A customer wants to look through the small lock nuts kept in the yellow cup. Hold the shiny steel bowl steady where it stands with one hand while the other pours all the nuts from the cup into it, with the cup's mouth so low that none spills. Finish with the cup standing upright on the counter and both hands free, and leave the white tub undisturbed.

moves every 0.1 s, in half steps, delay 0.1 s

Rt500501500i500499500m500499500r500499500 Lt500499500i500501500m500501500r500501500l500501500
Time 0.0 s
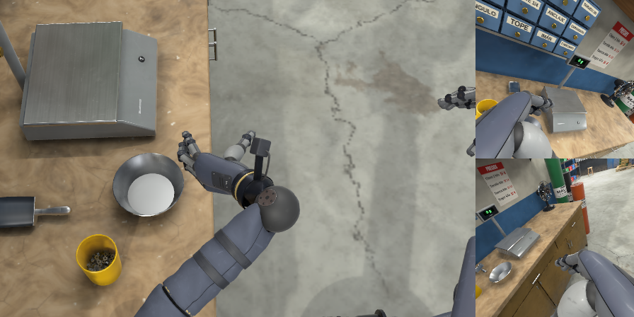C560 R610766420424560475472506596096t515488623i521606624m504606625r487607622l472604602e699801392 L496756408505544590600490500096t515512623i521394624m504394625r487393622l472396602e465760312

R497500499l500499500 L497506503498500501500t500497501i500502501
R492502501502500499500i500498501 L490514508495500504500t500491502i500504501m500503500r500504500l500502501
R485502501504498500500t500501501m500498500r500498500l500499501 L482524513490502508500t500498501i500502501m500503500
R481504501504496500500t500503501i500498501m500499500r500499500l500501500 L477534517487504511500t500499500i500502500m500501500r500501500l500499500
R477506500504496500500t500505502i500497501r500496500l500498502 L475538520483504513500t499500500i500502500r500503500l500503502
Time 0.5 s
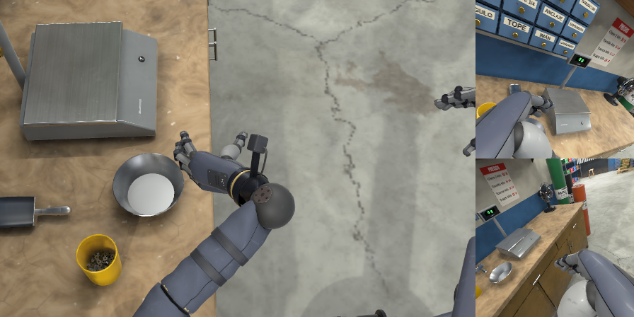C560 R608767420425561475471504596096t515489623i521604625m504605625r488605622l472604603e698801392 L493760410504549587600494499094t515507625i521398625m504397625r488397622l472398603e465761313

R475506501506496500500t500510502i500495501m500499500r500495500l500496502 L476538522480504516500t500492501i500505501m500502500r500506500l500505503
R476504498509496501500t500504500i500497500m500496500r500497500l500498501 L476538522479504519500t500496500i500504500m500504500r500504500l500501501
R476504498509496501500i500497499m500495500r500497500l500499501 L477536519477504519500t500497500i500504500m500505500r500504500l500503502
R474506499509496501500t500500499i500498499m500495500r500497500l500501500 L479534519475504520500t500499499i500503499m500505500r500504500l500504502
R474506499509496501500t500501500i500499500m500499500r500495500l500498501 L479534519475504518500t500497500i500503500m500505500r500505500
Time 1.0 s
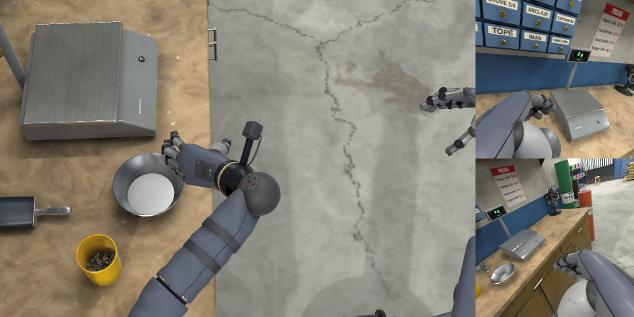C560 R601768420426562476467497595088t515496624i521598625m504600625r488600622l472601604e694803394 L486771415498565576599510494085t515502625i521404626m504401625r488402622l472401605e465761315

R475506501509496501500t500512501i500495501m500497500r500496500l501495503 L481534518474504521500t500496500i500504500m500505500r500505500
R475506501511494500500t500503500i500496500m500496500r500497500l500498501 L483532517474504521500t500496500i500504500m500505500r500504500l501503501
R475506501511494500500t500503500i500496500m500495500r500497500l500498501 L485530516474506521500t500496500i500505500m500505500r500505500l501504502
R477506500509494501500t500499499i500497499m500495500r500496500l500496502 L487530516474506521500t500496500i500504500m500505500r500504500
R476504498509496501500t500502500i500497500m500495500r500496500l500495502 L486530514474504523500t500496500i500505500m500505500r500505500l500505502
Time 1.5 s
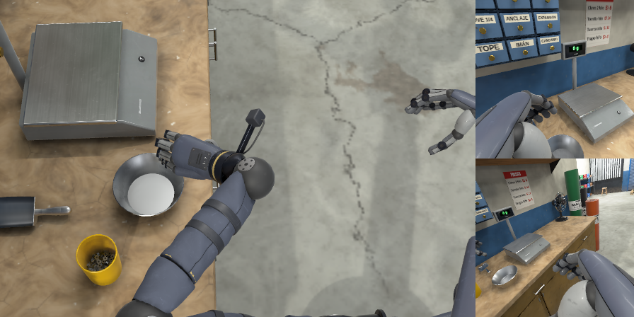C560 R594770421426564478463488592077t515502625i521593625m504595625r488594622l472596606e690804396 L481781419486581557595527485073t515497625i521410625m504408625r488410622l472407608e469749318

R474506499511496500500i500498500m500499500r500495500l500494502 L488528513474504523500t500496500i500504500m500505500r500504500l500504501
R475506501511494500500t500513500i500493501m500496500 L488526513474506521500t500496500i500505500m500505500r500505500l500504500
R475506501508494499500t500503500i500496500m500496500r500497500l500498501 L490526512475506518500t500496500i500504500m500505500r500504500
R474506499508496499500t500503500i500496500m500495500r500497500l500498501 L492526512477504517500t500496500i500505500m500505500r500505500l500504500
R474504499509496501500t500499500i500501500m500499500r500496500l500497500 L491524510479504519500t500496500i500504500m500505500r500504500l500504500
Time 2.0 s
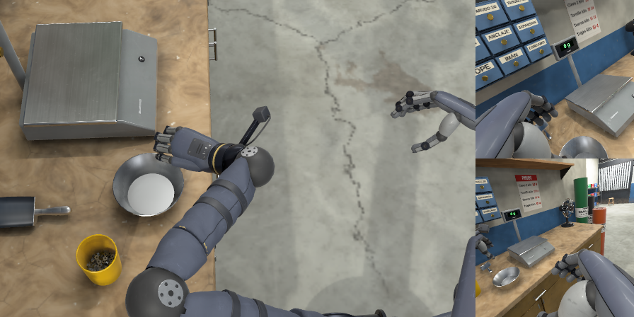C560 R586772421428566481458480589063t515510625i521586626m504589625r488588622l472590609e686805397 L477789422472588537588540472060t515491625i521417625m504416625r488417622l473414609e475739327

R474504499509496501500t500510499i500497500m500498500r500496500l500496500 L493524509479504519500t500496500i500505500m500505500r500505500l500505500
R477506500509496501500t500502500i500496500m500496500r500496500 L494524507480504516500t500496500i500504500m500505500r500504500l500504500
R478506500507496502500t500502500m500495500r500497500l500497500e482508503 L494520507483502513500t500496500i500505500m500505500r500504500l500504500
R481506501504498500500t500499500i500497500m500495500r500497500l500497500e480508503 L496518506488502509500t500496500i500504500m500504500r500504500l500503500
R483502500503498501500t500503500m500499500 L497514503493502505500t500496500m500503500l500503500
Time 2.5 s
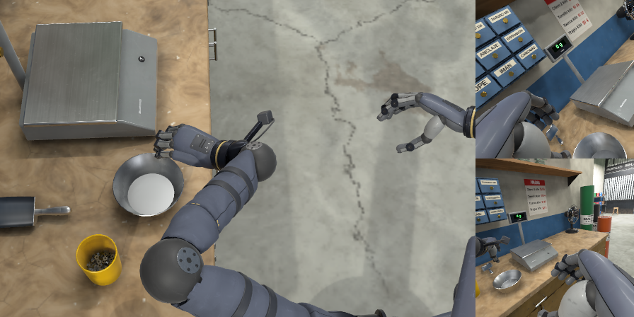C560 R580773421428567483455473585056t515513625i521582626m504584625r488583622l472585609e681806398 L474796424459589523580546462047t515485625i521424625m504424625r488423622l473421609e480733336

R487502499502498499500t500511499i500495500m500498500 L496510501t500499500i500501500m500501500
R493502498t499500500i500499500m500499500 L497506499t500491499i500505500m500503500
R497500499t500497500m500498500 L499502498500500500500t500498500i500501500m500501500
R500500500501500502500 L502500499t500492499i500504500m500502500
Lt500502500i500498500m500499500
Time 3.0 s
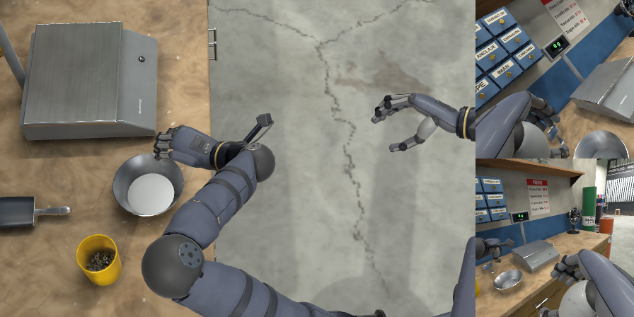C560 R577774421428568483454473584051t515515624i521580626m504581625r488581622l472583609e679807399 L474798424458588521579547461036t515479624i521428625m504427625r488425622l473423609e481733338

Rm500499500
R500502500 L500502500e496508501
R500510500e500510500 L500512500e496516501
R500524500e500522500 L500524500e500526500
R500536500e500536500 L500536500e500536500
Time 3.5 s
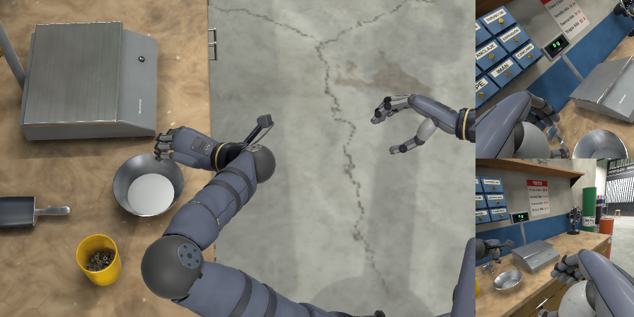C560 R577776421428567483454472584052t515513624i521580626m504580625r488581622l472583609e679808398 L474800424458588521579547461039t515480624i521426625m504426625r488425622l473423609e480735338

R500544500e500542500 L500544500e501542502
R500552500e501550497 L500552500e500544504
R502548499e501546497 L500548500e500544504
R502542499e500540500 L500542500e501540502
R499540498e500538500 L500538500e500540500
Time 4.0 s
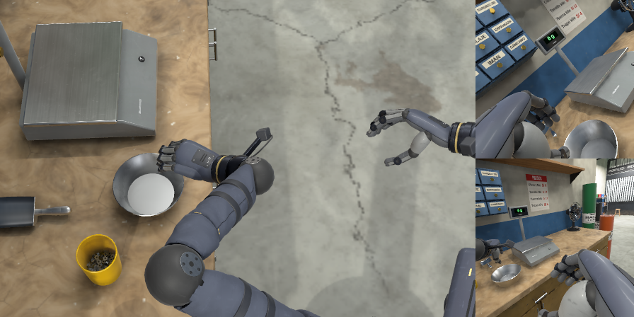C560 R577788421428567483454472584052t515513624i521580626m504580625r488581622l472583609e679820398 L474812424458588521579547461039t515480624i521426625m504426625r488425622l473423609e480746339

R499538498e498538501 L500536500e500540500
R500538500e498538501 L500538500e500540500
R500540500e500540500 L500540500e500540500
R500540500e500540500 L502540499e500540500
R502540499e500540500 L501540497e500540500
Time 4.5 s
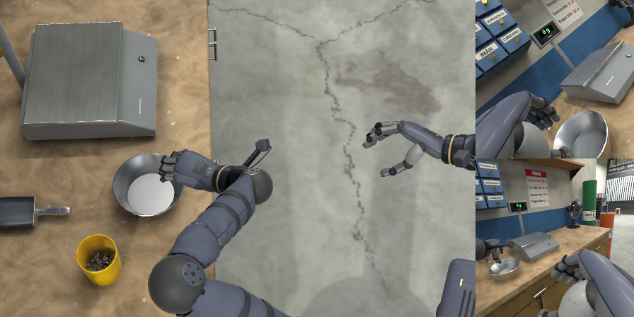C560 R577800421428567483454472584052t515513624i521580626m504580625r488581622l472583609e679831398 L474823425458588521579547461039t515480624i521426625m504426625r488425622l473423609e480757339

R502538499e500538500 L499538498e500540500
R500536500e498536501 L500536500e500538500
R500536500e498536501 L500536500e501538502
R500536500e498536501 L500536500e500538500
R500538500e500536500 L500538500e500538500
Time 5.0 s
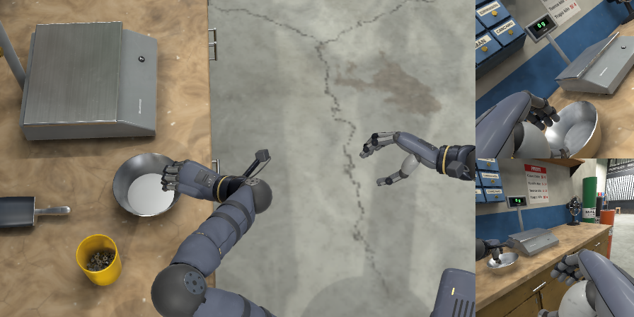C560 R577810421428567483454472584052t515513624i521580626m504580625r488581622l472583609e679842398 L474834424458588521579547461039t515480624i521426625m504426625r488425622l473423609e480768339

R500534500e499534503 L500534500e502536499
R500524500e496528506 L500526500e502536495
R500512500e495516504 L500512500e500522496
hold
hold
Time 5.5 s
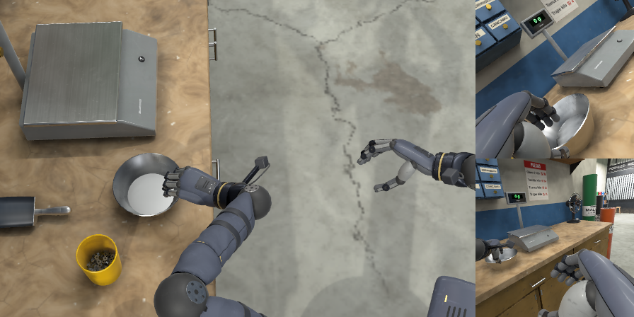C560 R577816421428567483454472584052t515513624i521580626m504580625r488581622l472583609e679850399 L474840425458588521579547461039t515480624i521426625m504426625r488425622l473423609e480777338

hold
hold
L500502500i500501500m500501500r500501500
L497510499t500497500i500502500l500501500
L491520499t500492499i500504499m500502499r500503500l500503500
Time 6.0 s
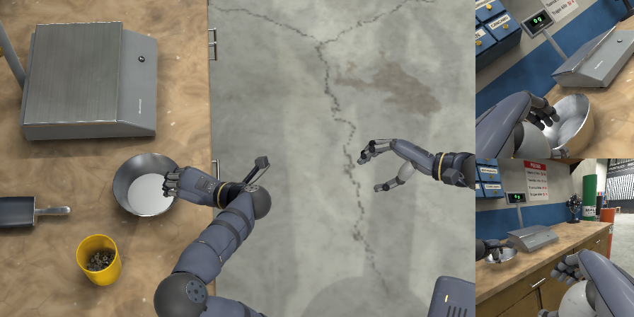C560 R577817421428567483454472584052t515513624i521580626m504580625r488581622l472583609e679850399 L474841424458588521579547461039t515480624i521427625m504426625r488426622l473423609e480777338

L487528500t500498500i500501500m500501500
L484534502499500503500t500493499i500504500m500503500r500504500l500504500
L484536504t500500501i500502501
L487532505t500497500i500502500m500501500
L489526504t501490498i500505499m500503499r500501500l500501500
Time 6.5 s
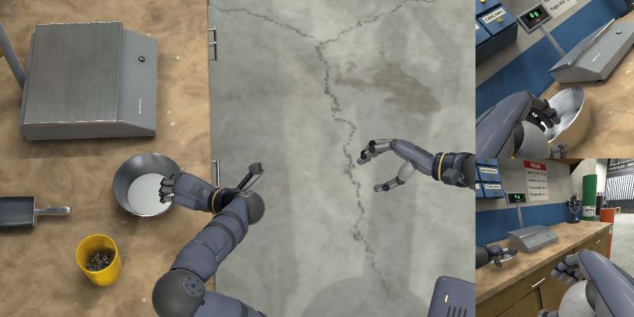C560 R577817421428567483454472584052t515513624i521580626m504580625r488581622l472583609e679850399 L470849425457588520579547460029t515474624i521431626m504430625r488430622l473428609e479780341

L490522502t500498500i500503500m500501500
L494514502t500494499i500505499m500503500
Lt499507502i500498501m500501501
Li500497500
Lt500500501i500503500m500503500r500504500l500504500
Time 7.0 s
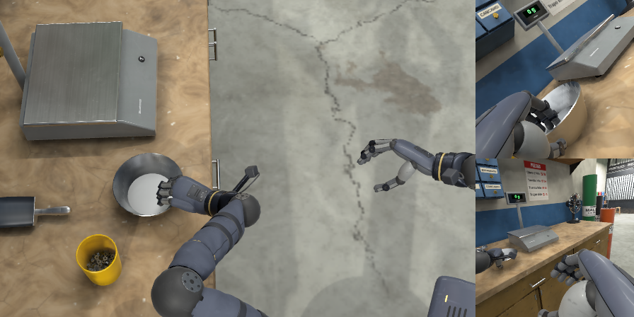C560 R577817421428567483454472584052t515513624i521580626m504580625r488581622l472583609e679850399 L468853426457588521579547460023t515471624i521434625m504432625r488431622l473429609e478782343

Lt500495500i500505500m500505500r500505500l500505500
Lm500505500r500505500l500505500
Lt500495500i500504500m500505500r500505500l500505500
Lt500496500i500505500m500505500r500505500l500505500
Lt500496500i500505500m500505500r500505500l500505500
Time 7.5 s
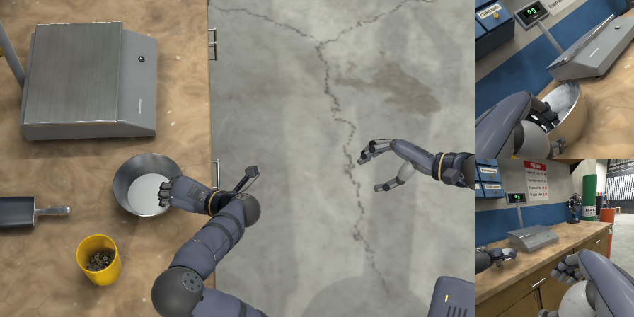C560 R577817421428567483454472584052t515513624i521580626m504580625r488581622l472583609e679850399 L468853426457588521579547460013t515467625i521439625m504438625r488437622l472435609e478782343

Lt500495500i500505500m500505500r500505500l500505500
Lt500495500i500505500m500505500r500505500l500506500
Lt500495500i500505500m500505500r500505500l500500499
Lt500500499i500505500m500505500r500505500l500499500
Lt500495498i500504498m500501499r500507500l500501500
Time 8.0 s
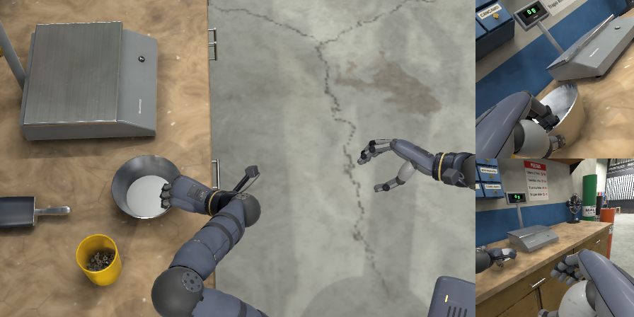C560 R577817421428567483454472584052t515513624i521580626m504580625r488581622l472583609e679850399 L468853426457588521579547460002t515462625i521445626m504446626r488445622l472441609e478782343

Lt501486495i500508496m500502498l500501500
Lt502477491i499510495m500503497r500503499
Lt502475490i499511495r500504498l500502500
Lt502477491i499512495r501506497l500501500
Lt502479491i499513495r501506497
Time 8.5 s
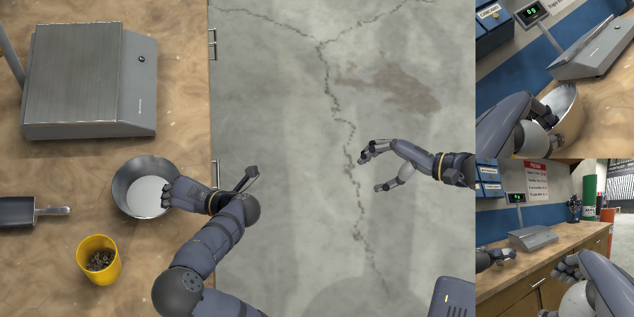C560 R577817421428567483454472584052t515513624i521580626m504580625r488581622l472583609e679850399 L468853426457588520579547460000t516460624i521445625m504449623r487447622l472441609e478782343

Li499514494m500502499l500502500
Ll500501500
hold
L501498497t501480491r501504498l500502500
L515498490502498499500
L531498480500496500500
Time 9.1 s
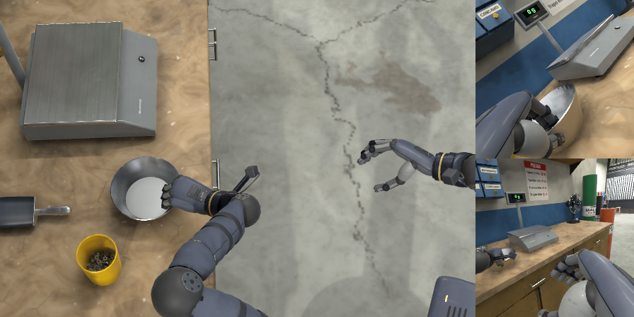C560 R577817421428567483454472584052t515513624i521580626m504580625r488581622l472583609e679850399 L468853426457588521579547460000t516460624i520445626m504449623r487449622l472443609e478782343

L543498471500494500500
R502500499 L550498468500494500500
L549498466500494500500
L547500467500492500500
L550500468500492500500
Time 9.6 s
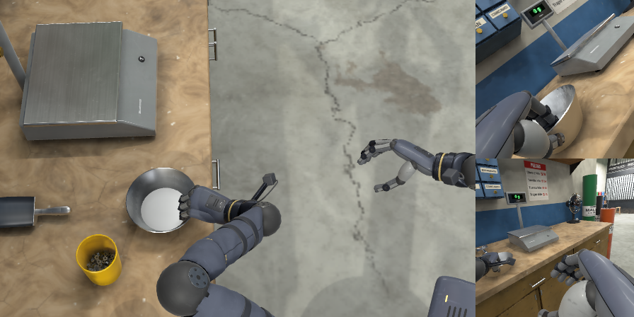C560 R577817421428567483454472584052t515513624i521580626m504580625r488581622l472583609e679850399 L479853418457588519581547464000t516460624i520445626m504449623r488449621l472444610e481779345

L548500469500494500500e514494520
L541500474500496500500
L531500480500496500500t500480491r500503499l501502499
L517502487
hold
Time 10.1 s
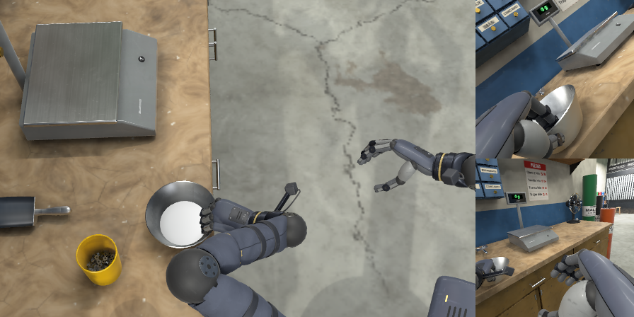C560 R577817421428567483454472584052t515513624i521580626m504580625r488581622l472583609e679850398 L491853410455588517582548469000t516460624i520445626m504449623r488449621l472444609e485776350

hold
Lt500480492l499500500
Lt500485494i500511496
Lt500495498i500504499m500501500r500501500l500501500
Lt500501500i500499500m500499500r500499500l501500500
Lt500502500i500498500m500497500r500498500l500498500
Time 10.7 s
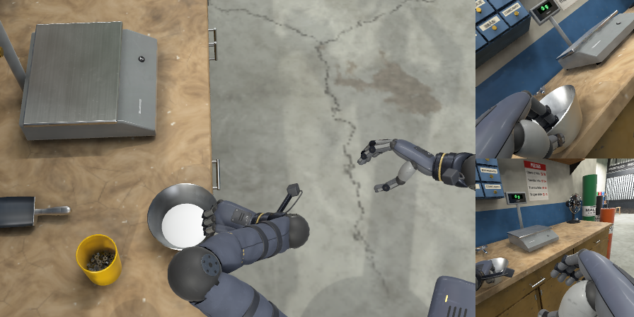C560 R577817421428567483454472584052t515513624i521580626m504580625r488581622l472583609e679850398 L491853410455588517582547469000t516461624i520445626m504449623r487449622l472445609e486776350

Lt500502500i500496500m500496500r500496500l500498500
Lt500503500i500496500m500495501r500495500l500495500
Lt500512500i500490500m500488502r500484500l499489500
Lt499510500m500488502r500487500l499489500
Li501493500r500491500l500492500
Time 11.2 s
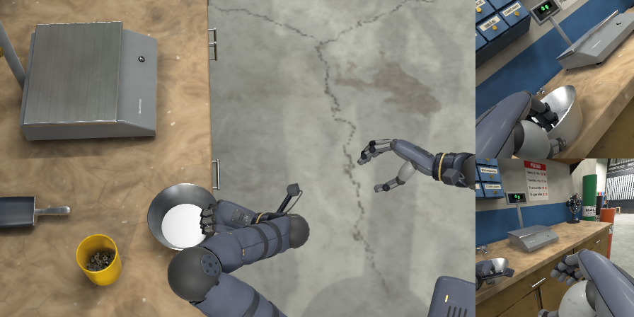C560 R577817421428567483454472584052t515513624i521580626m504580625r488581622l472583609e679850398 L491853410455588517582548469015t516469624i520437626m504440624r487438622l472436609e486776350

Lm500496500r500497500l500496500
hold
Lm500499500l500499500
L502496499t500502500i500499499m500498500r500498500l500498500
L505482496
L506464493t500504500i500497500m500496500r500496500l500496500
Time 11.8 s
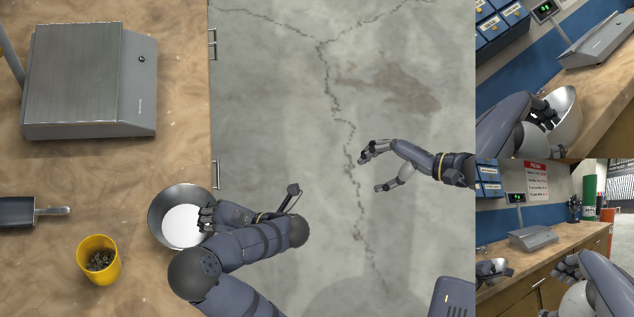C560 R577817421428567483454472584052t515513624i521580626m504580625r488581622l472583609e679850398 L492852410456588517582547469027t515474624i521432625m504432625r487431622l472430609e486776350

L500448489
L490440485502498499500t500505500i500495500m500495500r500496500l500496500
L478442482508492499500i500496500r500497500l500497500
L471448481515486499500t500504500i500496500m500496500r500497500l500497500
L467454480520484497500t500504500i500496500m500496500r500496500l500496500
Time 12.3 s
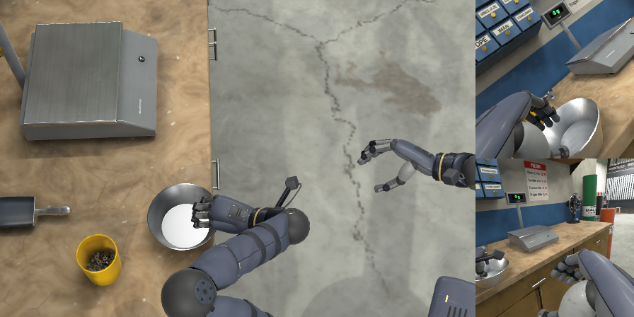C560 R577817421428567483454472584052t515513624i521580626m504580625r488581622l472583609e679850398 L489838406455588519584548474038t515480624i521427625m504427625r487426622l473424609e484772339

L462458478523482498500t500504500i500496500m500496500r500496500l500496500e492496445
L459460475523482498500t500505500i500495500m500495500r500495500l500495500e497494446
R497498497 L456460474525480497500e497496446
R478500493504498499500 L453466471527478498500t501506500i500495500m500495500r500495500l500496500e497498448
R455504487506496500500t500501500i500499500r500499500l500499500 L451470467527478498500t501504500i500497500m500497500l500497500e506492448
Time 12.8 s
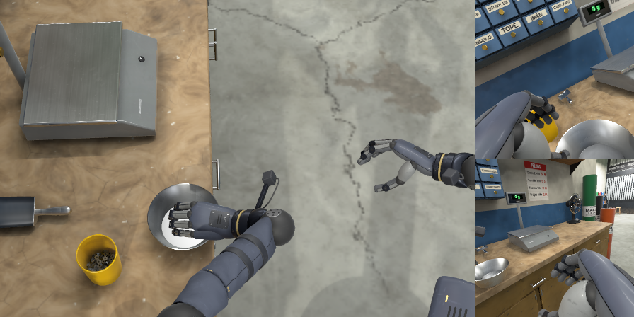C560 R577816421428567483454472584052t515513624i521580626m504580625r488581622l472583609e679850399 L478827400454584530588548500050t514485624i521421625m504420625r487420622l473418609e481772324

R432506483509496501500m500499500 L451476465527478498500t500506500i500495500m500495500r500494500l500494500e502498448
R414506477513494500500e450484515 L452478465529476498500t500503500i500497500m500497500r500497500l500496500e495510453
R405508474517490500500r500499500e460462517 L452484465529476498500t500506500i500494500m500494500r500494500l500495500e505500456
R403510475520488501500r500499500l500499500e452468514 L454488464529476498500t500503500i500497500m500497500r500497500l500498500e510494458
R403512475522486502500t500505500i500497500m500499500 L458490462529478498500t500506500i500494500m500494500r500494500l500497499e502506461
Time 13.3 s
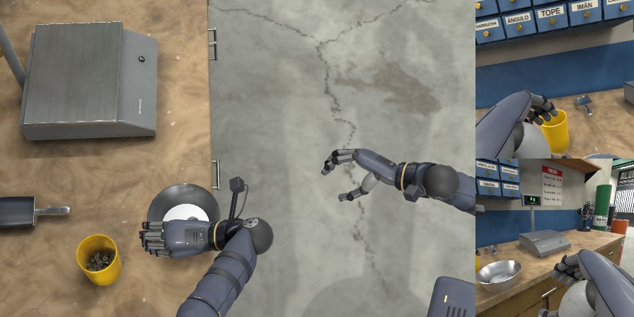C560 R555819416430570486448462577050t515514624i521579626m504580625r488580622l472582609e667845402 L464821391449575542586541531064t515493624i521414625m504414625r487413622l473411609e481773310

R402512473524486502500t500502500i500498500m500498500r500498500l500498500 L460496462529478498500t500503500i500497500m500497500r500497500l500498499
R400516474528484500500t500506500i500497500l500499500 L460502462528476496500t500506500i500494500m500494500r501494500l500495498
R403518475530482501500t500499500i500499500m499500500l500499500 L460506462528476496500t500503500i500497500m500497500r501497500l499494498
R411518478531482503500t500499500m500499500e451470501 L465508464527478498500t500506500i500494500m500494500r500494500l499492497
R419520479531482503500t500499500r500499500l500499500e463444505 L470512466527478498500t500503500i500497500m500497500r500497500
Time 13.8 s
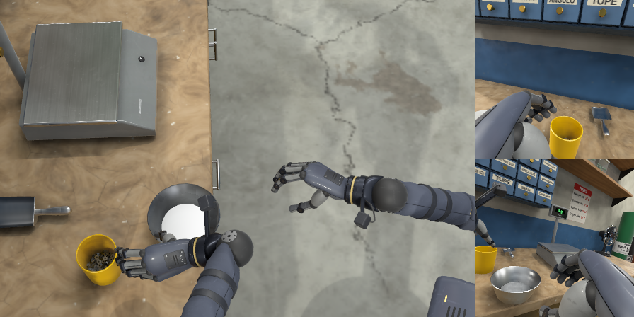C560 R528823409431572493438446556044t515518624i521576626m504578625r488578622l472580609e649842403 L452820381442564549577525558077t515499624i521407625m504407625r488406622l473406608e480777299

R427522483530482501500m500498500e472438504 L473516469525478497500t500507500i500494500m500494500r500494500l500495497
R432526483530482501500i500499500m500499500r500498500l500498500e466438500 L475520473525480497500t500503500i500497500m500497500r500497500l500497499
R437530485530482501500t500505500i500497500m500499500e464444496 L476522477523482498500t500506500i500496500m500494500r500494500l500495498
R442532488530482501500t500502500i500498500m500498500r500498500l500498500e463452493 L480522480520484497500i500497500
R452534492529484502500t500505499i500497499e462470491 L484522487516486498500t500505499i500496499m500494500r500494500l499496498
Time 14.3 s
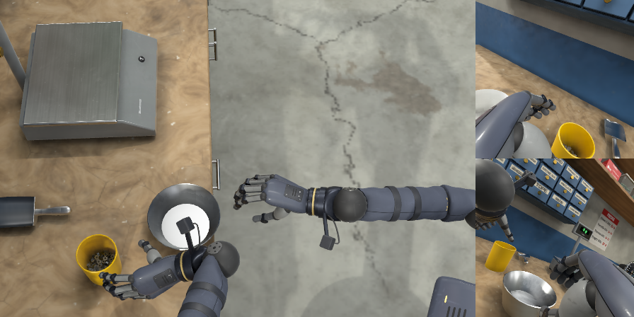C560 R509830404431572502431433526042t515519624i521575626m504576625r488576622l472578609e639826404 L445825373434554552565508576092t515507624i521400625m504400625r488399622l472400605e478782294

R461536493527484503500t500499500i500499500m500499500 L489522493515488499500i500496499
R471538496518488502500t500499500i500501500m500499500 L493520498508492499500t500503499i500496499m500496500r500497500l499496498
R480530499509494501500i500501500 L494514500
R491518499
hold
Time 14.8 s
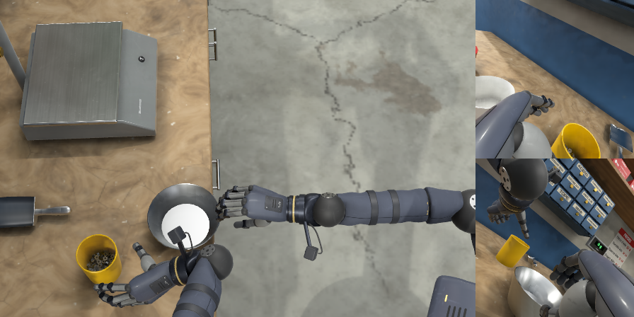C560 R500839403430571507430429507040t515520624i521574625m504574625r488575622l472577609e631823401 L442830372430550551559500580096t515511623i521394624m504394625r487394622l472396602e476785295

hold
hold
R496506501t500501500r500498500l500498500 L491514510
R494512502t500505500i500498500m500499500r500497500l500497500 L479528519
R488520502t500503500m500497500 L471538524
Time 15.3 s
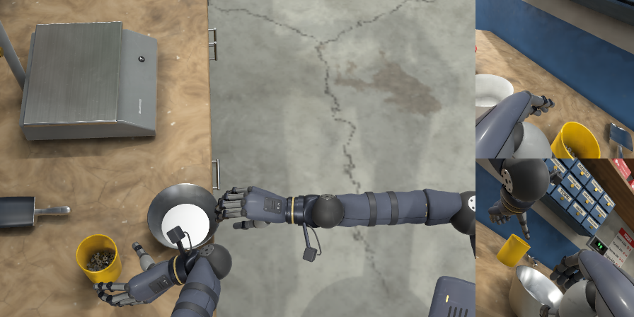C560 R499840403430571507430429507039t515520624i521574625m504574625r488574622l472576609e630824401 L441832374430550551559500580096t515512623i521394624m504394625r487393622l472396602e475785296

R484526504t500503500m500499500r500497500l500497500 L469542527
R484530502i500498500m500497500 L471540524
R484530502502500499500t500503500i500499500m500499500r500497500l501497500 L474536521
R483528500t500507499i500497500m500498500 L477530517
R483526500t500501500i500501500m500499500 L480526516
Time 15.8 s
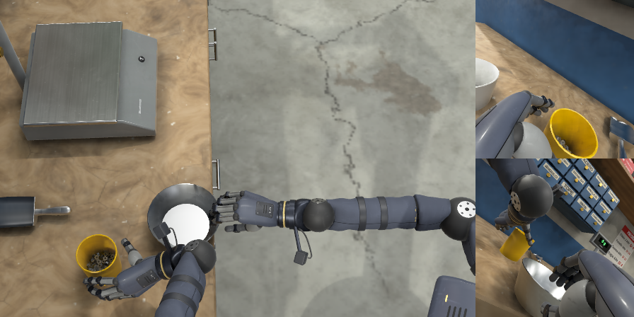C560 R495848404430571507429429507032t515524624i521571625m504571625r488570622l472572609e626829399 L433843380430550551559501581096t515512623i521394624m504394625r487394622l472396602e470792304

R484522502t500504499i500498500m500498500l500499500 L483522513
R487518500t500498500m500498500 L487520511
R494512500t500502500m500499500 L492512507
Rt500506499i500497499m500499499
Rt501510498i500496499m500498499
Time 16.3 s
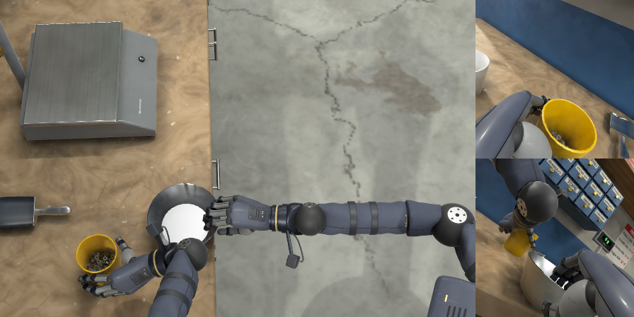C560 R492853405430571507429430507026t515527624i521569625m504569625r488569622l473571609e622832397 L429848383430550551559501580096t515512623i521394624m504394625r487394622l472396602e468796307

Rt500501500i500498500m500496500r500496500l500496500 Lt500492501i500504501m500504500r500504500l500503502
Rt499500501i500498501r500495500l500495500 Lt500491501m500505500r500505500
Rt499498502m500497501r500495500l500495500 Lt500492501i500505501m500505500l501504502
Ri500497500m500496500r500495500l500495500 Lt500494500i500506500m500505500r500503499l501504502
Rt500503500i500496500m500495500r499495500l500495500 Lt500494500m500505500r500504499
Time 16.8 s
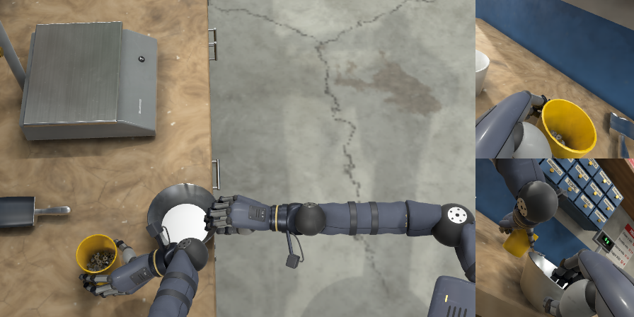C560 R492853404430571507429429507018t515532624i521565625m504565625r488564622l472566609e622832397 L429848383430550551559501580089t515503624i521400625m504399625r488398622l472399604e468796307

Rt500504500i500496500m500495500r500495500l500495500 Lt500499500i500504500m500505500r500504500l500501501
Rt500505500i500496500m500495500r500495500l500497500 Li499500500m500505500r500506500l500502501
Ri500495500m500495500r500495500l500501500 Lm500505500r500506500l500503501
Rt500504500m500495500r500495500 Lm500505500l500504502
Rt500505500i500495500m500495500r500495500 Lm500501500r500505500l500505502
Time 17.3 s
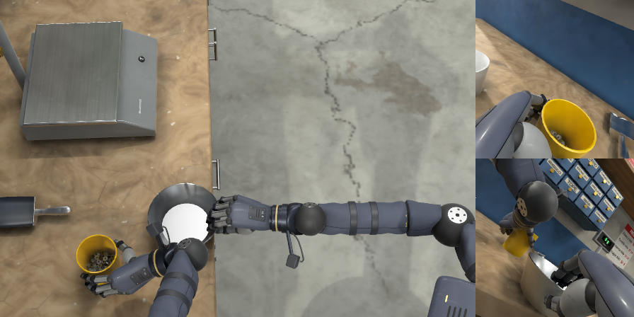C560 R492853404430571507429429506007t515536625i521559625m504557625r488557622l472563609e622832397 L429847383430550551559501580083t515502624i520403625m504406625r488407621l473405607e468796307

Rt499500500i501500500m500495500r500499500 Lt500494501i501503501r500503500l499502501
Rt500503499i500498499m500500499r500498499l500499500 Lt500489501i501505501m500502500
Rt500507497i500496498m500500499r500497499 Lt501486501i500507501m500503500r500502500
Rt501512496i499494498m500500499
Rt501512496i500494498m500498499l500499500 Lm500504500
Ri500494498r501496498 Lr500503500
hold
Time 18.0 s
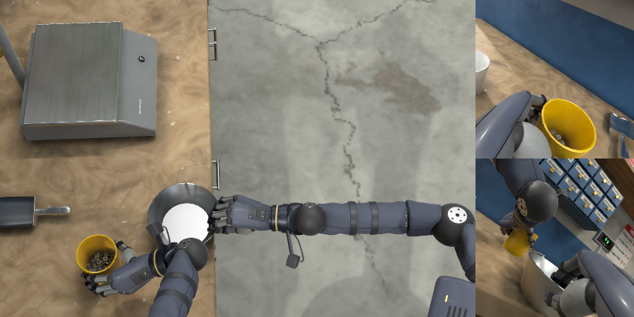C560 R492853404430571507429430507002t516539624i521558625m504553625r487555623l472563609e622832397 L429847383430550551559501580080t515500625i521404626m504406625r488409621l472408608e468796307

Rl500499500
Rt499510497r500497499
Rl500499500 L500494500t501485501i500507501m500504500
L502474499t501473499i500513501m500508500r500504500
L509452501500500500500t502465498i500518501m501510500r500505500
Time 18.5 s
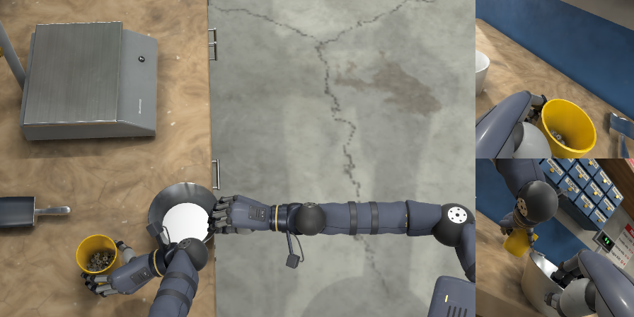C560 R492853404430571507429430507001t516539624i521558625m504553624r487555622l472562609e622832397 L429847383430551551559501580079t515500625i520404626m504406625r487409621l472408608e468796307

L524434502490504497500r501506500
L539428502478510493500t503465497i500518501m501511499l500501500e514478486
L546438504471514492500e517470494
L551454504469514492500e524448508
L556468507469514490500t503466497e535428519
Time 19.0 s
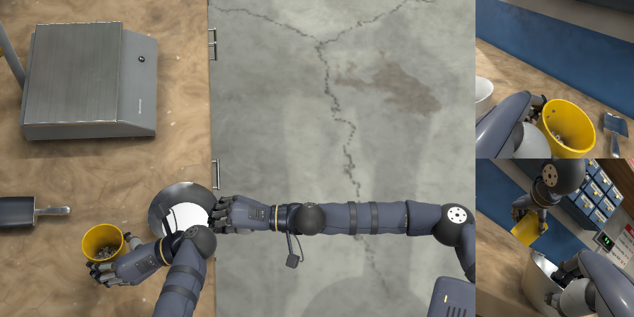C560 R492853404430571507429430507001t516539624i521558625m504553624r487554622l472561609e622832397 L436833383436561547565509576078t514498625i520405626m504407625r488409621l472409608e471790305

L560478507467514491500e546420525
L565486508467516491500e545430528
L567490509467516491500e534452528
L569494508468514489500e523468532
L574500508468514489500
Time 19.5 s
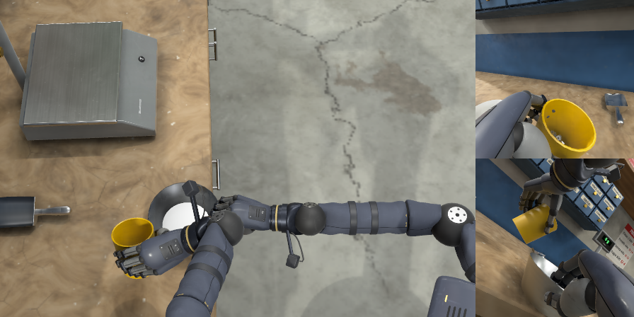C560 R492853404430571507429430507001t516539624i521558625m504553624r487554622l472561609e622832397 L453828385447578534575525561078t515498625i520405626m504407625r488410621l472409608e481772311

Rt498510496i499493498r501496498l500499500 L576504510469514490500
L576508510471514492500
L565508508478510493500
L549506505485506495500
Rr500498499l500499500 L526502501
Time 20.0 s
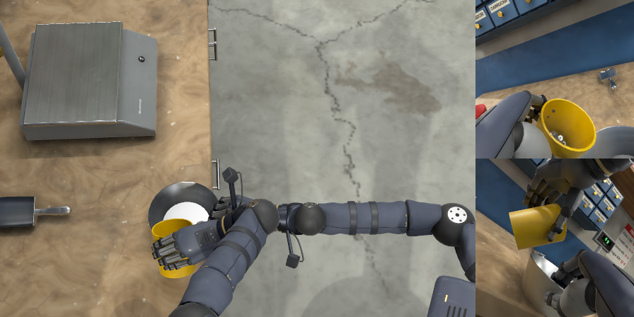C560 R492853404430571507429430507001t516539624i520558625m504553624r488554622l472561609e622832397 L473831387457589517584532544078t516499625i520405626m504407625r488410621l472409608e487765323

Lt499466497i500519501
L499498498500500500500
hold
Lr500503501
hold
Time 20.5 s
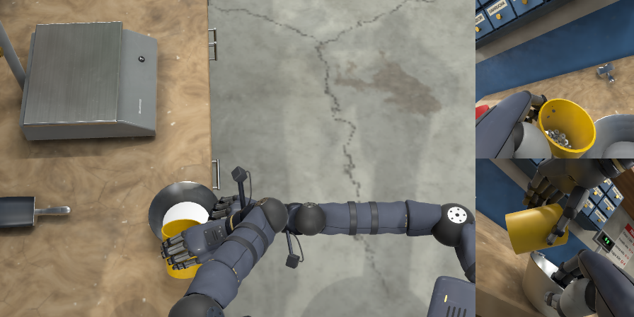C560 R492853404430571507429430507001t516539624i520558625m504553624r487554622l472560609e622832397 L476832387458590515585533542078t515498625i521405626m504407625r488411621l472409608e488765325

hold
Lr500505500
Rt498509497l500499500 L502496499498500501500
hold
hold
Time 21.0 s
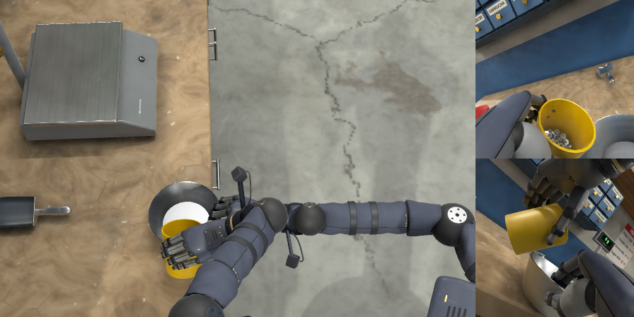C560 R492853404430571507429430507001t516539624i520558626m504553624r487554622l472560609e622832397 L476832387458590514585533542077t515498625i521405626m504407625r487411622l472409608e488765325

hold
hold
Lr501503500
L500496500496502500500
L498498501489504498500
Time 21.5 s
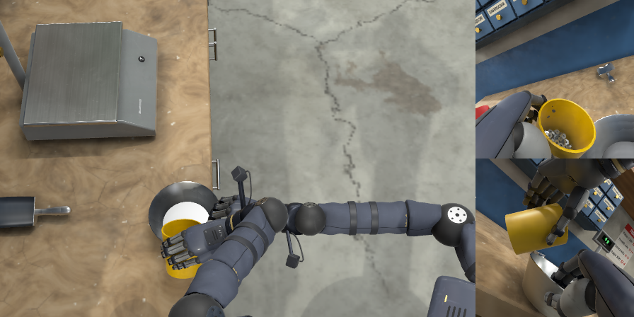C560 R492853404430571507429430507001t516539624i520558625m504553624r487554622l472560610e622832397 L476832387458590514585533542077t515498625i521405626m504407625r487411622l472409608e488764325

L497498503481506496500
L493498505474508493500
L491496505471510492500
L491496505469512492500
L494496507467512493500
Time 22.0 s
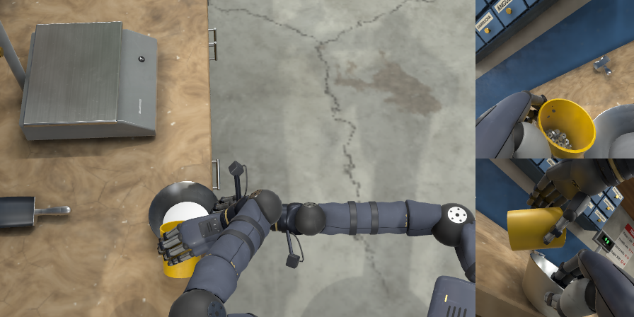C560 R492853404430571507429430507001t516539624i520558625m504553624r487554622l472560610e622832397 L475832387463593499589535530077t515498625i521405626m504407625r488411622l472409608e488764327

Rt497509497l500498499 L495498508467512491500
L495498510467512491500
L493498511467512491500
L494498513467512493500
L497498514467514493500
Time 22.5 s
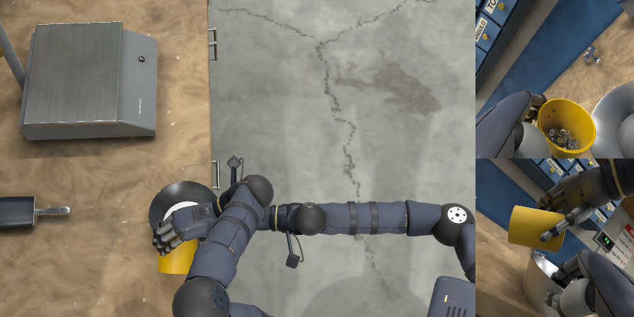C560 R492853404430571507429430507002t515539624i520558625m504553624r487554621l472559609e622832397 L473832389470592474594533508077t515498625i521405626m504407625r488412622l472409608e490764333

L497498514467514491500r501501500
L495500515467512491500
L496500517467512493500
L496500517467512493500
L497500516469510492500
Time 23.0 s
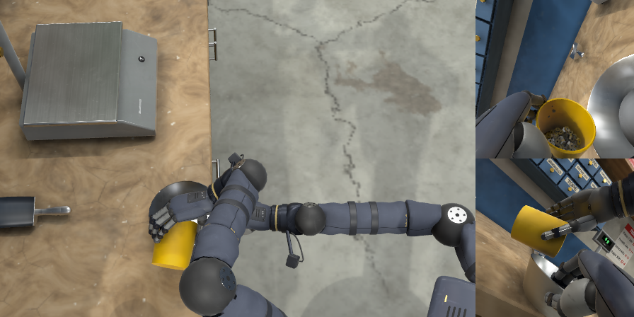C560 R492853404430571507429430507001t515539624i520558626m504553624r487554621l472559609e622832397 L471832392472582450596525487077t515498625i521405626m505407625r489412622l472409608e493764341

L497502514472510494500r499500500
L497502514474510495500
L499502513476510494500
Rl501500500 L499502513476508494500e500514523
L498502511477508496500e489524521
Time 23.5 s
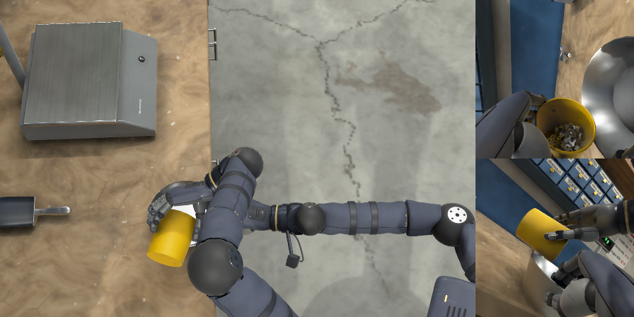C560 R492853404430571507429430507001t515539624i520558626m504553624r487554621l472559609e622832397 L470833396472569433595513473077t515498625i521405626m505407625r488412622l472409608e495766350

L498502511477508496500e491522521
L500502511479508495500
L500500511479508495500
L500500511479508495500
L500500511477508496500
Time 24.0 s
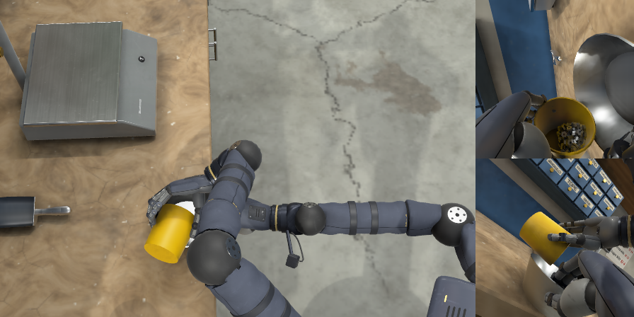C560 R492853405430571507429430507001t515539624i520558626m504553624r487554621l473560609e622832397 L469834398469555423593502464077t515498625i521405626m505407625r488412622l472409608e495771356

L500500511477508496500
L500500513479508495500
Ri500492497r501499500l499500500 L500500513479508495500
L500500511479508495500
L499502509479508495500
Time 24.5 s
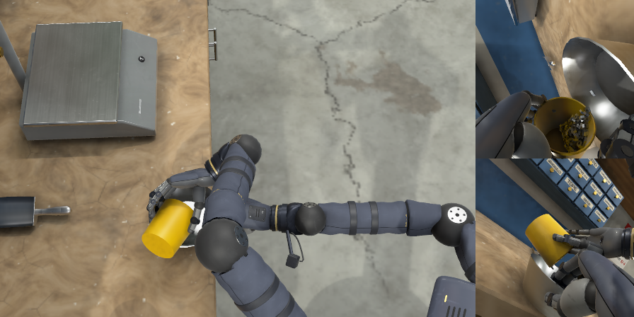C560 R492853405430571507429430507001t515539624i520558625m504553624r487554622l473560609e622832397 L469834402465540415590489458077t515498625i521405626m505407625r488412622l472409608e498773362

L499500509479508495500e503514518
L500500511477508496500e500516517
L501500508479506495500e500516517
L503500507483506496500e500512513
L501500504489504498500
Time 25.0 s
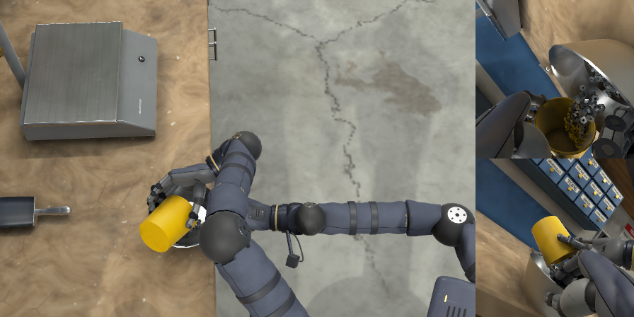C560 R492853405430571507429430507001t515539624i520558625m504553624r488554622l472560609e622832397 L468834404461524411586476456077t515498625i521405626m505407625r488412622l472409608e499776367

hold
hold
hold
hold
hold
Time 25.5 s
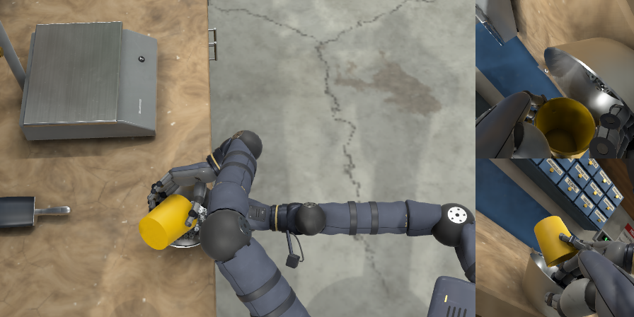C560 R492853405430571507429430507001t515539624i520558625m504553624r488554622l472560609e622832397 L468834405460520411585473455077t515498625i521405626m505407625r488412622l472409608e499777368

hold
Rm500500501l501499500 Lt502467497i499518501m499510500
hold
hold
Rm500499499
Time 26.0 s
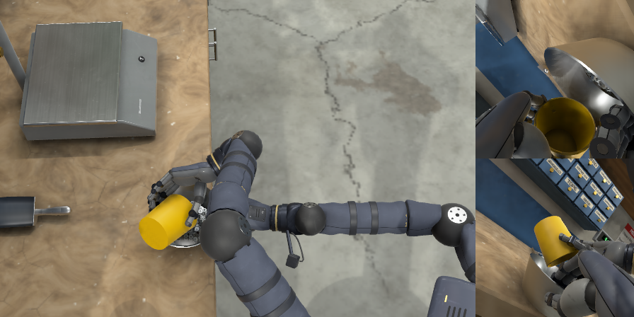C560 R492853405430571507429430507002t515539624i520558625m504553625r488554622l472560609e622832397 L468834405460520411585473455077t515498625i521405626m504407625r488412622l472409608e499777368

hold
L502498499502500499500
L500496496507496502500
L501496491515492505500
L503492486520490507500
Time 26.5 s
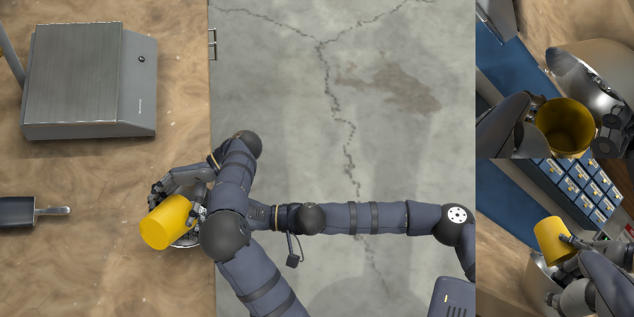C560 R492853405430571507429430507001t515539624i520558625m504553625r488554622l473560609e622832397 L468834405461523411586475456077t515498625i521405626m504407625r488412622l472409608e499777368

L504490481524488508500
L502486478529484508500
L501484474530484510500
L501482474530484512500
L503482475531484510500
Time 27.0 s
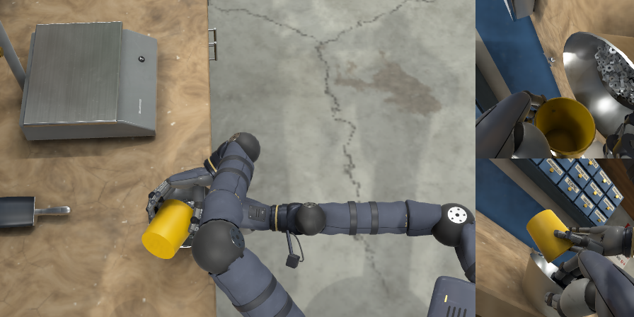C560 R492853405430571507429430507001t515539624i520558625m504553624r488554622l473560609e622832397 L469832399469541414592492462077t515498625i521405626m504407625r488412622l472409608e495773361

L505484479531484510500
L505486479530484510500e481496467
L507486480530482510500e484496468
L508488482530484510500e491492469
L508490482530484510500e493490471
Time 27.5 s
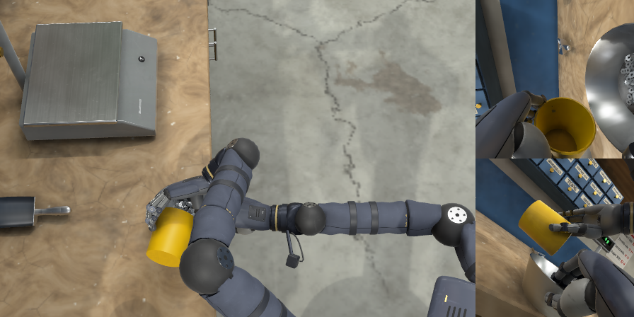C560 R492853404430571507429430507001t515539624i520558625m504553624r488554622l473560609e622832397 L470829394477563426597510478077t515498625i521405626m504407625r488412622l472409608e491771351

L509492484530484510500e493492471
L509494484530484510500e494492472
L509496484531484510500e494494472
L510496486531484510500e494494472
L512496487530484510500e503486475
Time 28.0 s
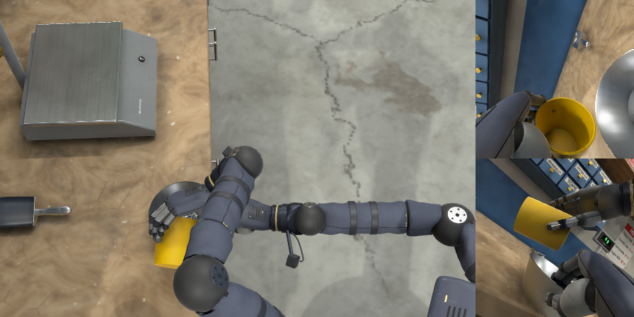C560 R492853405430571507429430507001t515539624i520558625m504553624r488554622l473560609e622832397 L473828390480580444597523497077t515498625i521405626m504407625r488412622l472409608e489768342

L512496487530484510500t500467497e514478475
L510494488530484510500e510482475
L510494488531482510500e502492476
L511496489531482510500
L510494492530484510500
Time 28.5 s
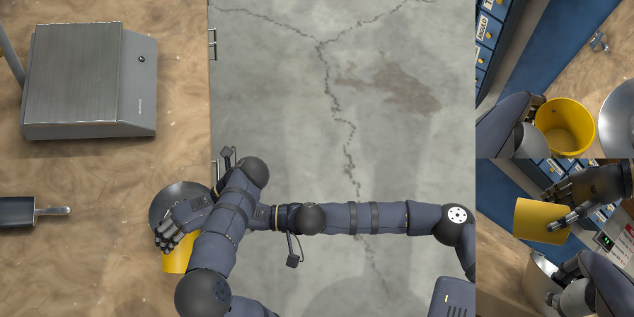C560 R492853404430571507429430507001t515539624i520558625m504553624r488554622l473560609e622832397 L475828387479592467593529520077t514498625i521405626m504407625r488412622l472409608e490765335

L503492492530484510500
L472490489530484510500
L436486488530486510500
L420490487529486508500e476518449
L425494488530484510500e492504456
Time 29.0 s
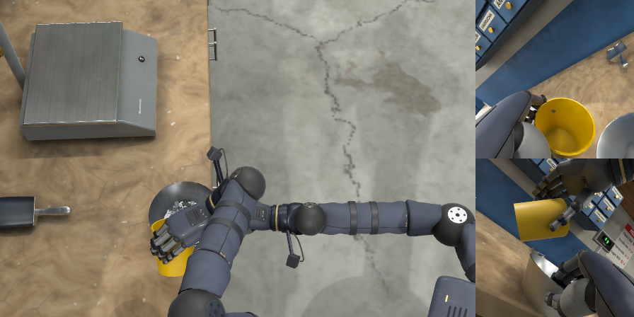C560 R492853405430571507429430507001t515539624i520558625m504553624r488554622l473560609e622832397 L469826386473596490586529542077t514498625i521405626m504407625r488412622l472409608e487766326

L432498489532484511500e495504463
L436502490532484511500e487514464
Rt499509497m500501500r499498499l499499500 L438508489530484510500e480522469
L441512490530484510500e481524473
Ri501493498m500499500 L445518491530484512500
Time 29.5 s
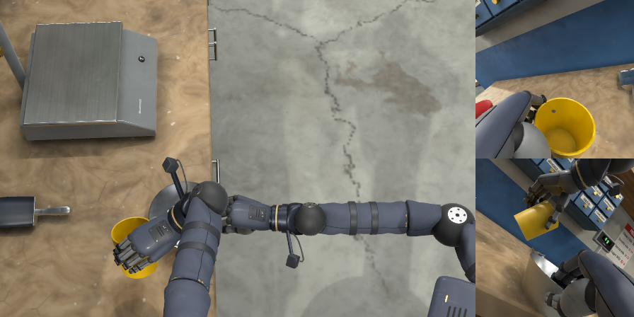C560 R492853404430571507429430507001t515539624i520558625m504553624r488554622l472560609e622832397 L450826384465593513576520562077t514498625i520405626m504407625r488412622l472409608e482770315

Rl500498499 L450522491530484512500
L454530492532484511500
L456540491530484510500
L461552493525486510500t503467497i499518501m501511500
L470562494520490507500
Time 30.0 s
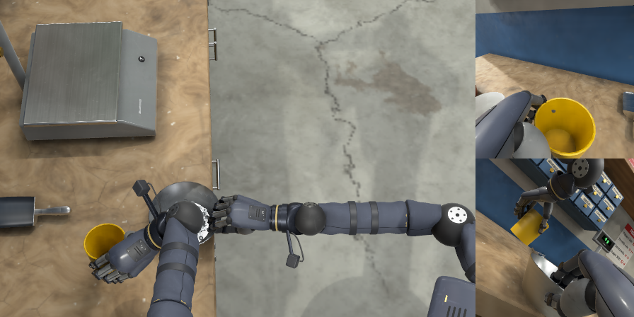C560 R492853404430571507429430507002t516539624i521558626m504553625r487554622l472559609e622832397 L435834383452582533564506577077t514498625i520405626m504407625r488412622l472409608e477778309

L484558497512494504500
L493542498
L497522499
hold
L502500499
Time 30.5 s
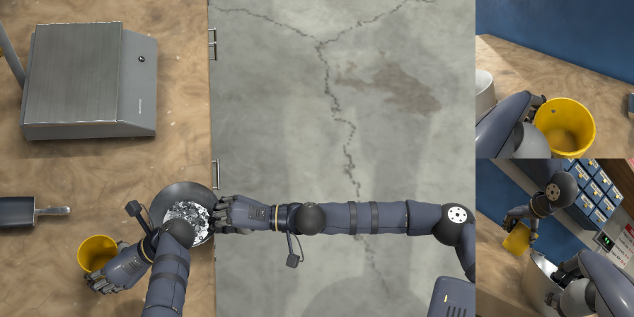C560 R492853404430571507429430507001t516539624i521558626m504553625r487554622l472559609e622832397 L430846382448576538560501580077t514498625i520405626m504407626r488412622l472409608e473784310

hold
Rt498507498i499494498l501500500 L502500499t502475499i500514501m500508500
Rt499502499i500498499r500499500l501500500 Lt501492500i500505500m500503500
Rt500499500i500501500m500501500r500501500l500501500 Lt500501500i500499500m500499500r500499500l500499500
Rt500498500i501502500m500503500r500502500l499502500 Lt500502500i500498500m500498500r500497500
Rt500497500i500503500m500504500r500504500l500502500 Lt500503500i500498500m500496500r500496500l500498499
Rt500496500i500504500m500505500r500505500l499505500 Lt500503500i500499501m500496500r500495500l500496498
Rt499489500i500511500m500512501r501508499l500508500 Lt501511499i500494500m500489500r500484500l500490495
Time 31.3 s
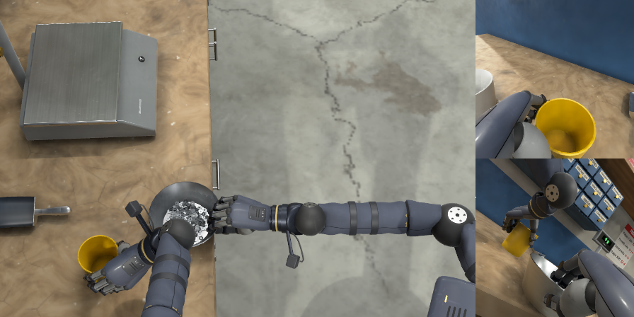C560 R492853404430571507429430507006t516536624i522560626m504555625r487556622l472561609e622832397 L431847382448576538560501580083t514501624i520403625m504405626r488410622l472408608e473784310

Rt499491500i500507500r501508500 L500500500i500494500l500489495
Ri500503500r500508500 Li501493498l500493497
Rm500503500l500502500 Lr500496499l500497498
Rr500503500 Ll500499499
Lr500499500
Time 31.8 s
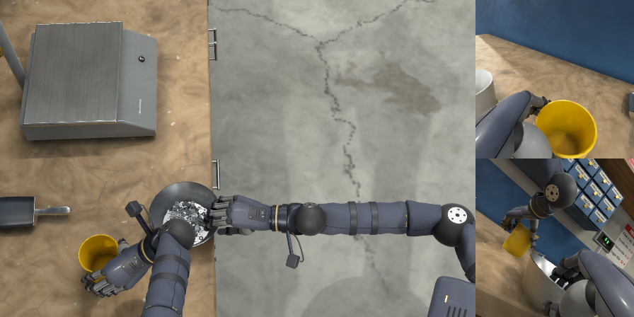C560 R492853404430571507429429507026t515527624i521568626m504567626r487567622l472569609e622832397 L430847382448576538560501580096t515512623i521396625m504394626r488394622l472397603e473784310

Li500497499l500500501
Li500496499
Li500498499l500500501
hold
Ll499498499
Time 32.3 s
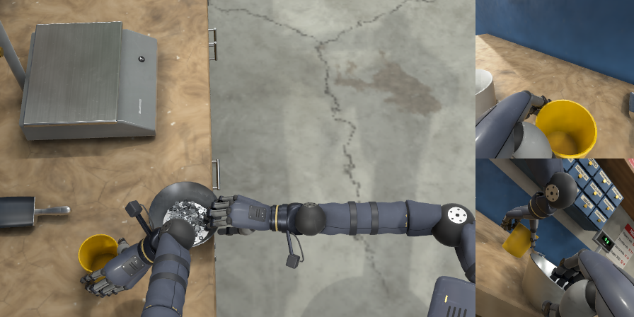C560 R492853404430571507429429507026t515526624i521567626m504567625r488568622l472570609e622832397 L430847382448576538560501580096t515512623i521395624m504394626r488393622l473397603e473784310

hold
hold
hold
Li500495498
hold
hold
Li500497499
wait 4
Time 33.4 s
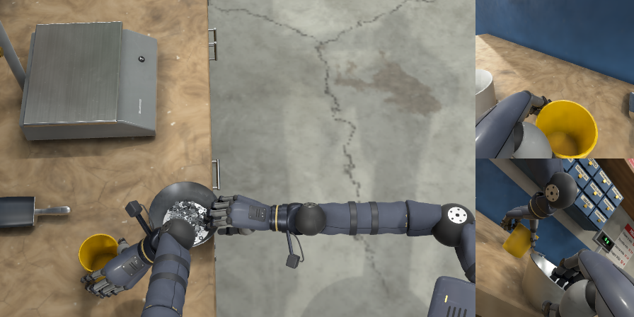C560 R492853404430571507429429507026t515526624i521567626m504567625r488568622l472570609e622832397 L430847382448576538560501580096t515512623i521395624m504394626r488393622l472395602e473784310

R502496499t500499500i500502500m500501500r500501500l500501500 L502496499
R510486498 L511480494
R519474499t500496500i500503500m500504500r500503500l500503500 L522462490
R530464499t500497500m500503500l500503500 L535446491
R538458499t500496500i500503500m500503500r500503500l500503500 L544438496t500498501i500501501m500502500r500502500l500501501
R545452500496502501500t500496500i500504500m500503500r500504500l500504500 L549438505494506502500
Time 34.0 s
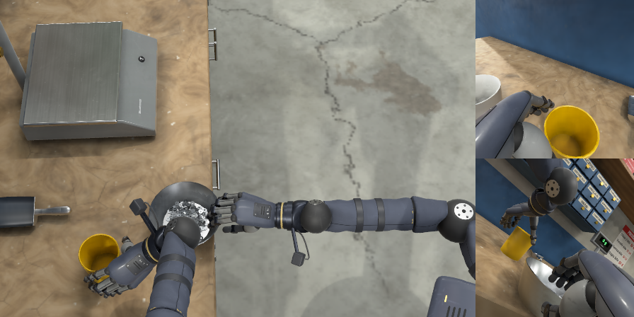C560 R495848404430571507429429507032t515524624i521570626m504570625r487570622l472572609e626829399 L435840381448576538560501580096t515512623i521395624m504394626r488393622l472395602e476780308

R555450503492504501500m500503500 L552442513490512502500t500496501i500503501m500504500r500504500l500503502
R564450506485508499500t500496500i500504500m500505500r500505500l500505500 L552454519486518503500t500495501i500504501m500501500r500503500
R569452506478514498500m500503500r500503500l500503500 L550464524485522506500t500488503i500509502m500504500r500505500l500504502
R569458508471516498500t500495500i500505500m500505500r500505500l500505500e561490513 L550472526481524507500t500496501i500503501m501500500
R571464512470518499500t500497500i500503500m500503500r500502500l500502500e564488512 L553476527481526507500t500490502i500504501m500503500r500505500l500504502
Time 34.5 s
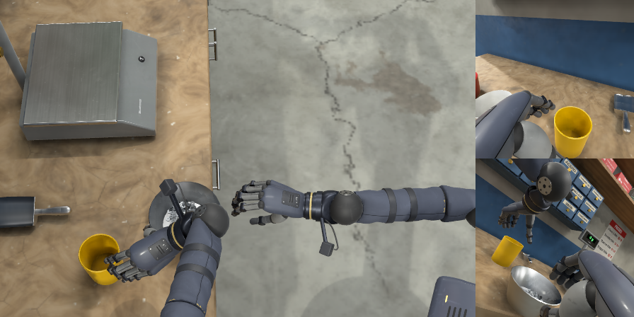C560 R511834405430571504430431519042t515519624i521575626m504576625r487576622l472578609e641826404 L449826384450578537569510572092t515506625i521401626m504397626r488398622l472399604e481773308

R573468513470518499500t500495500i500505500m500505500r500505500l500504500e563494508 L554482529481528507500t500504499i500500499m500503500r500502500l500499500
R576470514470518499500i500503500m500503500r500503500 L556488530479528506500t500501499m500504500r500504500l501500500
R577474516470518499500t501495500i500505500m500504500r500505500l500503500 L556494530479528506500i500500499m500505500r500504500l500503501
R580476519470518499500i500503500r500503500l500503500 L556496528481528507500i500503500m500505500r500504500l500504502
R585478521470518499500t500495500i499504500m500504500r500504500 L555500526481528507500t500498499i500504500m500505500r500504500l500504502
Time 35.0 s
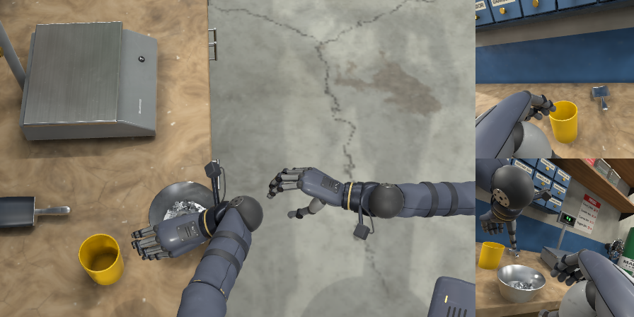C560 R531826408430572496436441550053t515513624i522581626m504581626r487582622l473583609e659825406 L464821392454582534583527548085t515503625i521403626m504402625r488404622l473403606e487766315

R589480522471518498500r500503500l500504500 L554502524479528508500t500497500i500504500m500505500r500504500l500503501e509490529
R595482524472516500500t500495500i500504500m500505500r500504500l500504500 L554506524479528506500t500497500i500503500m500505500r500504500e505494530
R597482525474514499500i500504500r500504500l500504500 L553510523479528506500t500496500i500503500m500505500r500504500l500503501e503500531
R598484527476514498500t500496500i500504500m500504500r500504500l500503500 L555514522479528508500i500504500m500505500r500504500l500503501e506498532
R595486526478512498500t500496500i500504500m500504500r500504500l500503499 L555516520481528507500t500493500m500505500r500505500l500505501e504500533
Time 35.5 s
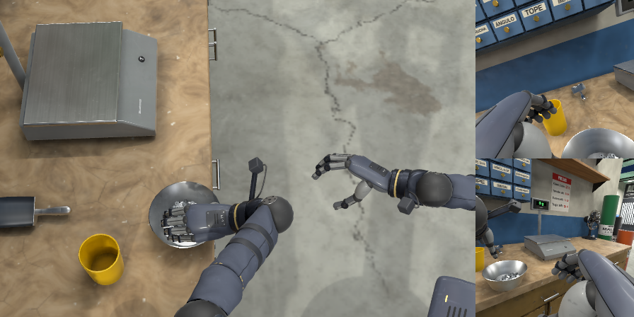C560 R557820414429570488446458573065t515507624i521587626m504587626r487587622l472590609e681823402 L479823398456585529590540519075t515499625i521409626m504410625r488410622l473409608e490763323

R591490526482510498500 L552518519481528505500t500496500i500503500m500504500e505500530
R581490523487508499500t500497500i500503500m500503500r500503500l500504499 L549522518479528506500t500496500i500504500m500505500r500505500l500505500e504502533
R563492519489506500500 L547524517479526508500t500497500m500504500e505502537
R544494513494504500500t500496500i500504500m500504500r500504500l500505498 L542526514481526507500t500493500i500507500m500505500r500505500l499504500e500508534
R522498507 L535528513482524504500t500496500i500504500m500504500r500504500l499503500e497510527
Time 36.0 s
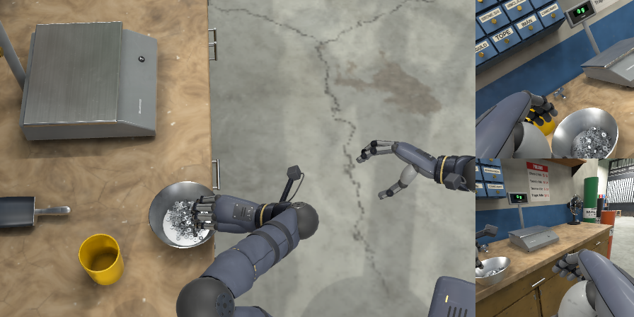C560 R580817420428568484454471584075t515502624i521592626m504592626r487592622l473593608e700822394 L493828403457587523587547487062t515493625i521415626m504417626r488417622l473416609e491763333

R507500502t500496500i500504500m500504500r500504500l500503499 L527530509484522504500t500496500i500504500m500505500r500505500l500504500e494512524
R500500500499500498500t500496500i500504500m500504500r500504500l499503499 L517528506488518502500t500496500i500505500l500503500e493512520
Rt500496500i500504500m500505500r500505500l499503498 L509524507490514502500m500504500r500504500l500503500e495508515
Rt500496500i500504500m500504500r500504500l500504498 L504520505t500496500i501505500e498506511
L499514503t500499500i501501500m500501500
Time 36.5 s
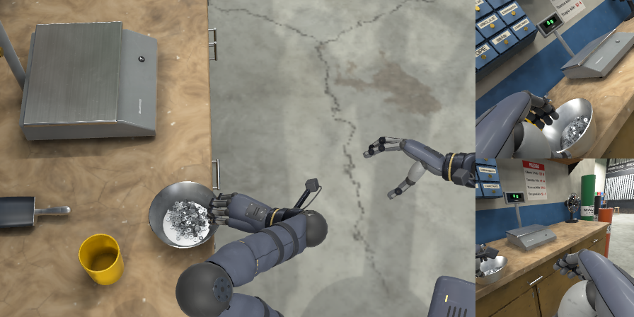C560 R583817421428568484454472585087t515496624i521598626m504598626r487598622l472597606e702822393 L500836406457588519581547464048t515486625i520422626m504424626r488423622l473421609e491765339

Lt500491499i500505499m500503499
L500502500t499497500i500501500m499500500
Lt500494499i500504499m500501499
R500500500 Lt500502500i500499500m500499500
L500500500t500501500i500501500m500501500r500501500l500502500
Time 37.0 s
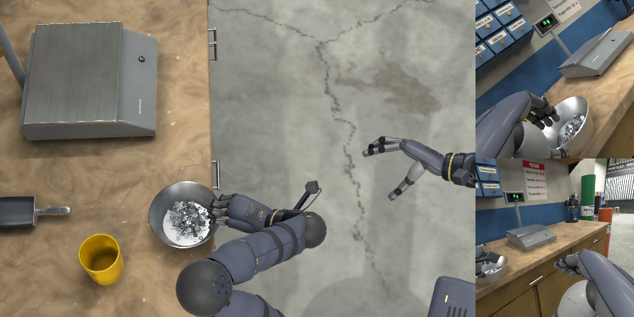C560 R583817421428568484454472585092t515493624i521601626m504600626r487600622l473600604e702822393 L500838406457588519580547464038t515479624i521427625m504426625r488424622l472422609e490766340

L496508501t500501500i500499500
L493516503t500498500i500502500m500502500r500503500l500503500
L489526504t500493499i500503500m500501500
L487532505t500497500m500503500r499503500l500503500
L485532506t500495500m500502500
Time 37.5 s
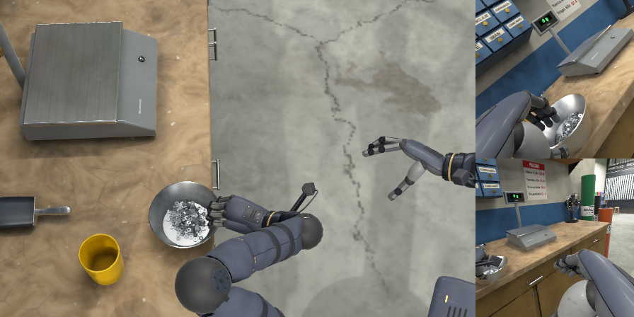C560 R582817421428568484454472585092t515493624i521601626m504600626r487600622l473601604e702822393 L498842407457588519581547464034t515477624i521429625m504427625r488427622l473425609e490767342

L485532506t501489498i500506499m500504499r500503500l500503500
L487530505t500498500i500502500m500501500
L489528504t500492498i500506499m500503499r500502500l500502500
L491524504t499503501i500499501m500499501
L493520503t500496500i500502500m500501500
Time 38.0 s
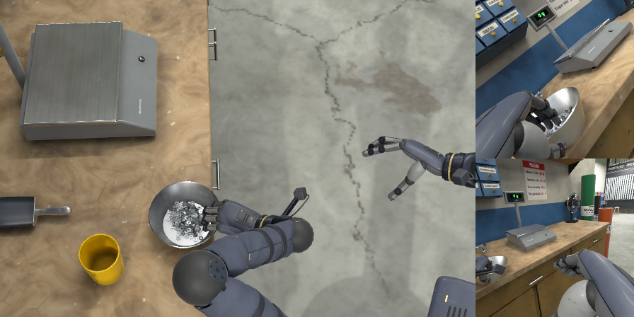C560 R582817421428568484454472585092t515493624i521601626m504600626r487600622l473601604e702822393 L494850408457588519580547464022t516469623i521434625m504431624r488431622l473428609e488771347

L494510502t500506502i500497501m500500501
L498504501t500505501
Li500498500
Lt500496500i500505500m500504500r500505500l500504500
Lt500495500m500505500l500505500
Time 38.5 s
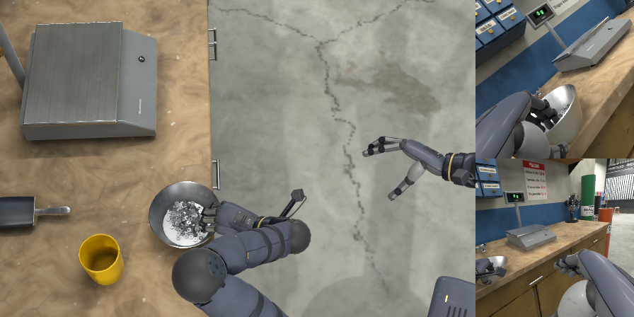C560 R582817421428568484454472585092t515493624i521601626m504600626r487600622l473601604e702822393 L493853409457588519581547464028t515474624i521432625m504431625r487431622l473429609e488772348

Lt500495500i500505500m500505500r500506500l500505500
Lt500496500i500506500m500505500r500506500l500505500
Lt500496500i500505500m500505500r500506500l500505500
Lt500496500i500506500m500505500r500506500l500505500
Lt500496500i500500499m500505500r500506500l500505500
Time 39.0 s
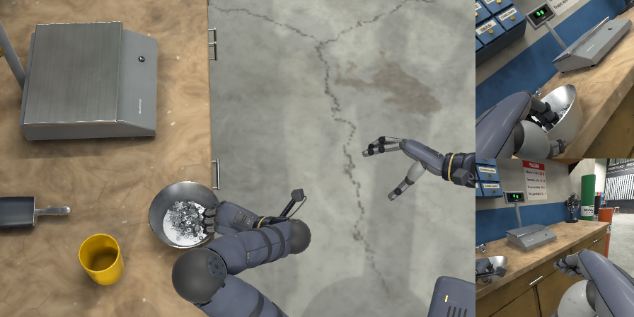C560 R582817421428568484454472585092t515493624i521601626m504600626r487600622l473601604e702822393 L493852409457588519580547464012t515467624i521439626m504439625r487440622l473437609e488772348

Lt500496500m500505500r500506500l500505500
Lt500495500m500505500r500506500l500505500
Lt499495500m500506500r500500499l500499500
Lt499495500i500499500m500505500
Lt500498499i500501500m500501499r501502499l500501500
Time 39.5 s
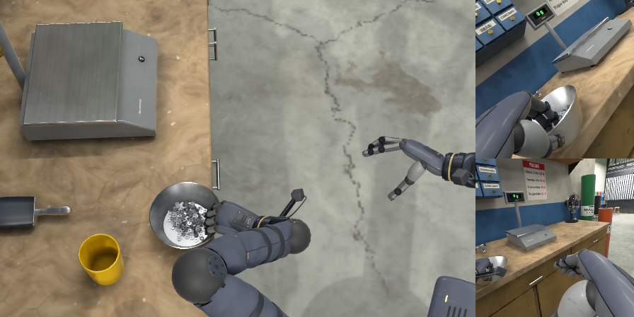C560 R582817421428568484454472585092t515493624i521601626m504600626r487600622l473601604e702822393 L493852409457588519580547463002t515460625i521439625m504447626r487445622l473441609e488772348

Lt501490496i500505499m500503498r501502499l500501500
Lt502480491i499511497m501506496
Lt503475487i499513495m501508495r500504498l500503499
Lt502476488r500503499
Lt502479490i500511496m500507496
Lt502477489i500512496m500508497r501503499
Lr501504499
L500496500t501477489l501502500
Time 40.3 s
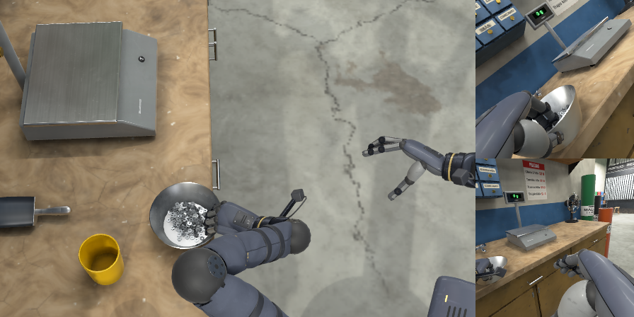C560 R582817421428568484454472585092t515493624i521601626m504600626r487600622l473601604e702822393 L493853409457588519580547463000t516457623i521441625m504448625r488446621l472442609e488772348

hold
hold
hold
L484498508501506502500
L468496518501512502500
L455496523500514500500
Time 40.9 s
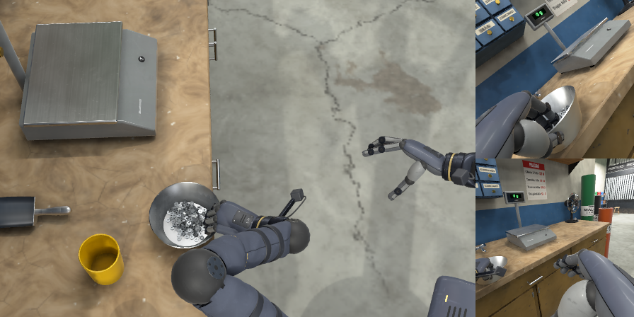C560 R583817421428568483454472585092t515493624i521601626m504600626r487600622l473601604e702822393 L492852410457588520579547462000t517457623i521442625m504449625r488447621l473443609e487773347

L449498528500516500500t499479490i499511495m501505497l499501500
L447500531500518500500t499477489i499513495
L449500530500518500500
L450498527502516499500l500501500
L450498527503516501500i499514494
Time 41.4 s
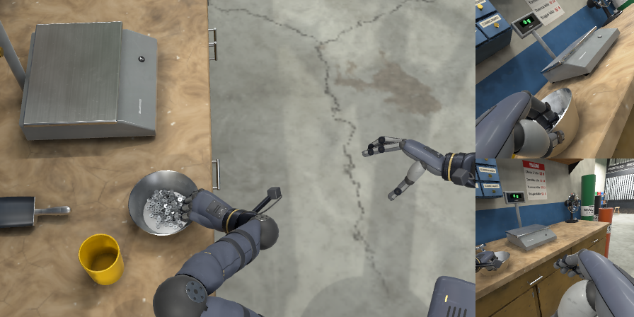C560 R582817421428568483454472585092t515493624i521601626m504600626r487600622l473601604e702822393 L479852418461588525573547450000t517457623i521440625m505449625r488449621l473445609e479777336

L457498523501514502500
L468500518500512500500
L485498510t498480491i500513495m500505498l500501500
Lt496486494i500510497m500503499r499500500
Lt497483492i500511496m500504498
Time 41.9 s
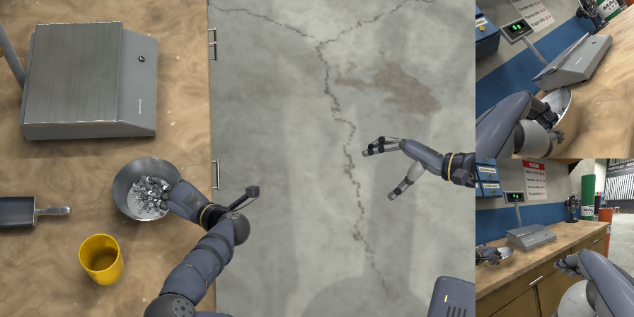C560 R582817421429568483454472585092t515493624i521601626m504600626r487600622l473601604e702822393 L469853423464588530567547442000t517456623i521441625m504449625r488449621l473446609e476781330

Lt496484493l500501500
L500498500t497481491i499512495r500502499
Lt497479490i499514495r501502499
Lt498477489i499514494m500505497
L501498502500504500500t496485493i500510496m500503498r501501500
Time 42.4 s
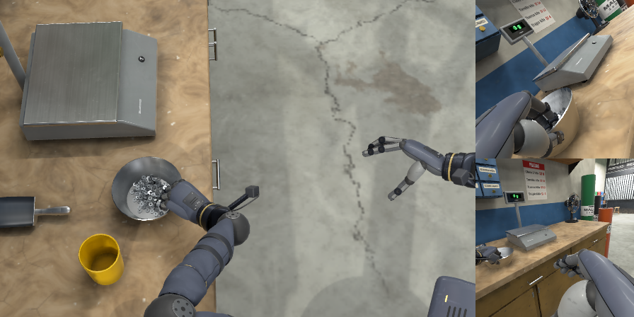C560 R582817421428568484454472585092t515493624i521601626m504600626r487600622l473601604e702822393 L469852423464588530567547443000t517457623i520441625m504449625r488448621l473446609e476781330

L500498506500508500500t496486494
L501498508500510500500
L501498508501510502500t497488495i500509497m500502499
Lt499496499i500503499m500501500
Lt500501500i500499500m500499500r500499500l500499500
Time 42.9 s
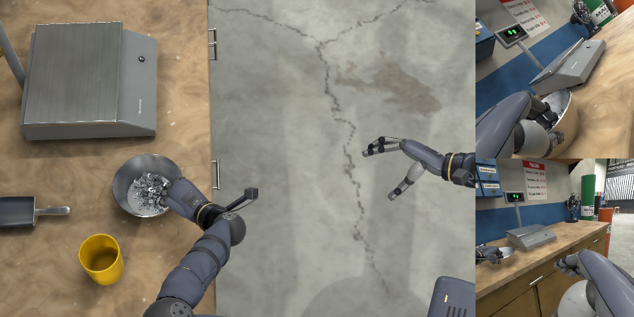C560 R582817421429568484454472585092t515493624i521601626m504600626r487600622l473601604e702822393 L469852425466588533563547438000t516457623i520440625m504449625r488449621l473447609e475782329

Lt500502500i500498500m500498500r500497500l500497500
Lt500502500i500496500m500496500r500496500l500496500
Lt500503499i500496500m500495500r500495500l500495500
Lt499513500i500490500m500488500r500490500l500490500
Lt498513500i500494500m500488500
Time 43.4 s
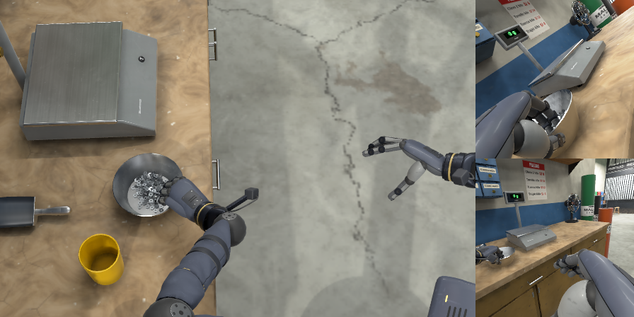C560 R582817421428568484454472585092t515493624i521601626m504600626r487600622l473601604e702822393 L469852425466588533563548438006t517461624i520435625m504444625r488444621l473442609e475782329

Li500498501r499490501l500492500
Li500503500l500494500
L502500499t500503500i500501500m500497500r500495501l500494500
L503494497r500497500
L504484494t500503500i501497500m500497500r500496500l499496500
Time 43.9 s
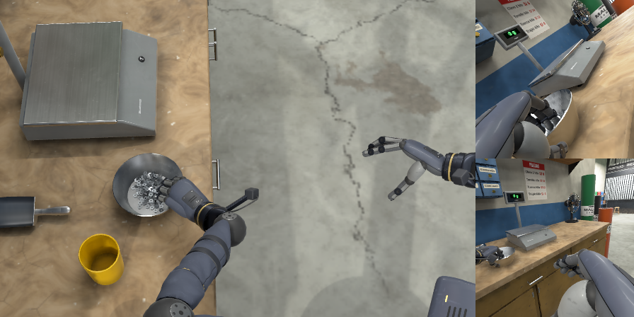C560 R582817421428568484454472585092t515493624i521601626m504600626r487600622l473601604e702822393 L470852425466588533563547438027t515474624i520432625m504432625r488432622l473430609e475782329

L508476493
L510474492t500504500i500497500m500496500r500496500l500497500
L510472492
L510470492t500505500i500496500m500496500r500496500l500496500
L512466491
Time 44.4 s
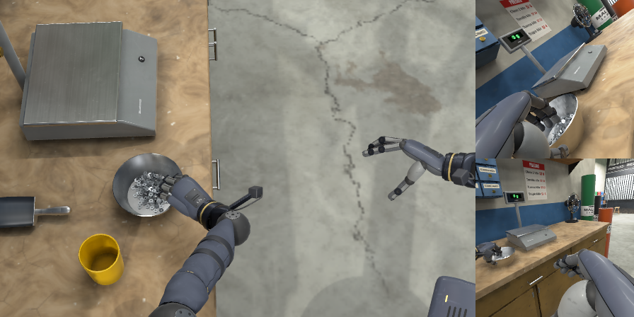C560 R582817421428568483454472585092t515493624i521601626m504600626r487600622l473601604e702822393 L472845423466588533563547438035t515478624i521428625m504428625r488427622l473426609e477778325

L511464489t500504500i500495500m500496500r500496500l500495500
L512460491t500503500r500497500
L514458491t500504500i500496500m500496500r500496500l500496500
L514458491t500504500i500496500m500496500r500496500l500496500
L514456491t500504500i500496500m500496500r500496500
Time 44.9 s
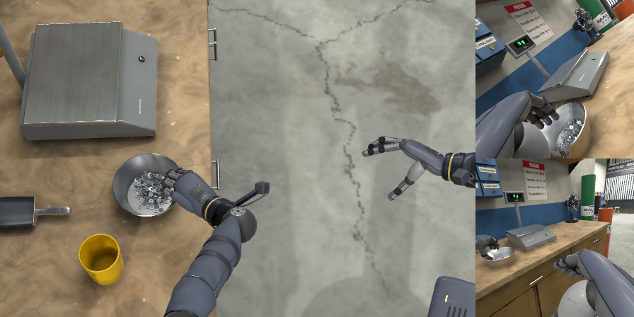C560 R582817421428568483454472585092t515493624i521601626m504600626r487600622l473601604e702822393 L475835420466588533563548438046t515484624i521422625m504422625r487422622l473420609e481772320

L512456493t500505500i500496500m500495500r500495500l500496500
L512456493i500497500l500497500e506494481
L513456495t500505500i500495500m500495500r500495500e501500480
L513456495i500497500r500497500l500497500e500502483
L511458496t500505500i500495500m500495500r500495500
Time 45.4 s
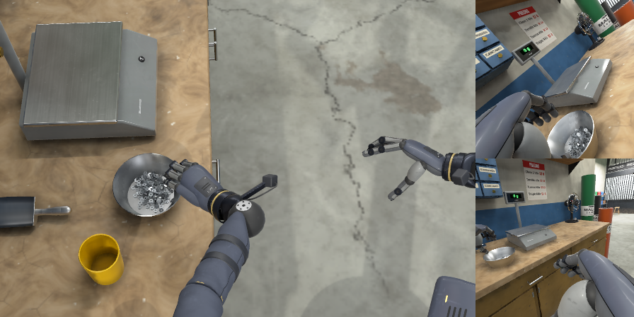C560 R582817421429568483454472585092t515493624i521601626m504600626r487600622l473601604e702822393 L479823419466588533562547438059t514490624i521416625m504416625r487415622l473414609e484769315

L511462496i500497500m500497500r500497500l500496500
L509470496t501504500i500496500m501497500r500497500e503496492
L506478498r500498500l500497499e494506496
hold
hold
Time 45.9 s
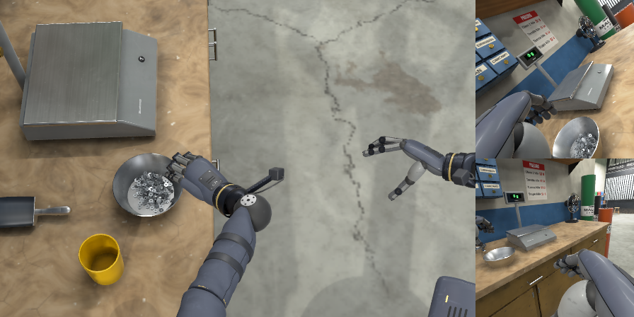C560 R583817421428568484454472585092t515493624i521601626m504600626r487600622l473601604e702822393 L481815418466588533563547438069t515495624i521411625m504411625r487411622l473411609e484769312

hold
hold
hold
L500500500
hold
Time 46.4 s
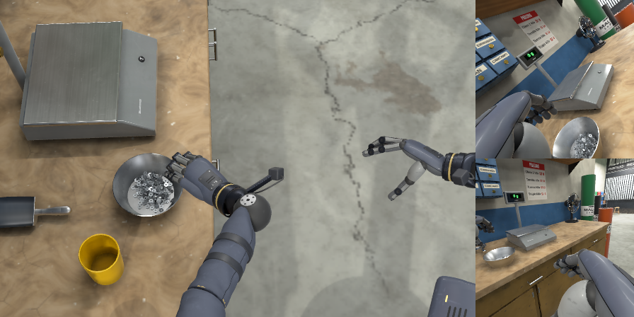C560 R582817421428568484454472585092t515493624i521601626m504600626r487600622l473601604e702822393 L481815418466588533563547438069t515496624i521411625m504411625r487410622l473410609e484769312

L500500500
hold
hold
hold
hold
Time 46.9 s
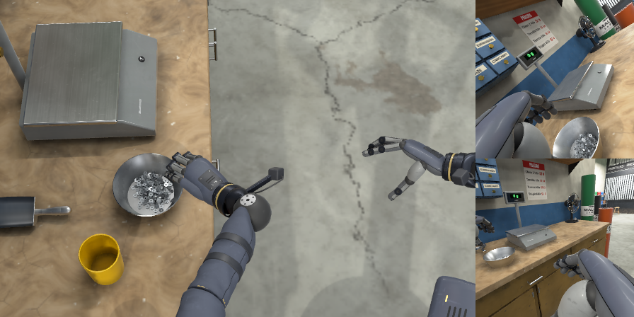C560 R582817421428568484454472585092t515493624i521601626m504600626r487600622l473601604e702822393 L481815418466588533563547438069t515496624i521411625m504411625r487410622l473410609e484769312

done
